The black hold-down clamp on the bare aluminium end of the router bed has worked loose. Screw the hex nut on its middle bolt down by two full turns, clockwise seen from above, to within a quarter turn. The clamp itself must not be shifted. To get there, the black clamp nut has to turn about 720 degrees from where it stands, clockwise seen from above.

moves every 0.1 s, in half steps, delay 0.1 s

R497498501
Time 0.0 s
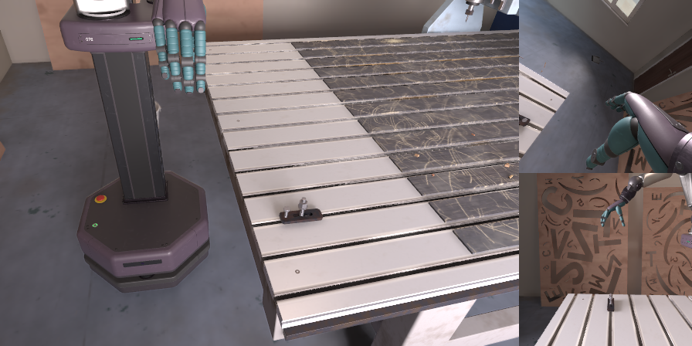C538 R478565398500600500518500402096t515488623i521606624m504606625r487607622l472604602e417480488

Rm500498500
Ri498500500m500481499r500489501l500498501
Ri496500500m500456485r500458494l502476507
Ri495500500m502444462r502436467l506446496
Rm502457456r503448447l507438468
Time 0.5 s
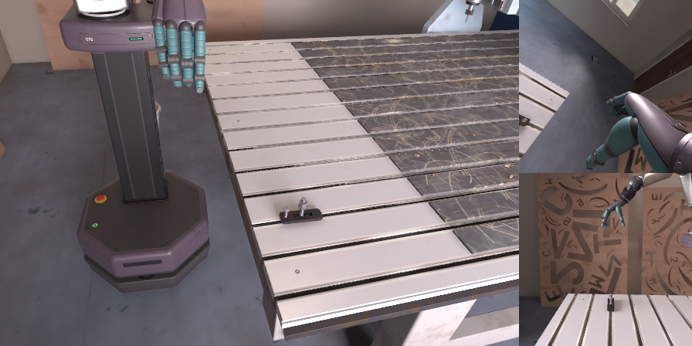C538 R478565397500600500518500402087t515488623i518605624m504574618r487579621l473591608e417480487

Ri498500500m502481468r502477454l504461454
Rr501496475l502488462
Rm500499494r500500493l500501483
Rt500501500i499499500m500500495r500499497l501500495
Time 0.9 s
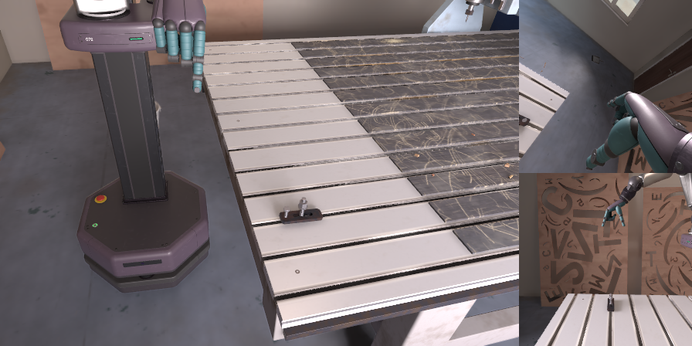C538 R478565398500600500518500402072t515488623i516605624m506544579r490540569l478539563e417480487

R503502503t500511501i499489501r500500498l500500498
R509508505500498500500t500512501
R526520509500496500500t500515501i500485501l500500499
R544536513500492500500t500513500i500487500
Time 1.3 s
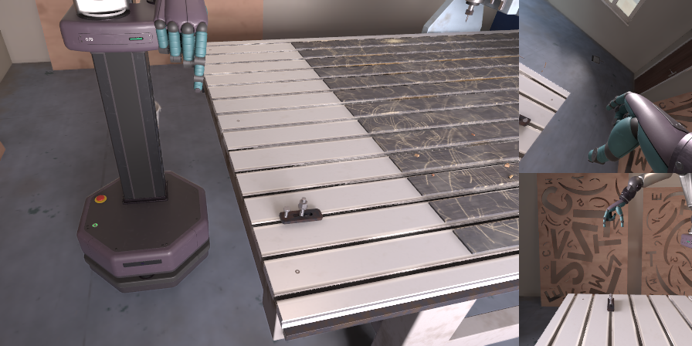C538 R479565398500600500518500402056t515498624i515595625m506544574r490540566l478539560e417480487

R566556517500488500500t500513500i500487500
R584576521500484500500t500513500i500488500
R598590524500482500500t500502500i500498500
R601598525498480499500t500510499i501490499m500500498r500500499l501500499
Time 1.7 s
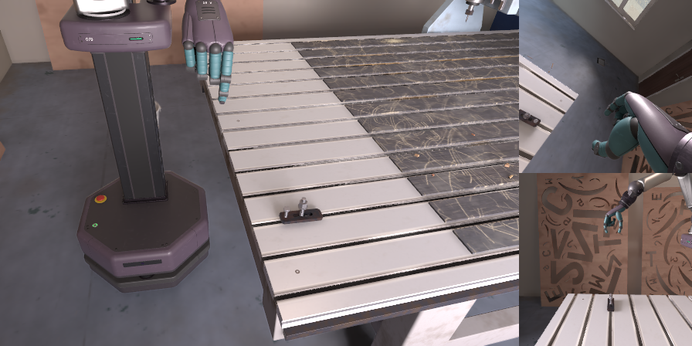C538 R492576401499600500526501403032t515514624i515579625m506544574r490540566l478539560e425485483

R601602525499480497500t500502500i500495500m501500500r500501500l501500500
R595604525499480497500t500503500
R591606524501480498500t500502500i500498500m500500501
R586608522500480500500t501515497i502485497m500500498r500500498l500500498
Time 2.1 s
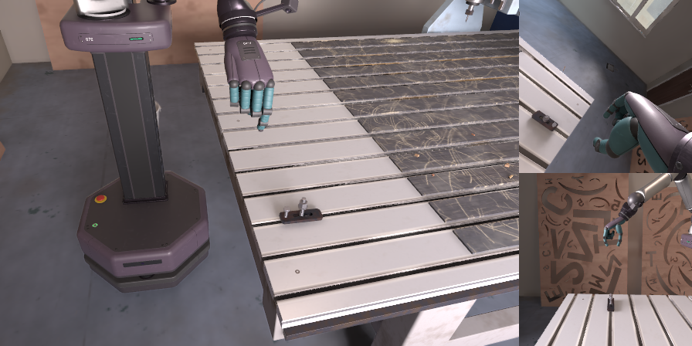C538 R507593404500600500536500407026t515517624i515573625m507544574r490541566l479539560e437495478

R582608520500480500500t499500500i500499500m499500500r500499500l499500500
R576610520498480499500t500507499i500494499m500500499r500500499l500500499
R570610518498480499500t500494502i499509502m500500501r500500501l500500501
R564612518499480497500t500497501m500500501e552588474
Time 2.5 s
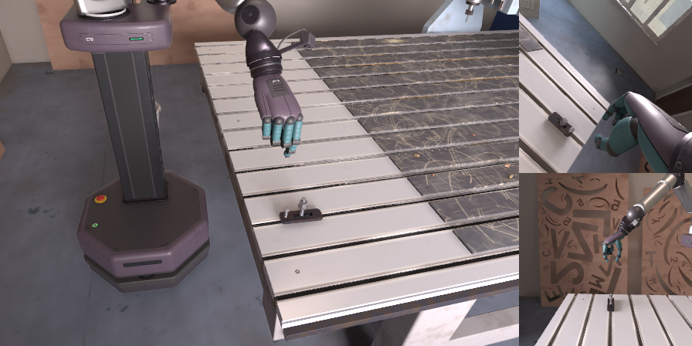C538 R519608406499600500545501411017t515524623i516567624m506544573r490540565l478539559e445504475

R556606516501482498500
R547598512501482498500
R537584511500486500500
R528570510498488499500
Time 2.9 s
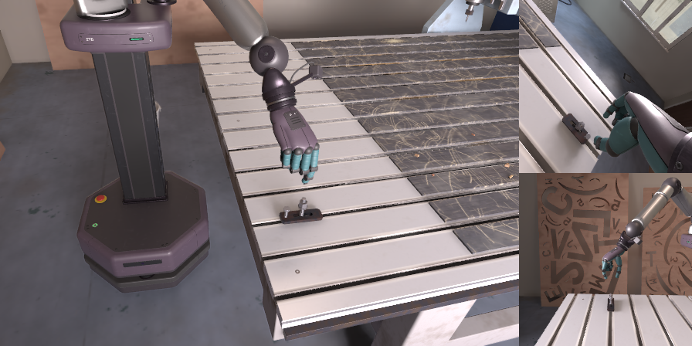C538 R528624408500600501554501416024t515520625i515574626m506544574r490540566l478539559e452517471

R519552507498492499500
R513534505499494497500
R507520505
hold
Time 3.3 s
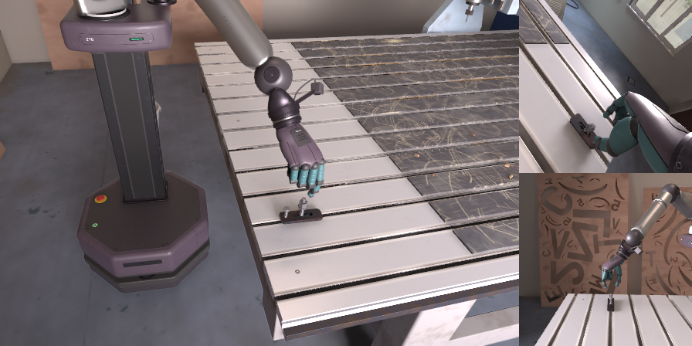C538 R531633409500600500558500418024t515520625i515574626m506544574r490540566l478539559e455525470

R499502502500498500500
hold
hold
R497498501
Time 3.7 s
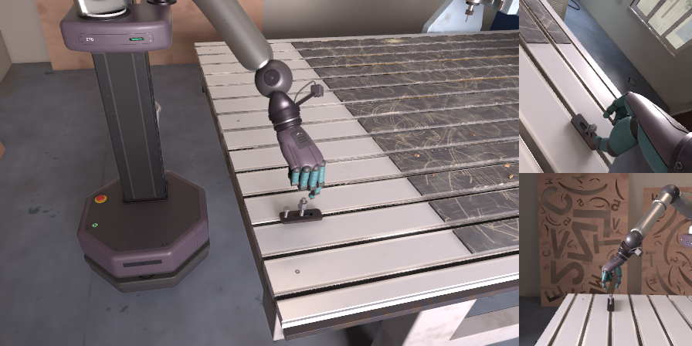C538 R532634409500600500558500419024t515520625i515574626m506544574r490540566l478539559e456526469

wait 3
R497496503
hold
hold
R497496503
hold
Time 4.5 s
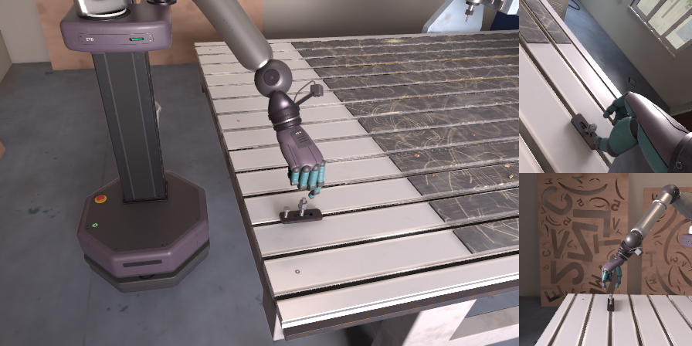C538 R531634410500600500558500419024t515520625i515574626m506544574r490540566l478539559e456526469

hold
R497500501500498500500t500503500i500498500
R499506502500486500500t500504499i500496499
R499514502500470500500t500509498i500491498m500500498r500500499l501500499
R502524501500446500500t500502500i500497500m499500500r500500501l501500500
R502532501500426500500t500505499i500494499m500500499r500500499l500500499
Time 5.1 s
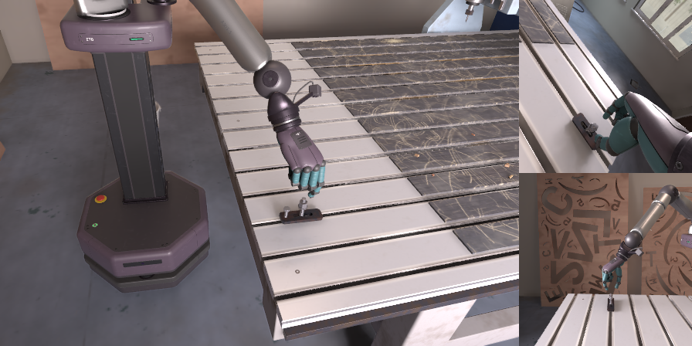C538 R532635410500600500563500422018t515524624i515570625m506544574r490540566l479539559e454527467

R502534501501414498500t500499501i500500501m500500501r500500501l500500501
R501530496499410497500t500502500i500496500r500500499l500500499
R498524493499420496500t500498501i500501501r500500501l500500501
R496520492499434496500t500505499i500495499m500500499r500500499l500500499
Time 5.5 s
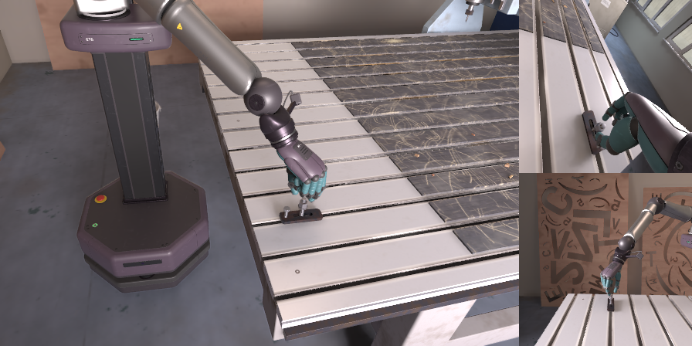C538 R532641411498600500589502455014t515526624i516567625m506543574r490540566l479539559e439541451

R493514495501454496500t500504500i500496500m500500501r500500501l500500501
R494510498501470498500i500495500
R496504501501482498500t500502501
Rt500502501i500501500
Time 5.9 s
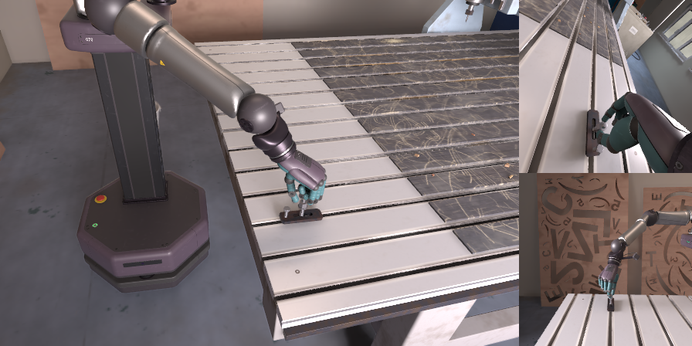C538 R532643409500600500599500483008t515530624i516563625m506543574r490540566l478539560e431556446

Rt500503501
Rt500505500
Rt500506500
Rt500506500
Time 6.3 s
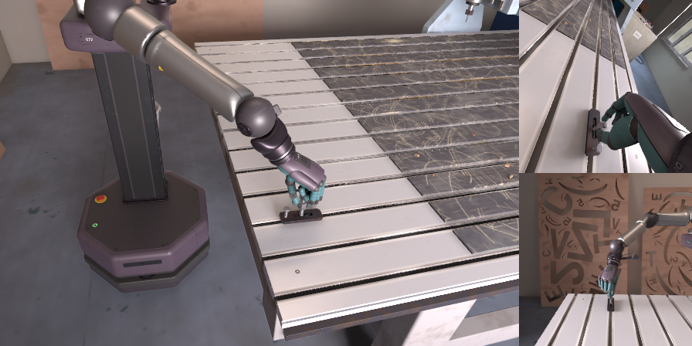C538 R532644409500600500599500487006t515533625i516564625m506543575r490540566l478539560e431558446

Rt500504499i500495499m500500499r500500499l500500499
R497498501500502500500t500509496i501489497m500500497r500500497l500500498
R499498502500506500500t501514494i502484495l501500497
R499498502500524500500m500500497r500500497
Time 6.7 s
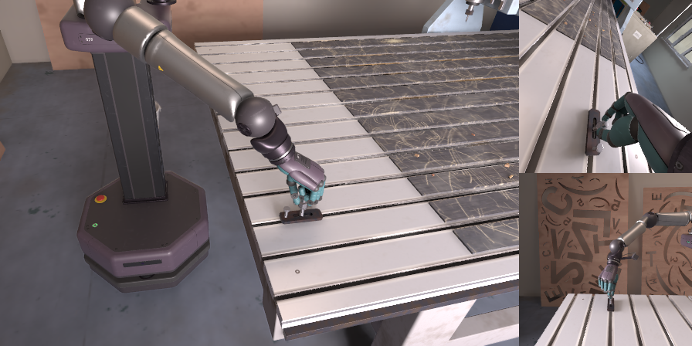C538 R532644409500600500599500487003t515535625i515564625m506543574r490540565l478539559e431558446

R499498502498546499500m500500497r500500497l501501497
R499500504500566500500m500500497r500500497
R497500503500580500500m500500497r500500497l501500498e588392558
R497500503500588500500m500500497r500500497l500500498
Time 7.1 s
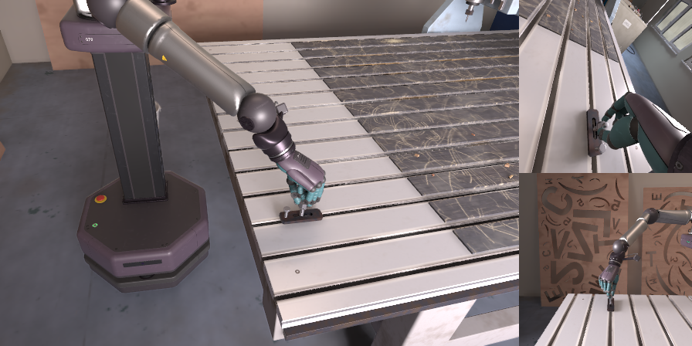C538 R532644410500600500595500468002t514536624i516562625m506544570r490540561l479540556e434550447

R496500501500594500500
R496498499498602499500t504514496m500500497r500501497l500500498
R497496497498610499500e633484634
R498496495497624501500m500500497l500501498
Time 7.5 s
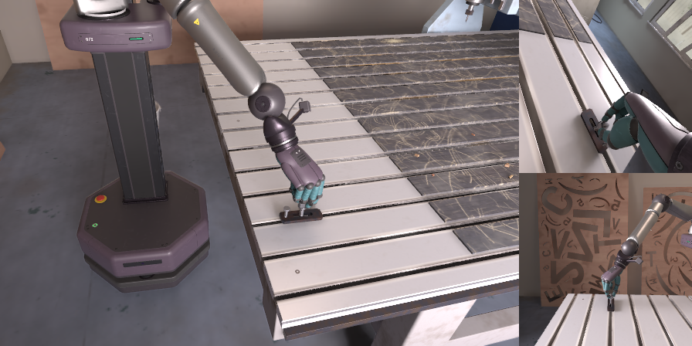C538 R532644410500600501569501428002t513536624i516562625m506544567r490540559l479540553e453535463

R497498497497634501500
R498498499496632501500m500501498r499501499
R499500504497620501500
R497500508497596501500
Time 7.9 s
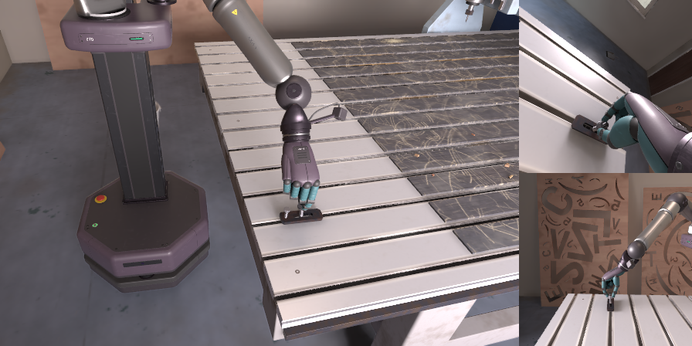C538 R532644409501600501509501400003t515535624i516562625m507544564r490541557l478541552e468540479

R495500507499568502500t502512496i501490497r500501499l500501499
R495500509499542502500t501504499i500496499r500501500l500501500
R495500507499524502500t500499500i500501500r500499500l500499500
Rt500497500i500503500r500499501l500499501
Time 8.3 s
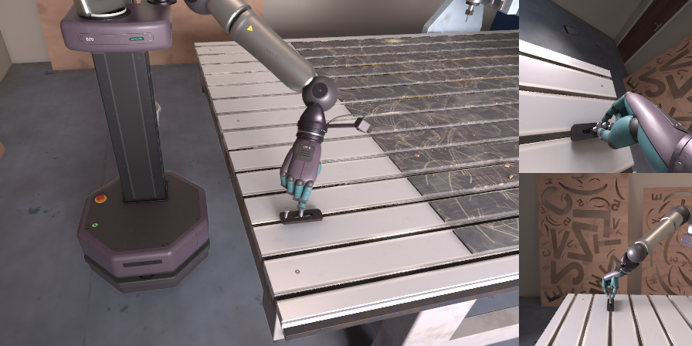C538 R533644409500600500466500406003t514535624i515562625m507545563r490542556l478542551e471555481

Rt500495500i500505500
Rt501490500i500507500m500501503r500500502l501499503
Rt501493500i500504500m500499507r500499506l501499503
Ri500501500m500498508
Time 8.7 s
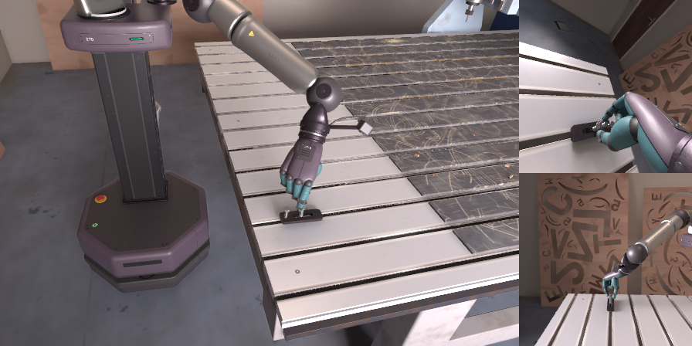C538 R532644409500600500462500408012t514530625i515567625m507545564r490541557l478540552e471559482

Rm500499507r500500503l501499505
R497496501500498500500m500499504r500500502
R497496501500482500500m500500502r500500502
R497496501500462500500m500500502r500500502
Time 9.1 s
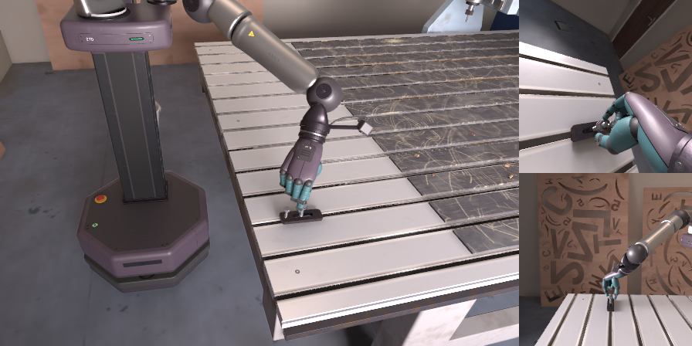C538 R532644409500600500462500407016t515525624i515569625m507543573r490540563l479539558e472558482

R497496501500430500500r500500502l500500501
R495498502501402498500r500500502
R495498502501384498500e461394465
R494498506503374499500
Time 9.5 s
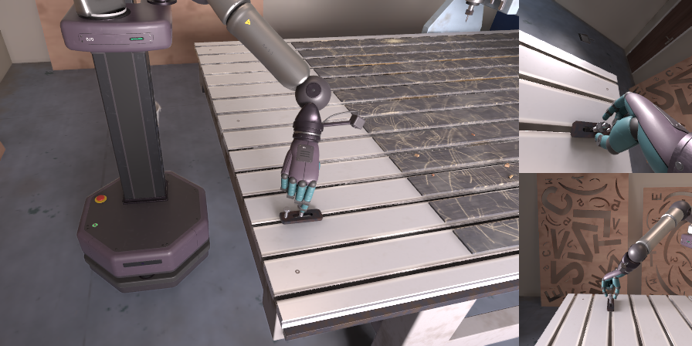C538 R533644409500600500491500400016t515525624i515569625m507543574r490540565l479539559e471546482

R497498508502376501500
R497498508501380498500
R500496506499388497500
R499494502499396496500
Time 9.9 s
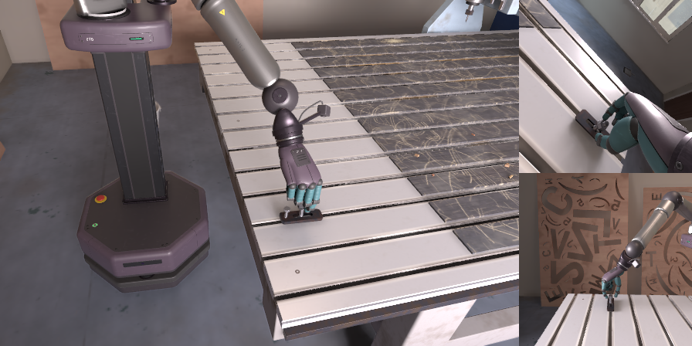C538 R532645410498600501560502420016t515525624i515569625m507543574r490540566l479539559e456535465

R501490498499402496500
R501486492499406496500
R498486489499406496500
R495488490499408496500t500502500i499497500
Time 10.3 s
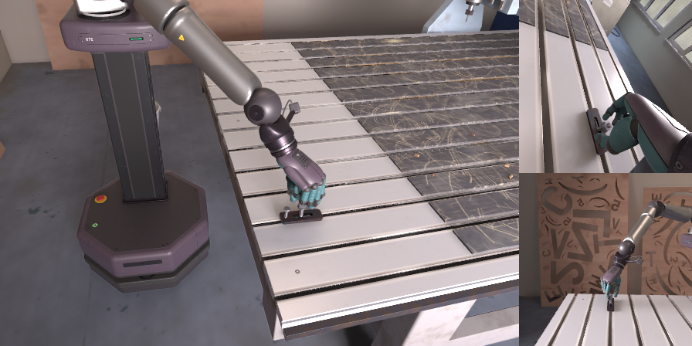C538 R533645411498600500590502456016t515525624i515569625m507543574r490540566l479539559e439545451

R493494491501414496500t500505499i500497499m500500499
R493498495501424496500t500504500i500498500m499500500
R494500500501448496500t500505500i500496500
Ri500498501
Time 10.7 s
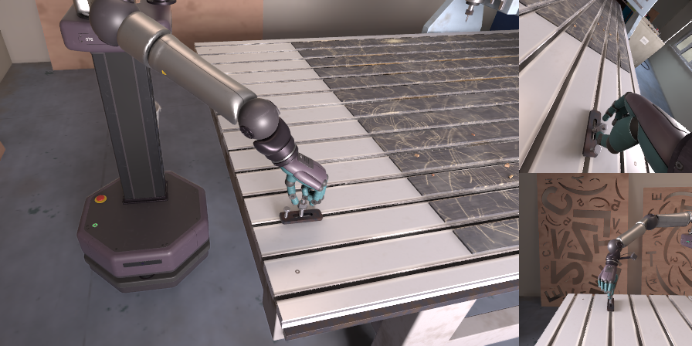C538 R533644409499600499600501501011t515529624i515566625m506543574r490540566l479539559e433563447

R495498502501490498500t500504500i500496500
R495498502500500500500t500498500i500495500
R497498501500504500500i500495500
R497498501500508500500i500495500
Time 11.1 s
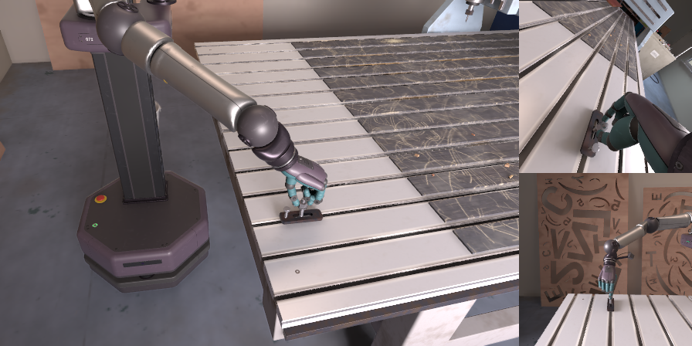C538 R532644409500600500599500513007t515531624i515562626m506543574r490540566l479539559e434566448

R497498501500524500500t500503499i500498499
R497498501500544500500t501509498i501494498m500500499r500500499l500500499
R497498501500564500500t501514497i502490496m501500497r500500497l501500497e483442488
R497498503500578500500t502515496i502487495
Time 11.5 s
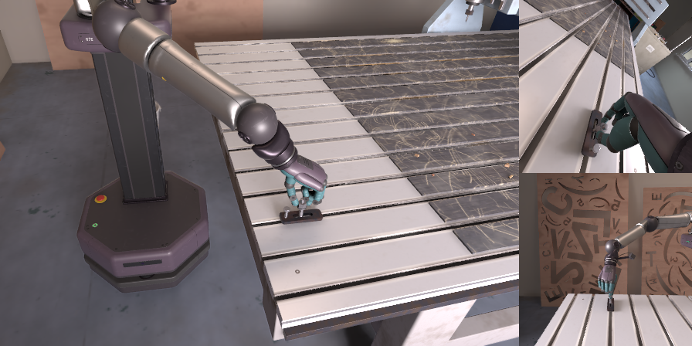C538 R532644409500600500600500502006t515530624i516559625m506543574r490540566l479539559e432563447

R497498503500584500500m500500497r500500497
R496498505500588500500m500500497r500500497l501501497
R497500503501590498500m500500497
R496498501499592497500i502488496m500500497r500500497
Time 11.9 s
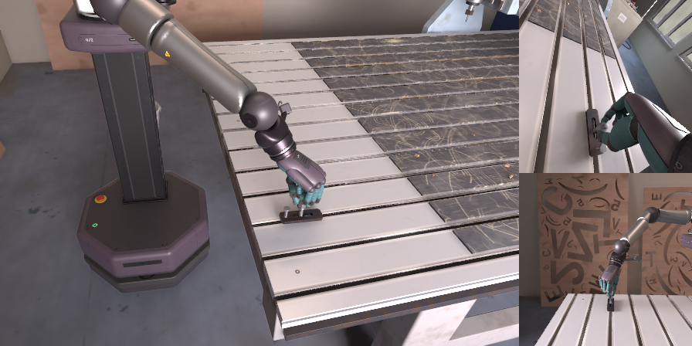C538 R533644410499600500590501456004t514532624i516559625m506544570r490540561l479539555e440544451

R494498498498600499500m500500497r500500497l500500498
R495496496498612499500
R497496497498624499500m500500497r500501498l500500498
R498496499498632499500
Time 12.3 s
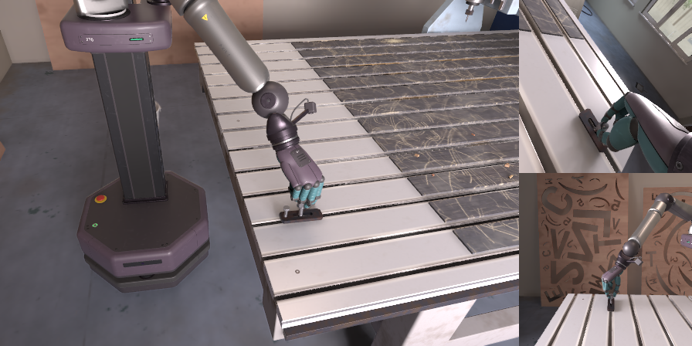C538 R532644410499600501561501421004t515533624i516559625m507544567r491540559l479540553e456535466

R501498503496630501500m500500497r499501499l500501499
R501498504497620501500i502487495m500501498r499501499
R501498509497600501500
R499498510500574500500
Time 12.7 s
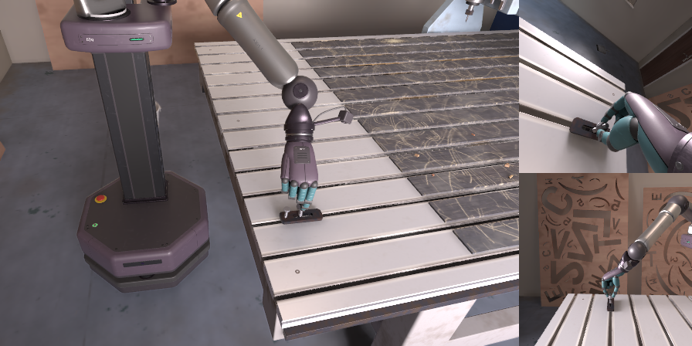C538 R532644408500600500497500400004t515533624i516559625m507544564r490541557l479540552e469544480

R497498509500548500500t501506498i501493498
R497498508500528500500t500501500i500501500m500499500
Rt500498500i500502500
Rt500496500i500504500
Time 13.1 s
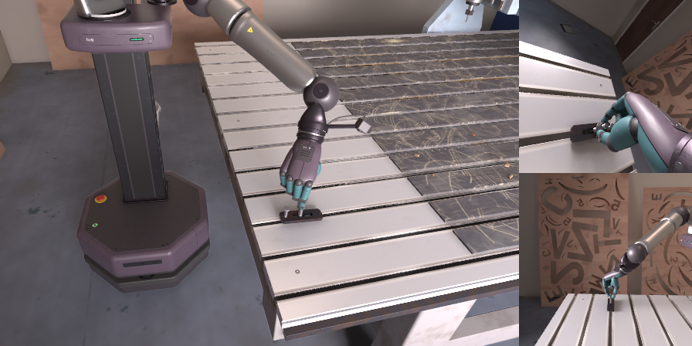C538 R532644409501600500465500406005t514532624i516560625m507545563r490541557l479541552e471556481

R496498505502504501500t501494500i500506500m500500502r500500502l500499502
Ri499507500m500498504r500500504l500499503
Ri499504500m500500507r500499503
R497498501500500500500m500500506r500499506l501499505
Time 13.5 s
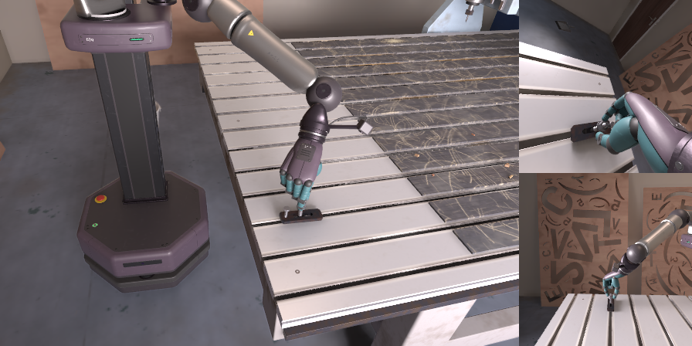C538 R532644409500600500462500408013t515526624i516566625m507543565r490541559l478540553e471559481

Rm500501505
Rm499501503r500500504
Rm499500502r500500502l500500502
R496498501500488500500m500500502
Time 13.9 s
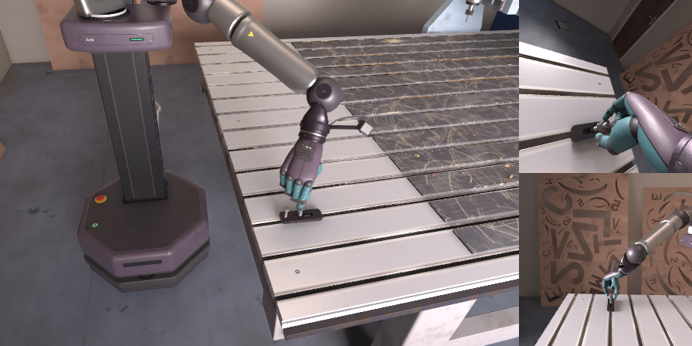C538 R533644409500600500462500408015t515525624i515568625m507543572r490540565l479539558e471559481

R497498501500470500500m500500502r500500501
R497496501500440500500e491406495
R497496503500408500500
R494496504500384500500
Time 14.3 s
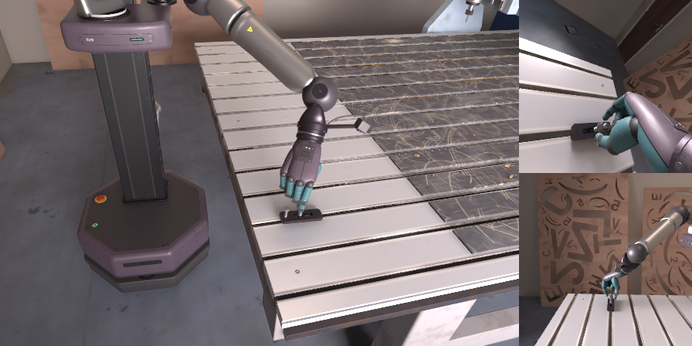C538 R533644409500600500474500403015t515525624i515568625m506543574r490540566l479539559e471553481

R495498507501370498500
R495498507501370498500
R495498507501378498500
R498498506501388498500
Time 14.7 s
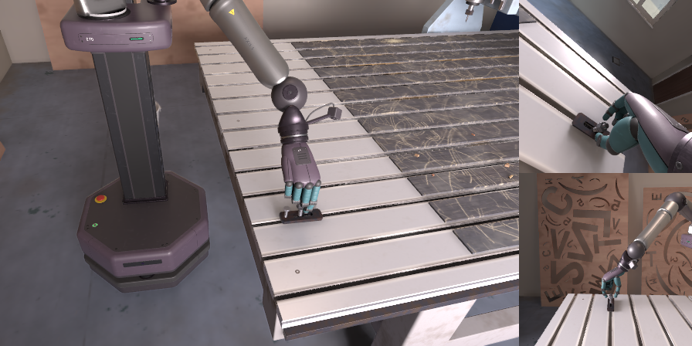C538 R532645409499600501544501410015t515525624i515568625m506543574r490540566l479539559e461535471

R499496502499396497500
R501492498499402496500
R500486494499406496500
R497486490499408496500
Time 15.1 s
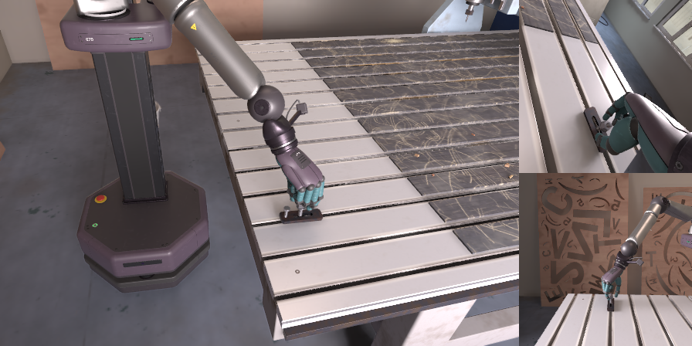C538 R532646411498600501582502443015t515525624i515568625m506543574r490540566l479539559e445540456

R495488490499406496500
R493492491501406496500
R492496493501412496500t501504499i501496499
R492500497503422497500t500504500i500496500
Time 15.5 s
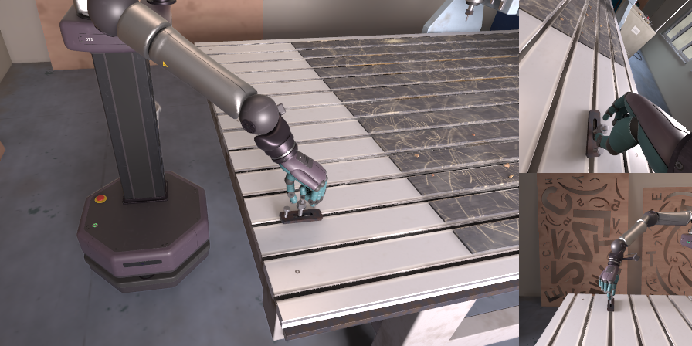C538 R533644410498600499599502489015t515525624i515568625m506543574r490540566l479539559e432559446

R495502502501446496500
R494500504501472498500t500502501i500498501
R494498504501492498500t500500501i500496500
Rt500498500i501495500
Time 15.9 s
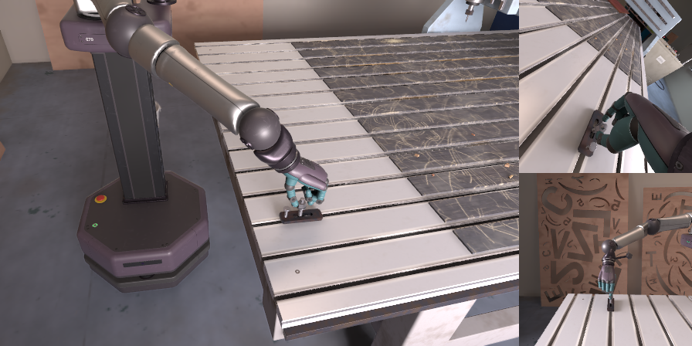C538 R532644409500600500597500522010t515529624i515565625m506543574r490540566l479539559e437569450

R497498501500504500500i501495500
R497498501500508500500i500495500
R499498502500526500500i500495500e471490486
R497498501500548500500t500502500i500498500
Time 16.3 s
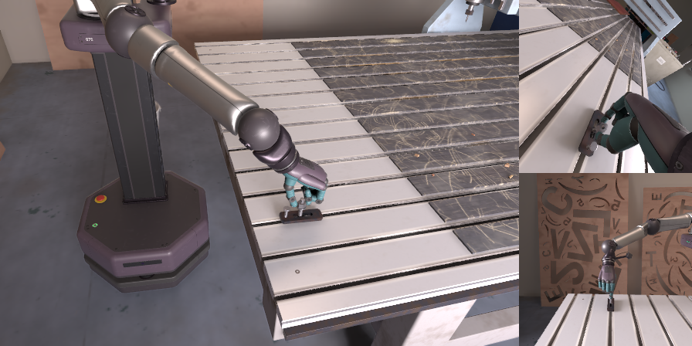C538 R532644409500600500598500521010t515527624i516560626m506543574r490540566l479539559e437568450

R499496502498568499500t501508499i501495498m500500499r500500499l500500499e464434475
R499498504498582499500t501513497i502490496m500500497r500500497l501500497
R496498505500590500500t502515496i502487495
R494500504501594498500m500500497r500500497l501501497
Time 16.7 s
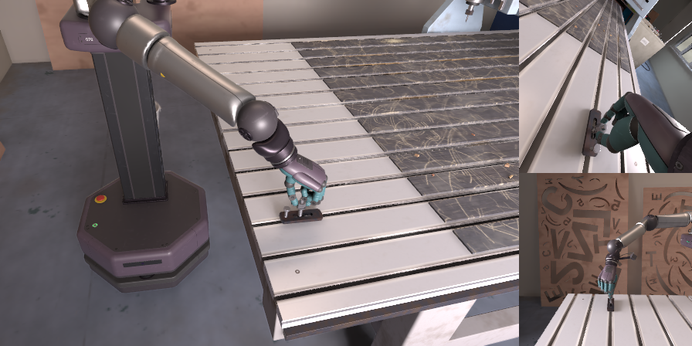C538 R533644409499600500600501491006t515529624i516557625m506544573r490540565l478539558e432560446

R494500504501594498500t502514496i502486495m500500497r500500497l501501497
R493500502501594498500m500500497
R494500500500598500500m500500497r500500497l500500498
R495498496498608499500i502487495m500500497r500501497l500500498
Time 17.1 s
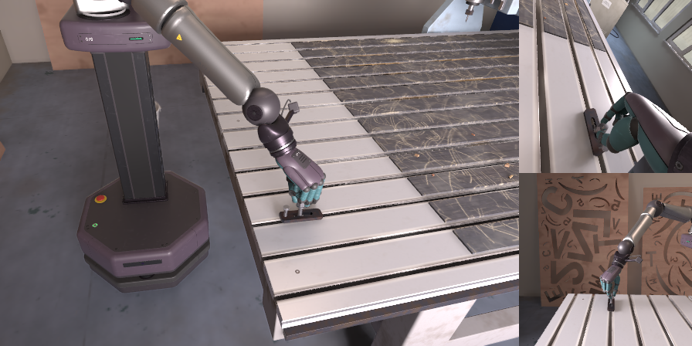C538 R532645410499600501584501445005t514530624i516557625m506544569r490540561l479540555e444540454

R497496497498616499500
R497496497496630501500m500500497r500501498l500501498
R500496500496634501500
R502496505497628501500m500500497r500501498
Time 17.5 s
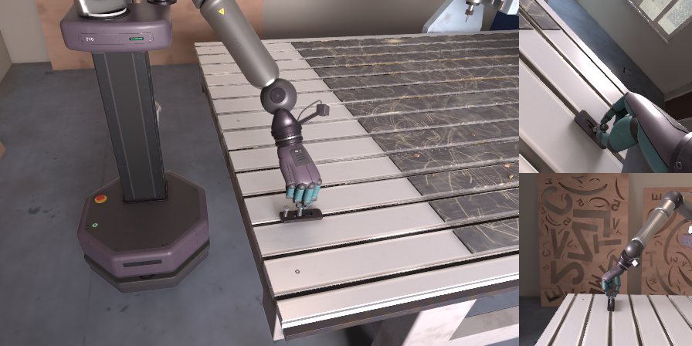C538 R532644409500600501538501408005t515530624i516557625m506544566r490541558l479540552e465536475

R503498510497612501500
R500498511499584502500m500501498l500501499
R499498510500558500500t501509498i501491497
R497498509500534500500t500502500i500498500m500500501l500500501
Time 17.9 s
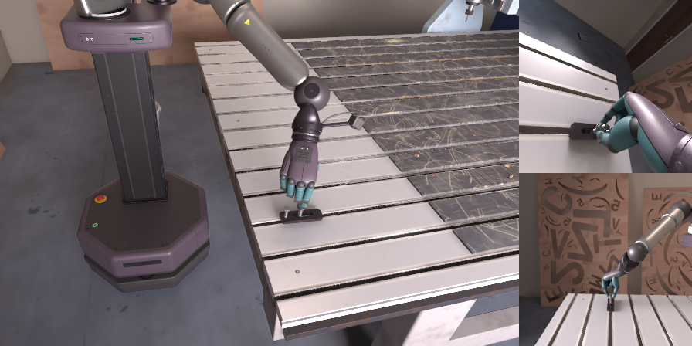C538 R532644408500600500473500404006t515530624i516557625m506545563r490542556l478541551e472554483

R497498508500520500500t500498500i500501500r500500501l500499501
Rt500496500i499503500
Rt501494499i500508499m500499501r500499501
Rt501495500i500510499m500501503r500499502l500500503
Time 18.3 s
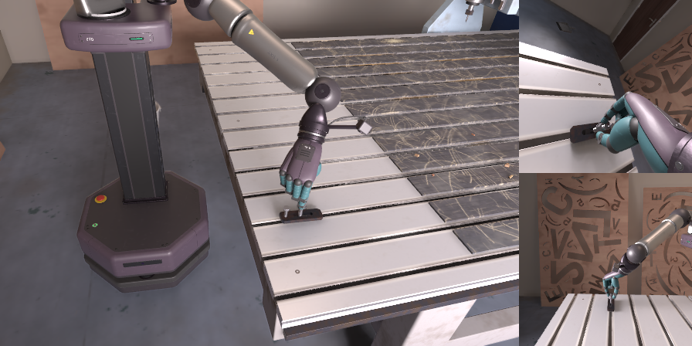C538 R532644409500600499462500407009t514528624i516559626m506544564r490542557l478541552e472558482

Rt501499500i500510499m500500504r500499506l501499503
Ri499504500m500500504
Ri499500501m500500506l501498503
R497498503500494500500m500500505r500500503
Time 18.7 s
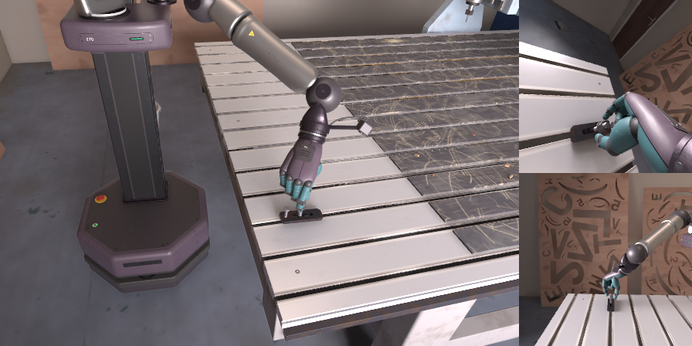C538 R532644409500600500462500408017t515524624i515570625m506544568r490540562l479540555e472559482

R497498501500474500500m500500502l501499503
R497496501500448500500m500500502r500500502l500500502
R496496501500416500500
R495496502500390500500
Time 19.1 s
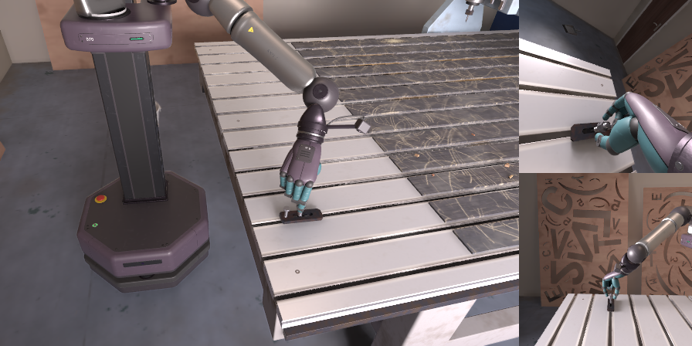C538 R532645409500600500472500404016t515525624i515569626m507544572r490540565l479538558e472553483

R494498504500372500500r500500501l500501501
R495498507503368499500
R497498508501376498500
R500496506501388498500
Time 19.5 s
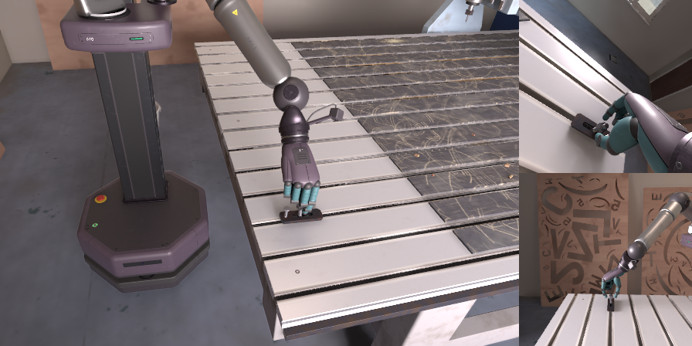C538 R532645409498600501541501409016t515525624i515569626m507544574r490540566l479539559e463536474

R501494504499398496500
R502492501499404496500
R501490496499406496500
R501486492499406496500
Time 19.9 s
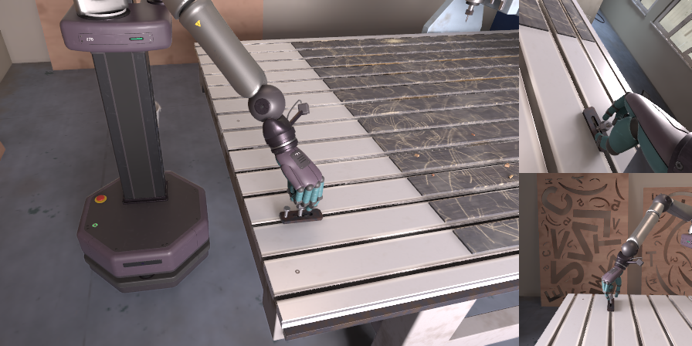C538 R532646411498600501580502439016t515525624i515569626m507544574r490540566l479539559e449538458

R495486490499404496500
R493490489501402496500i500498500
R491494490501404496500t500502500i501496499
R491498495503412497500t500507499i501491498m500500499r500500498l500500499
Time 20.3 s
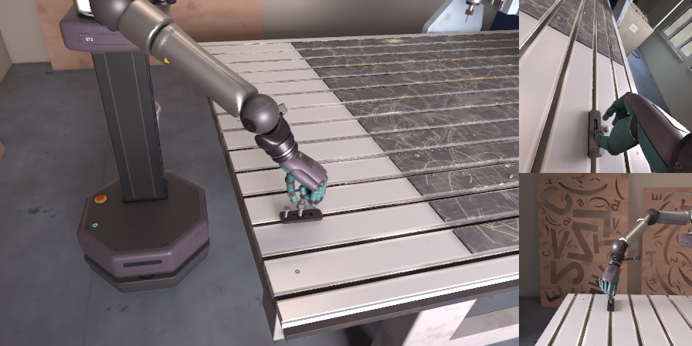C538 R533644410498600499599502486016t515525624i515568626m507544574r490540566l479539559e433557447

R493502502503434497500t500504500i500495500m500500501r499500500l500500501
Rt500498501l500500501
R494500504501484498500t500496501i500499501r500500501
R495498502500498500500i501496500
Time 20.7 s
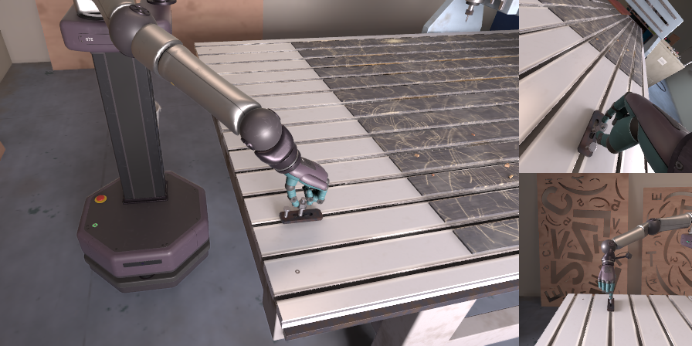C538 R533644409500600500597500525009t515528624i515562625m507544574r490540566l478539560e440569451

R496496501498504499500i501495500
R497496501500506500500i501495500
R497498503500506500500t500503500i500498500
R497498503500506500500t500508498i500496498m500500499r500500499l501500499
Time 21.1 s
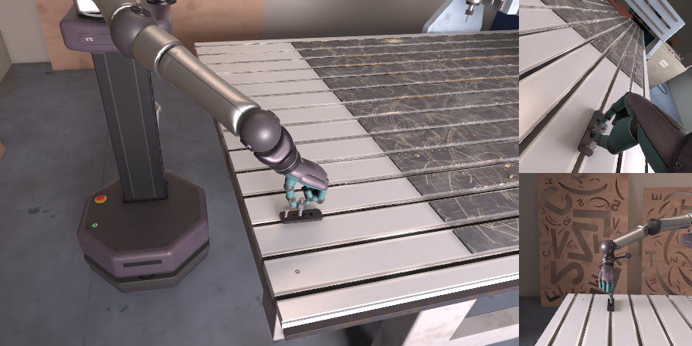C538 R532644409500600500597500525010t515525625i516557626m507544574r490540566l478539560e439569451

R497498501500520500500t501513497i501492496m500500497r500500497l501500497
R497496501498540499500t501515496i502487495e457474472
R499496502498562499500m500500497r500500497l501500497e455442471
R499496504498580499500m500500497r500500497l501500497
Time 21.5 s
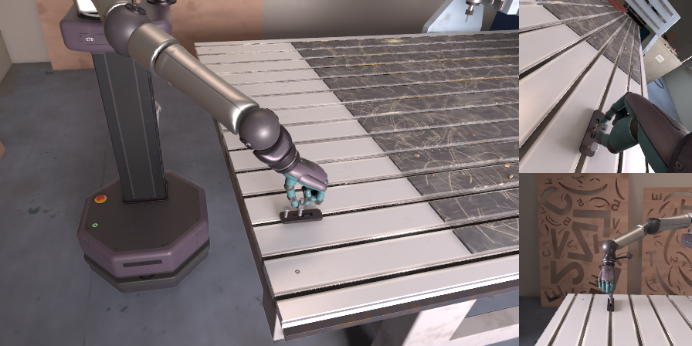C538 R532645409499600500599500516006t515529624i516557625m507544572r490540564l479539558e436567449

R498498506500590500500m500500497
R496500505501594498500m500500497r500500497l500500498
R496500505501594498500m500500497r500500497l500500498
R495500502501594498500
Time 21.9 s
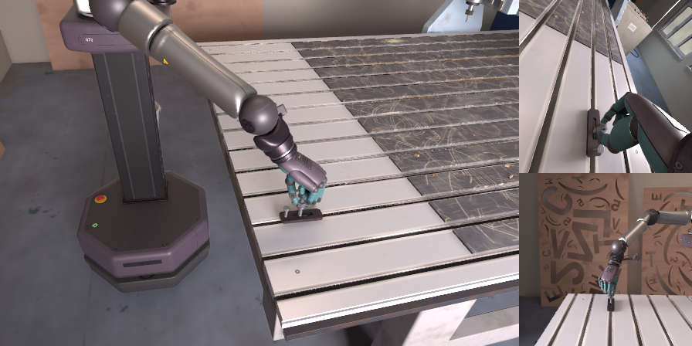C538 R533645410499600500596501472006t514529624i516556625m507544569r490540561l479539555e435552448

R496500501501598498500t503513496m500500497r500501497l500501498
R497498497498602499500
R497496497498608499500i502489496m500500497
R499496497497618501500
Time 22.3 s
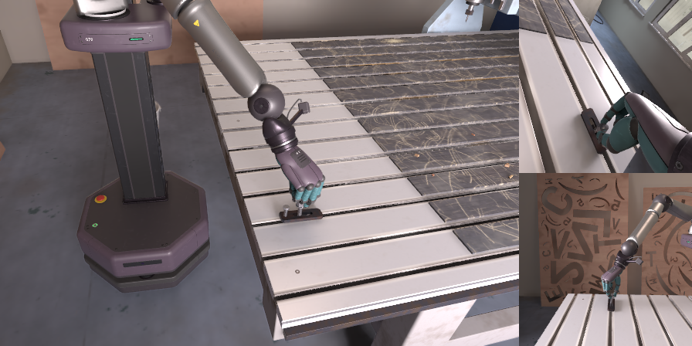C538 R532645410499600501570501429006t514529624i516556625m507544566r491541557l479540552e454536464

R501496498496632501500t503513497m500501498r499501499l500501499
R503496503496632501500
R504496508496622501500
R502496511498598499500
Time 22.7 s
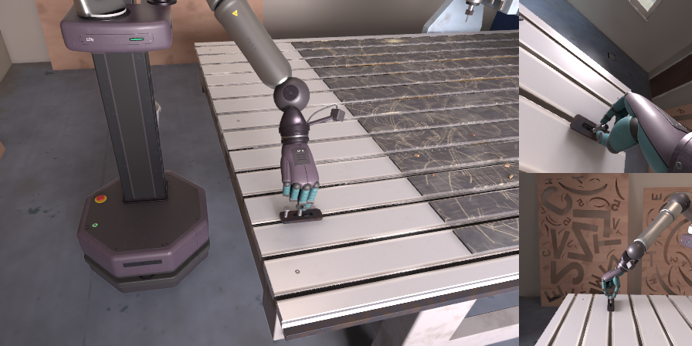C538 R532645408500600501512501401006t515529624i516556625m507545563r490542557l479541551e470541482

R500498511500572500500t502512497r500501499l500501500
R500498511500546500500t501505499i501495498r500501500
R499498510502526501500t500499500i500500499r500499500l500499500
R499498510502514501500t500497500i500502500r500499500l500499500
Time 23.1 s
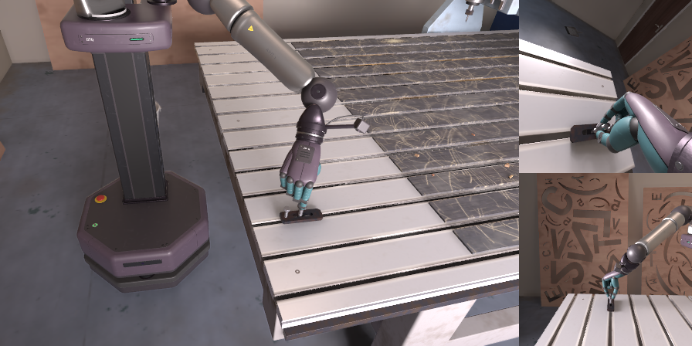C538 R532644408501600499467500405006t515530624i516557625m507545563r490542556l478542551e473556484

Rt501495500i500503500
Rt500493500i499508500m500500502r500500503l501499502
Rt500498500i499509499m500498507r500499504l501499505
Ri499507500m500499504r500501505l501499505
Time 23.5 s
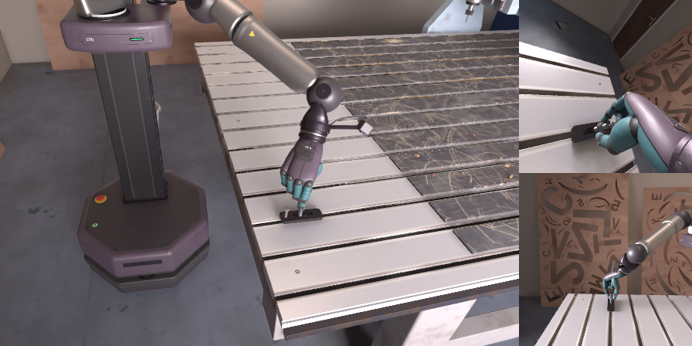C538 R533644409500600500462500408014t515525624i516563625m507545563r490541557l478541552e472560483

Ri499503500m499499506r500499505l500499503
Ri500500501m499500506r500499504l500500502
Rr500499503l500500502
Ri500498500m500500502r500500502
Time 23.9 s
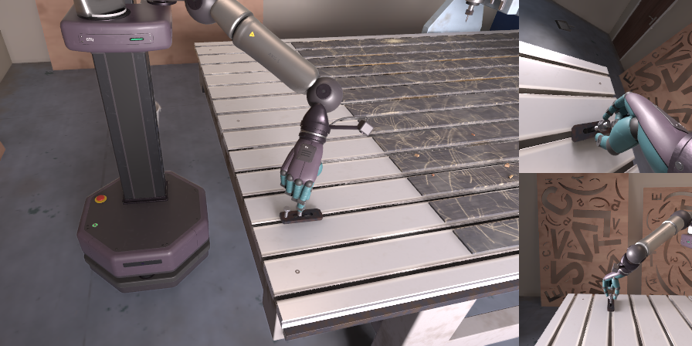C538 R533644409500600500462500408016t515525624i515570626m506543572r490540564l478539557e472560483

R496498501m500500501r500500502l500500502
Rm500500501
hold
Rl501500501
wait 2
R493496502500490500500
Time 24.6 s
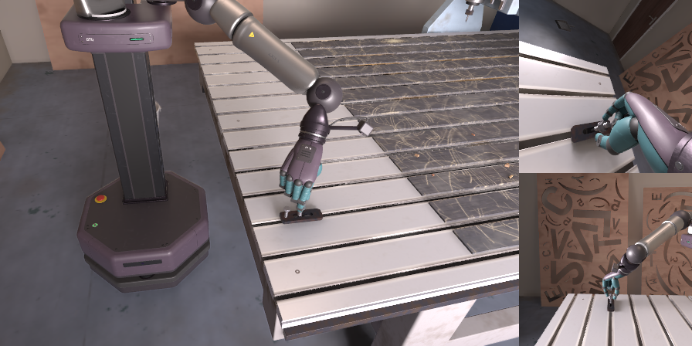C538 R533645409500600500462500408016t515525624i515568625m506543574r490540566l479539560e472560483

R493496502500478500500
R491496501500456500500
R493496502498434499500
R493496502500410500500
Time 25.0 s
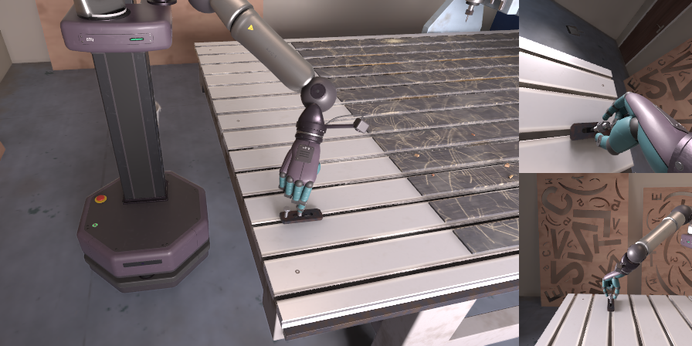C538 R532645409500600500480500402016t515525624i515568625m506543574r490540566l479539560e473550484

R492496504500394500500
R492496504500384500500
R494498506501382498500
R496498505501388498500
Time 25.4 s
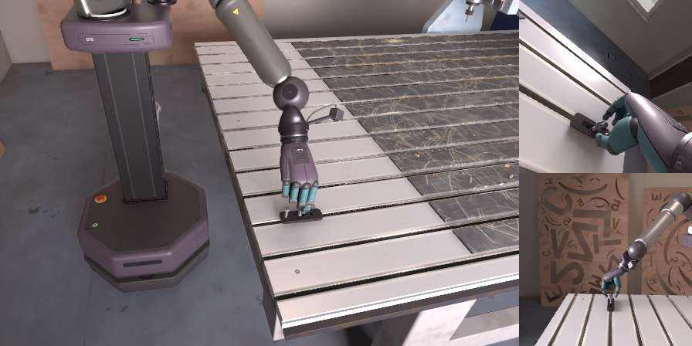C538 R531645409499600501537501407016t515525624i515568625m506543574r490540566l479539560e467536479

R499496504501394498500
R501494503499402496500
R503490499499406496500
R503488497499408496500
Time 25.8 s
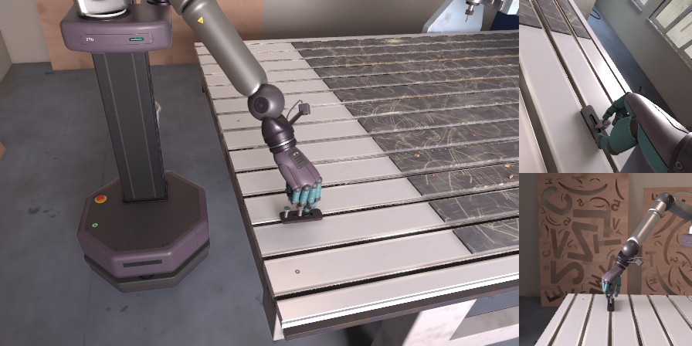C538 R531646410498600501577502436016t515525624i515569625m506543574r490540566l479539560e454535464

R500486494499408496500
R498486489499404496500
R493490489501404496500
R493496491503410497500
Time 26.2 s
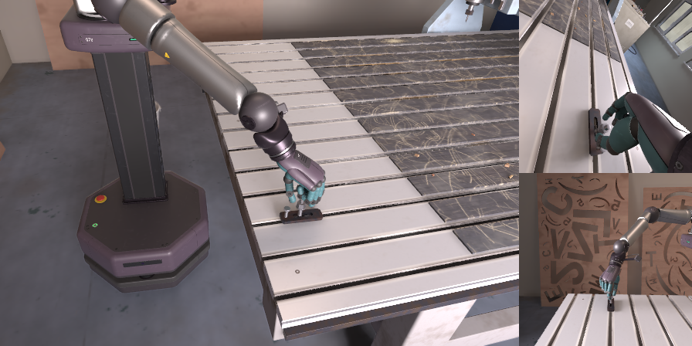C538 R532644410498600499599502487016t515525624i515568625m506543574r490540566l479539560e433556447

R491500495503424497500t500501500i500498500
R494500500501442496500t501506499i501494499m500500499r500500499l500500499
R493500502501460498500t500504500i500495500m500501500r500501500l500499500
R494498504501480498500t500504500i500495500m500500501
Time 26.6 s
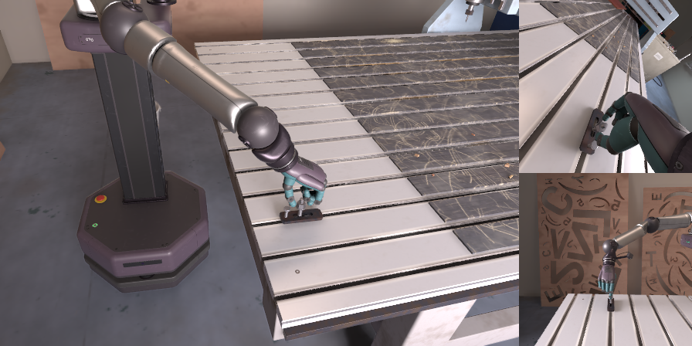C538 R532644409500600500598500520011t515528624i516565625m506543574r490540566l479539559e436566449

Rm500500501r500500501
Rt500503500i500495500
Ri501495500
Rt500503500i500499500
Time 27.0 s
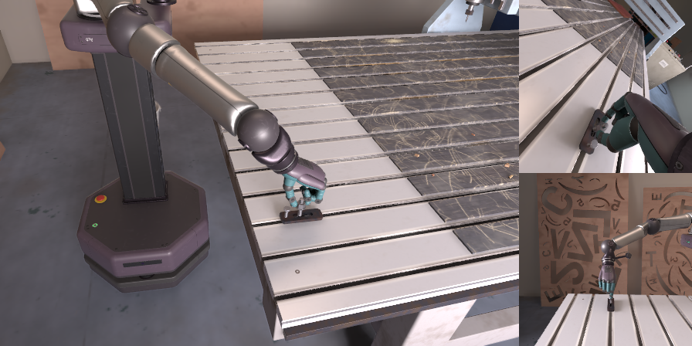C538 R531644409500600500597500526007t515531624i515561626m506543575r490540566l479539560e438568450

Rt500501500i500497499
Rt501507498i501492497m500500498r500500498l500501499
Rt501511496i502486495m500500497r500500497l501500497
Rt501513496i502486495m500500497
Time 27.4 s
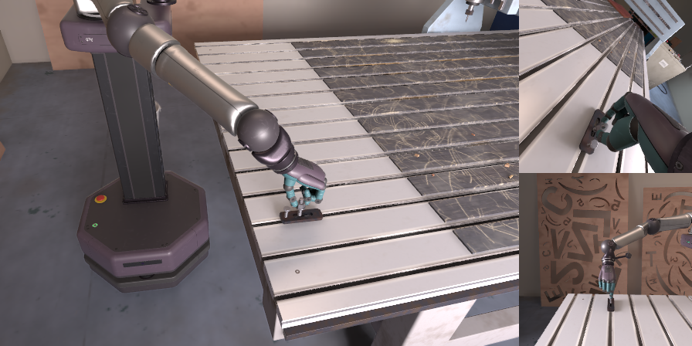C538 R531644409500600500597500526005t515532624i516560625m506544574r490540566l479539559e438568450

Rt501513496m500500497r500500497l501501497
R499498504m500500497r500500497l501500497
Rm500500497r500500497
Rm500500497r500500497l500500498
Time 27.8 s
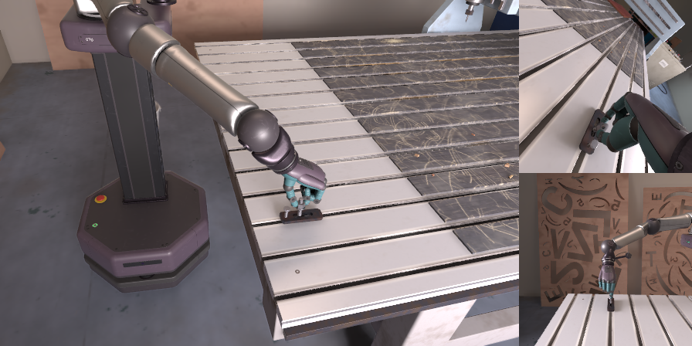C538 R531644409500600500597500526004t515532624i516559625m506544570r490540561l480539555e438568450

hold
Rm500500497r500500497l500500498
hold
Rm500500497r500501498l500501498
hold
R499496502500504500500t502513496m500500497r499501499
R499496502500510500500
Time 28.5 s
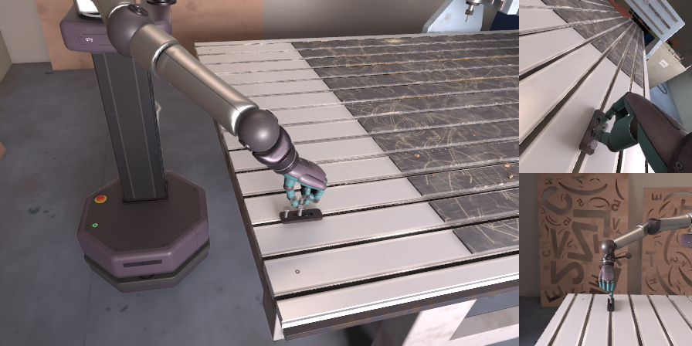C538 R532644409500600500597500526004t515532624i516559625m506544565r491540557l479540552e438568450

R501496503500524500500m500501498r499501499l500501499
R501496503500536500500
R503496503500554500500e463460478
R501498503498568499500r500502499l500501500
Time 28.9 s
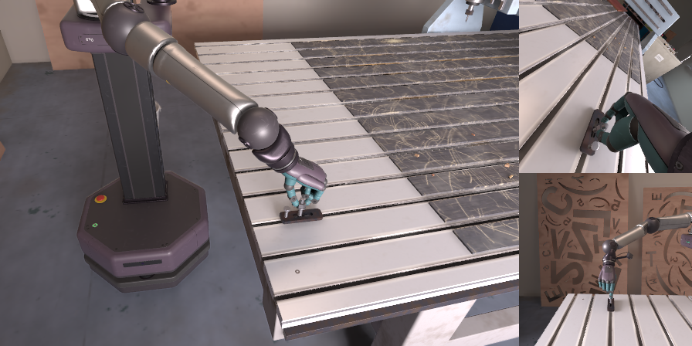C538 R532644409500600500599500516005t515532624i516559625m507545563r490541557l478541551e435566448

R501498504498580499500
R500498506499586497500
R498500506501590498500
R496500505501592498500
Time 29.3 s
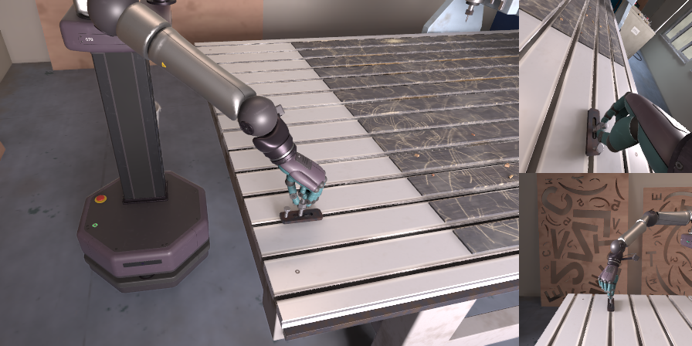C538 R533644409499600500597501477005t515532624i516559625m507545562r490543556l478542551e433554447

R496500501501594498500
R496500499500600500500
R497498497498606499500
R501496498498612499500
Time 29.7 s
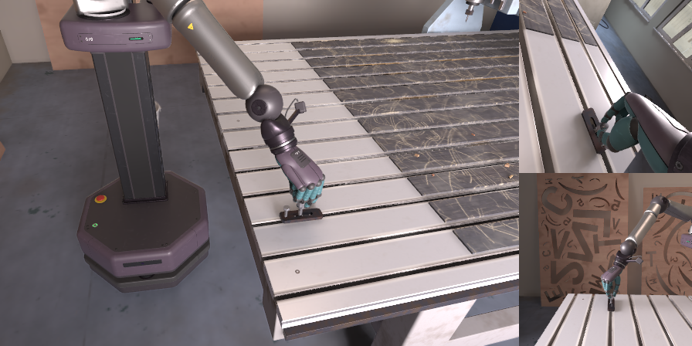C538 R532645410499600501575501434005t514532624i516559625m507545562r490543556l478542551e451537460

R501496498496616499500
R502496501496616501500
R501496503496614501500
R502496505497602501500
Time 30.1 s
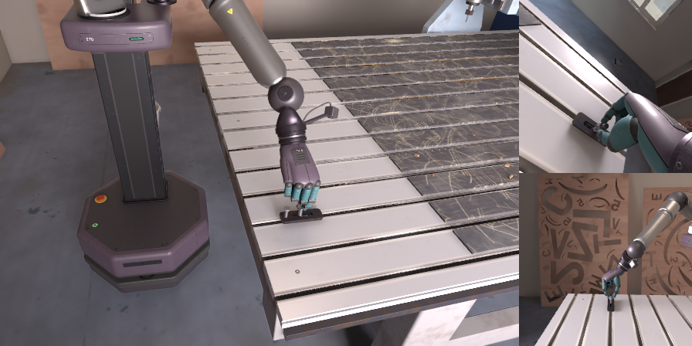C538 R532645409500600501524501403005t515532624i516559625m507545562r490543556l478542551e468538479

R502496507499588502500
R499498508499566502500
R499498510500546500500t503511497i502489497
R497498508500530500500t501505499i501496499
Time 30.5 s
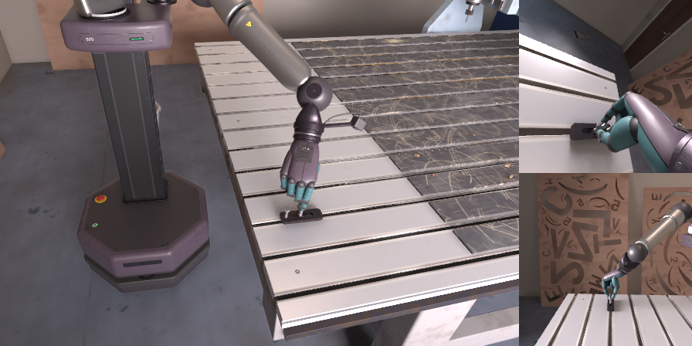C538 R533644409500600500471500404005t515532624i516559625m507545562r490543556l478542551e473555483

Rt500499500i500501500
Rt499497500i499502500
R497498503500504500500t500495500i499504500
R497498503t500494500i499507500m500499504r500498504l501498502
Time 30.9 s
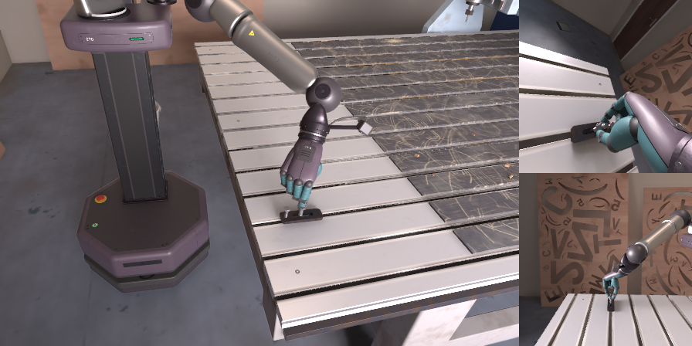C538 R533644409500600500462500407008t515530624i515562625m507545562r490543556l478542551e472559483

Rt501496500i500507499r500499504l500499503
Ri500505500m500499508r500498507l501498506
Ri500501500m500500505l500499504
Rm500500503r500500504
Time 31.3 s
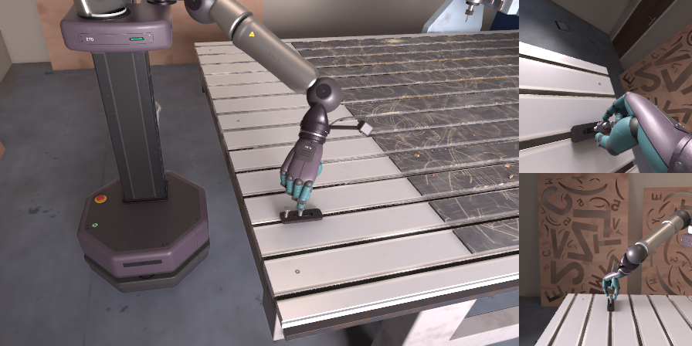C538 R533644409500600500462500408016t515526624i515569625m507544567r490541560l478541554e472560483

R497498503500488500500t500500501m500500502r500500502l500500502
R497498501500470500500m500500502r500500502
R497498501500440500500e499410502
R495496502500412500500m500500502r500500502l501500501
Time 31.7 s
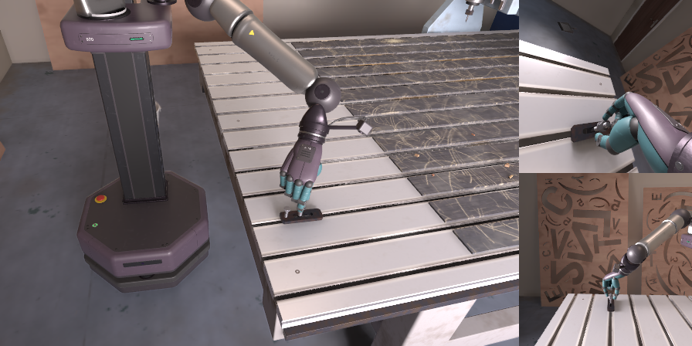C538 R533645409500600500469500405016t515525625i515568625m507544571r490541565l478540558e473553484

R494498504500388500500m500500502r500499501
R495498507501376498500
R495498507501376498500m499500502l500499501
R495498507501380498500
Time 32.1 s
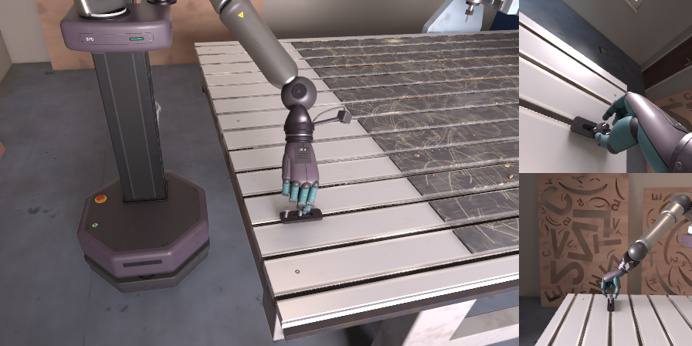C538 R532645409499600500518500402015t515525625i515568625m507543573r490540566l479540559e470540481

R498498506501388498500
R501494503499396497500
R503490499499402496500
R502486494499404496500
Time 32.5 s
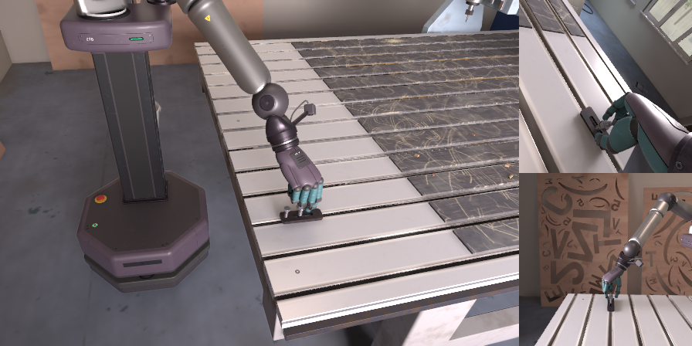C538 R532646411498600501576502435015t515525625i515568625m506543574r490540566l479539559e448538458

R499486491499406496500
R494486487499406496500
R491490488501408496500
R493494491501410496500
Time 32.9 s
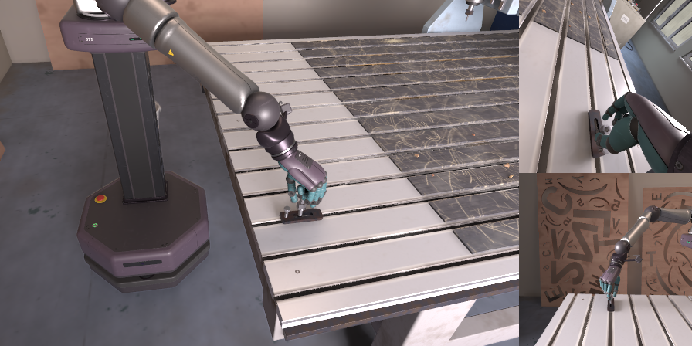C538 R533645411498600499597502475015t515525625i515568625m506543574r490540566l479539559e435552448

R492500497503420497500t500504499i500497500
R493502502501436496500t500509498i501493499m500500498r500501498l500501499
R493502502501458498500t500506500i500495500m501500500r500501500l501500500
Rt500499500i500496500
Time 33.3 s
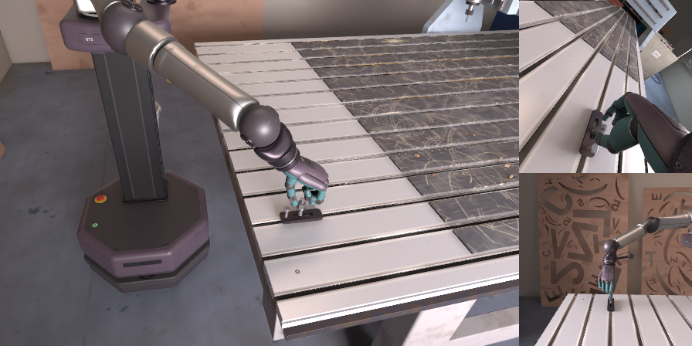C538 R533644409500600500598500521009t516530624i516564625m506543573r490540565l478539559e438568451

R495498502500494500500t499496501i499497501m500500501r500500501l500500501
R497498503500502500500i500496500
R497496503500506500500i501495500
R497496503500506500500t500499500i501494500
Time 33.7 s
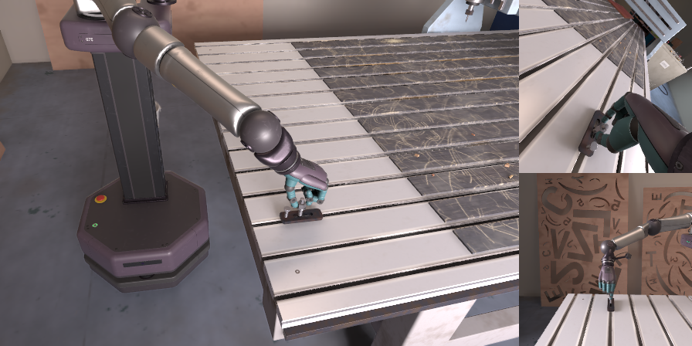C538 R532645409500600500596500527009t515528625i515561626m506543574r490541566l479539560e440569451

R497496501500508500500i501495500
R497498501500514500500t500503499i500498499
R499498502500528500500t501509498i501494497m500500499r500500499l501500499
R499498502500546500500t501514497i501490496m500500497r500500497l501500497e462466476
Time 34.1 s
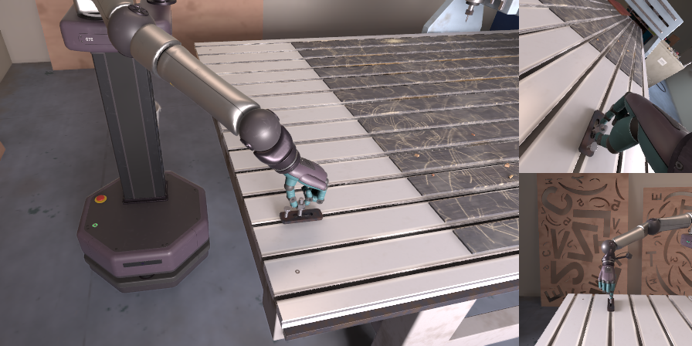C538 R532644409500600500597500522008t515527625i516557626m506543574r490540566l478539560e438568450

R501496504500564500500t501516496i502486495
R499496504498578499500t502515496m500500497r500500497
R499498504498588499500m500500497r500500497l501500497
R498500506501592498500m500500497
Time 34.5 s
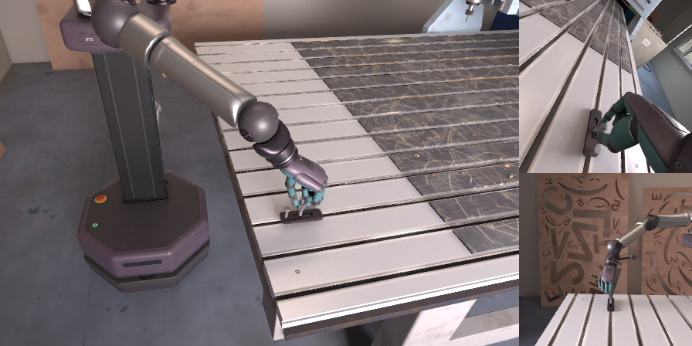C538 R533645409499600500600501493005t514530624i516556625m506543571r490540563l479539557e433560447

R496500505501592498500m500500497r500500497e591384560
R495500502501594498500m500500497r500500497l500500498
R496500501500598500500
R496498499498602499500t504514496i502487495m500500497r500501497l500500498
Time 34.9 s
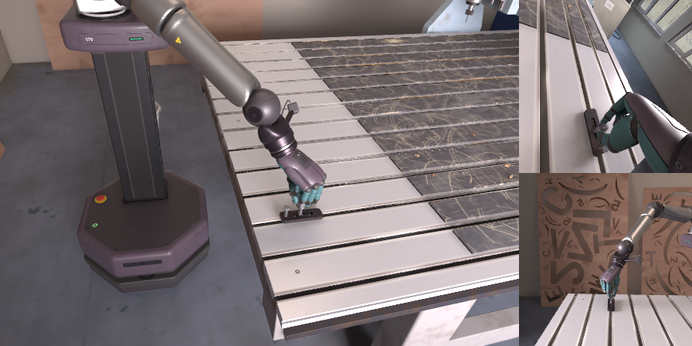C538 R533645410499600501585501447005t513530624i516556625m506544568r490540560l479539554e443542453

R499496497498608499500
R499496497496616499500m500500497l500501499
R500496500496622501500
R501496503496624501500m500501498r499501499l500501499
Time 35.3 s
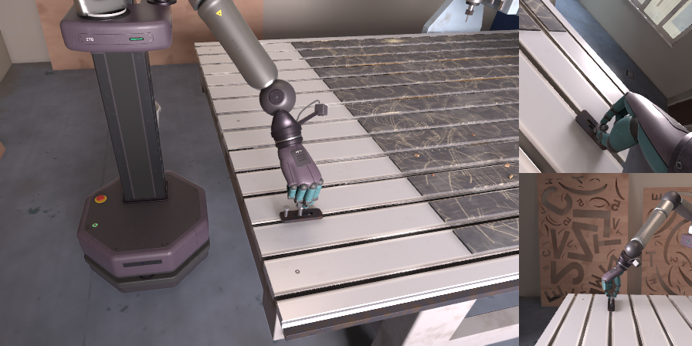C538 R532645409500600501544501410005t514530624i516556625m506544565r490541557l479540552e463536473

R502496505497614501500
R503498510497598501500
R500498511500574500500r500502499l500501499
R499498510500552500500t502512497i502489496r500501499
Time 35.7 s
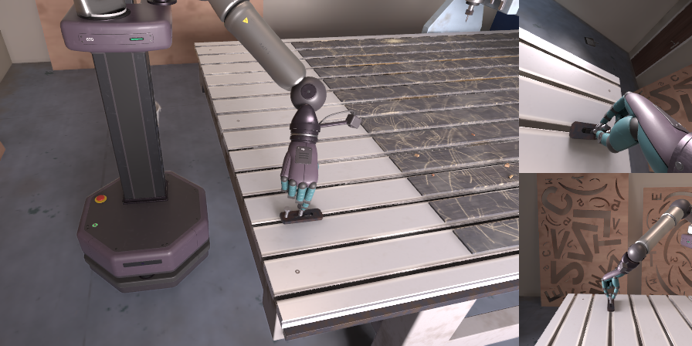C538 R533645408500600500484500401006t515530624i516556625m506545563r490542556l478541551e472549482

R499498510502532501500t501505499i501495498
R499498510502520501500t500499500i500500499r500499501l500499501
Rt501497500i500502500r500499501
Rt501494500i500503500
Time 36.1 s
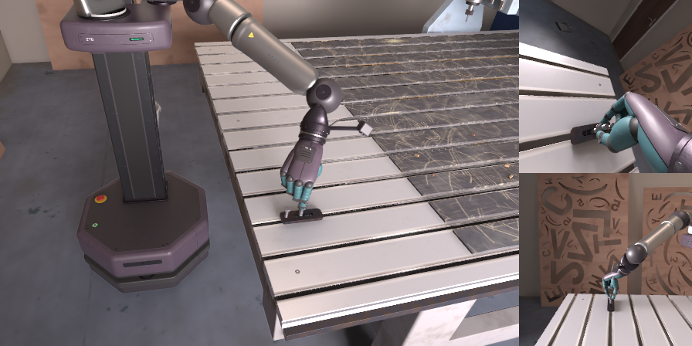C538 R533645409500600499460500408007t514530624i516559625m506545563r490542556l478541551e471562482

Rt501493500i499509500m500498503r500499502l501499502
Rt500498500i499509499m500498505r500499506l501499505
Ri499509499m500499507
Ri500503500
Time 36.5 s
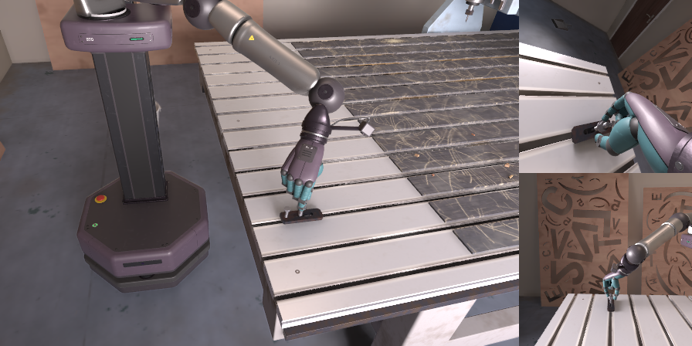C538 R533645409500600500459500409016t515524624i515567625m506543566r490541559l478540553e471563482

Ri500499500r500500502l500500502
Rm500500502r500500502l500500502
Ri500498500m500500502r500500502
R494498500m500500502r500500502l501500502
Rm500500502r500500502
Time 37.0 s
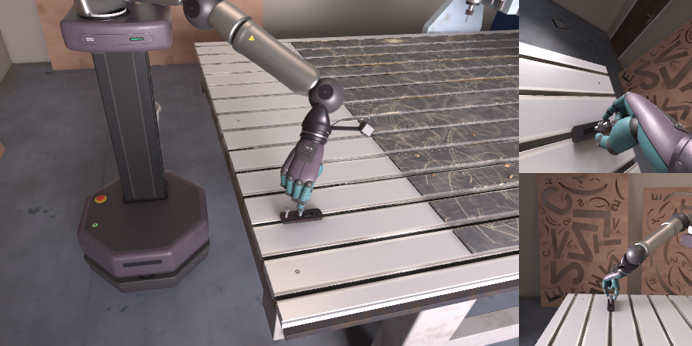C538 R533645409500600500459500409016t515525624i515569625m506543571r490541564l478539558e471563482

Rm500500502
hold
hold
R495496502500486500500m500501501
R493496502500470500500
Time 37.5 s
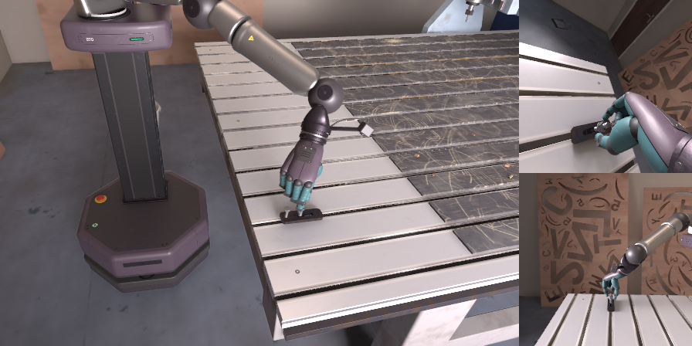C538 R533645409500600500459500409016t515525624i515569625m507543573r490541566l479539559e471562482

R493496502500442500500e499394497
R493496502500418500500
R492498504500398500500
R494498506501386498500
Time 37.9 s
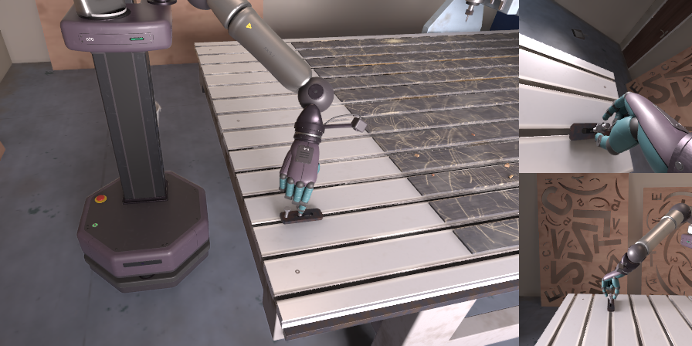C538 R532645408499600500489500401016t515525624i515569625m507544574r490541566l479539559e470545481

R494498506501382498500
R495498507501382498500t500502500i500498500
R498496506501396498500t500504499i500497499
R499494502499414497500t500503500i500497500
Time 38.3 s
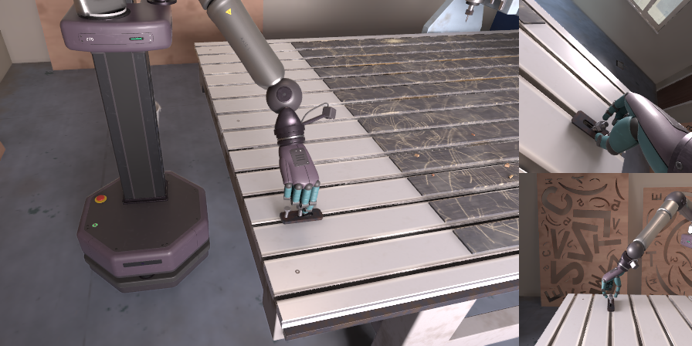C538 R531645409499600501549501413015t515526624i515568625m507544574r490541566l479539559e460535470

R500492500499446496500t500504500i500496500
R501492498i500498501
R500494500499492497500t500503500i500496500
Rt500503500i500496500
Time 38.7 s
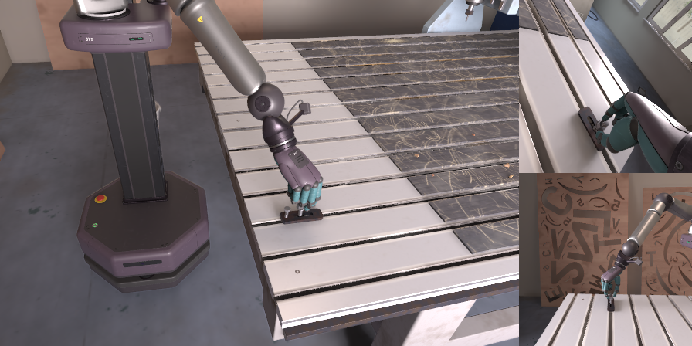C538 R531645409500600500572500431009t515530624i515565625m507544574r490541566l479539559e452535462

R497498501500504500500t500503500i500495500
R497498501500506500500t500503500i499500500
R497498501500512500500t500503501i500501500
R497498501500520500500t500503499i501494498
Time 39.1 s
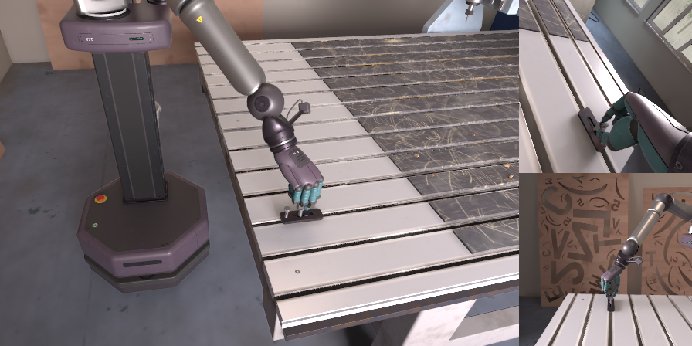C538 R532645409500600500572500431006t515532624i515562626m507544574r490541566l479539559e452535462

R499498502500532500500t501507498i502488497m500500497r500500498l500500498
R499498502500542500500t501512495i503483495r500500497
R501498503500548500500i502485495m500500497l501500497e552506557
R501498503498552499500t502514495m500500497r500500497
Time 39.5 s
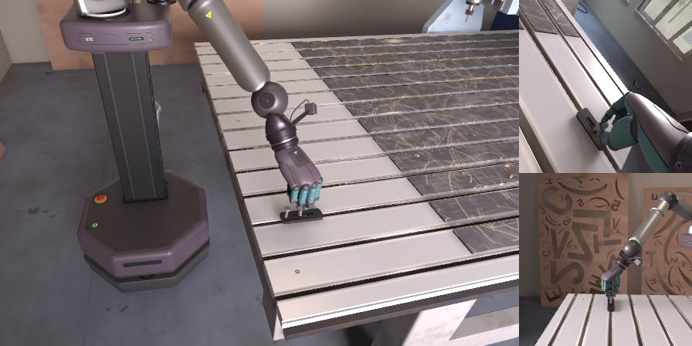C538 R532645409500600500559500419004t515533624i516560625m507544572r490541564l479539558e460534470

R501498503498552499500m500500497r500500497l501501497
R503496503498554499500m500500497
R503496503500554500500m500500497r500500497l500500498
R503496503500552500500m500500497l500500498
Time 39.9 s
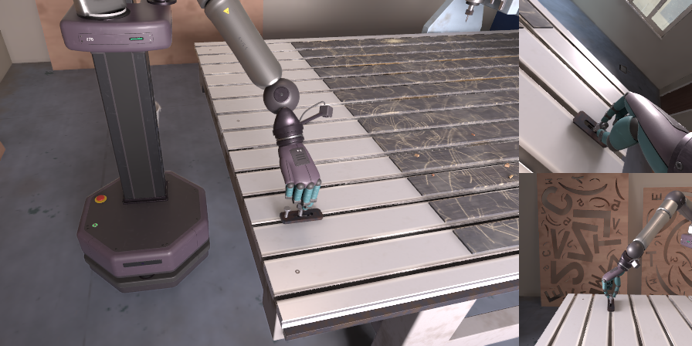C538 R532645409500600500534500406004t515533624i516560625m507544568r490541561l479540555e467537478

R501498503500546500500m500500497r500501497l500500498
R499498502500538500500t502511497i502489497r500500498
R499498504500526500500t501504499i501496499m500500501r499500500l500500501
R499498502500516500500t500499500i500501500r500500502
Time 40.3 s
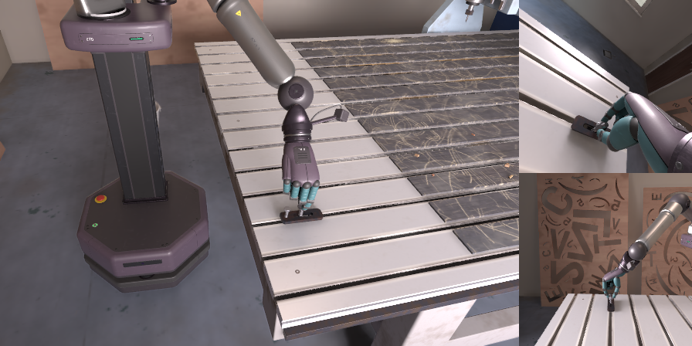C538 R533645409500600500512500401004t515533624i516560625m507544565r490541558l479540553e469540481

Rt500497500i499503500
Rt500495500i499504500
Rt501493500i500507500m500500502r500500502l500500502
Rt501496500m499501503r500500503l501499503
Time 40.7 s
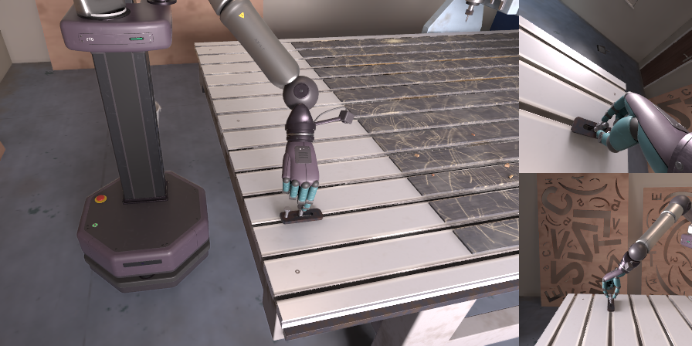C538 R533645409500600500505500400008t514530624i515563626m507544567r490541560l479540554e470542481

Ri500503500m499501503r499500503l501498503
Rm500500502r499500503l501499503
Rm500500502r500500502l500500502
Rm500500502r500500502
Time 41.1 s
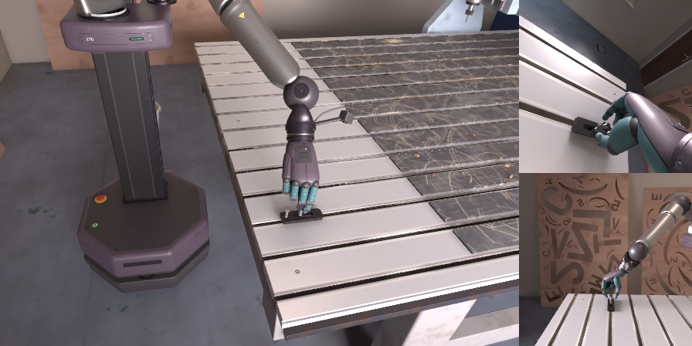C538 R533645409500600500505500400015t515526624i515568626m506545570r490541564l479538558e470542481

Rm500500502r500500502l500500501
R499498502l500500501
Rm500500501
Rm500500501
hold
Rm500499501
hold
Rm500499501
R497492501
R497480501
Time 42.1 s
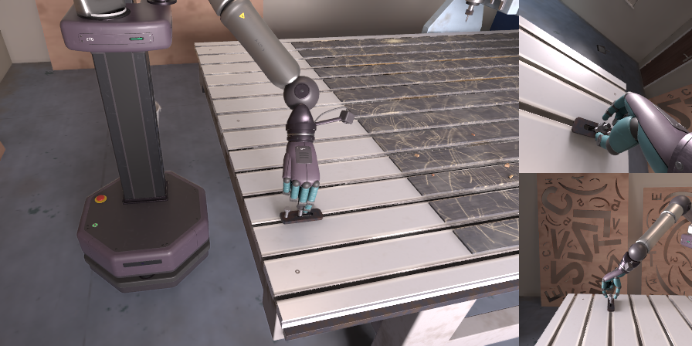C538 R533645409500600500505500400015t515526624i515568626m506544574r490541566l479539560e470542481

R497460501t500490501i500510500
R497434503
R490412509t500491500
R479398516
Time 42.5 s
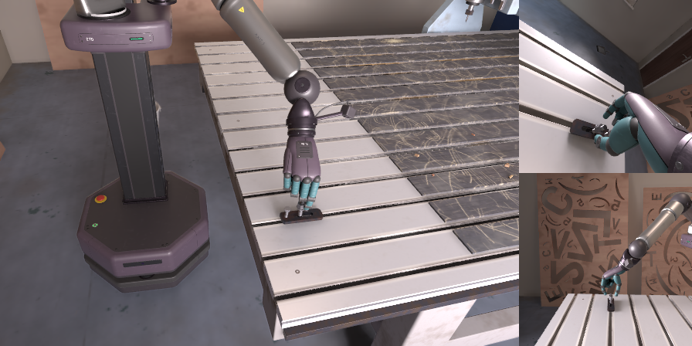C538 R533640409500600500505500400025t515519625i515575626m506543574r490541566l479539560e470539482

R470400524
R465414528
R467436527
hold
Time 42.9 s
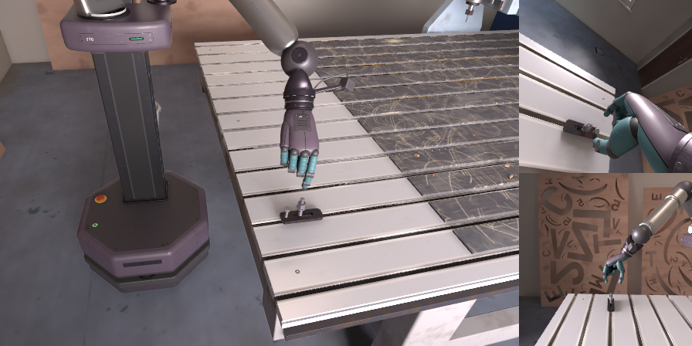C538 R530625412500600500505500400030t515516624i515578626m506543574r490541566l479539560e467524485

R488482511
hold
hold
hold
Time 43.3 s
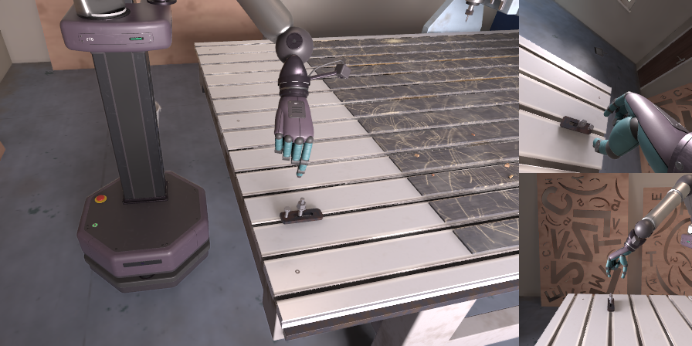C538 R527621414500600500505500400030t515516624i515578626m506543574r490541566l479539560e465519487

hold
hold
hold
hold
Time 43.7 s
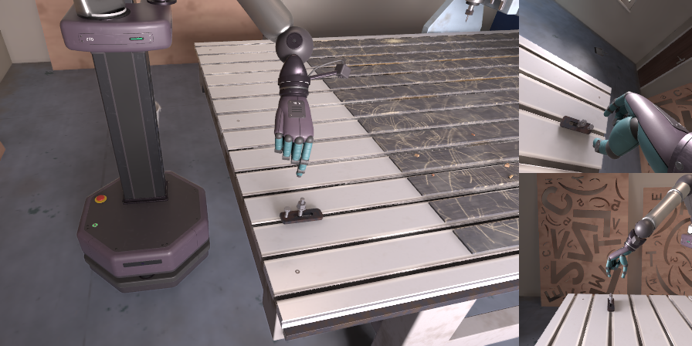C538 R527621414500600500505500400030t515516624i515578626m506543574r490541566l479539560e465519487

hold
hold
hold
hold
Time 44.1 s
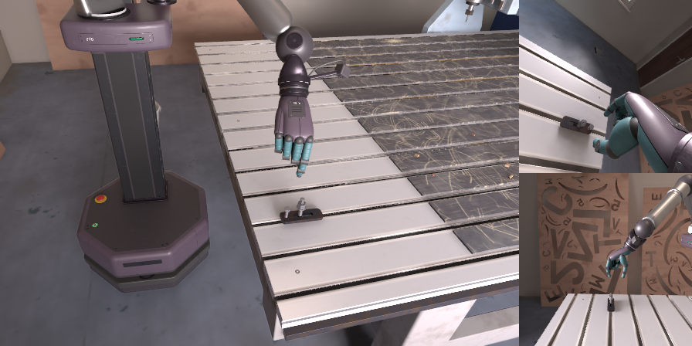C538 R527621414500600500505500400030t515516624i515578626m506543574r490541566l479539560e465519487

done
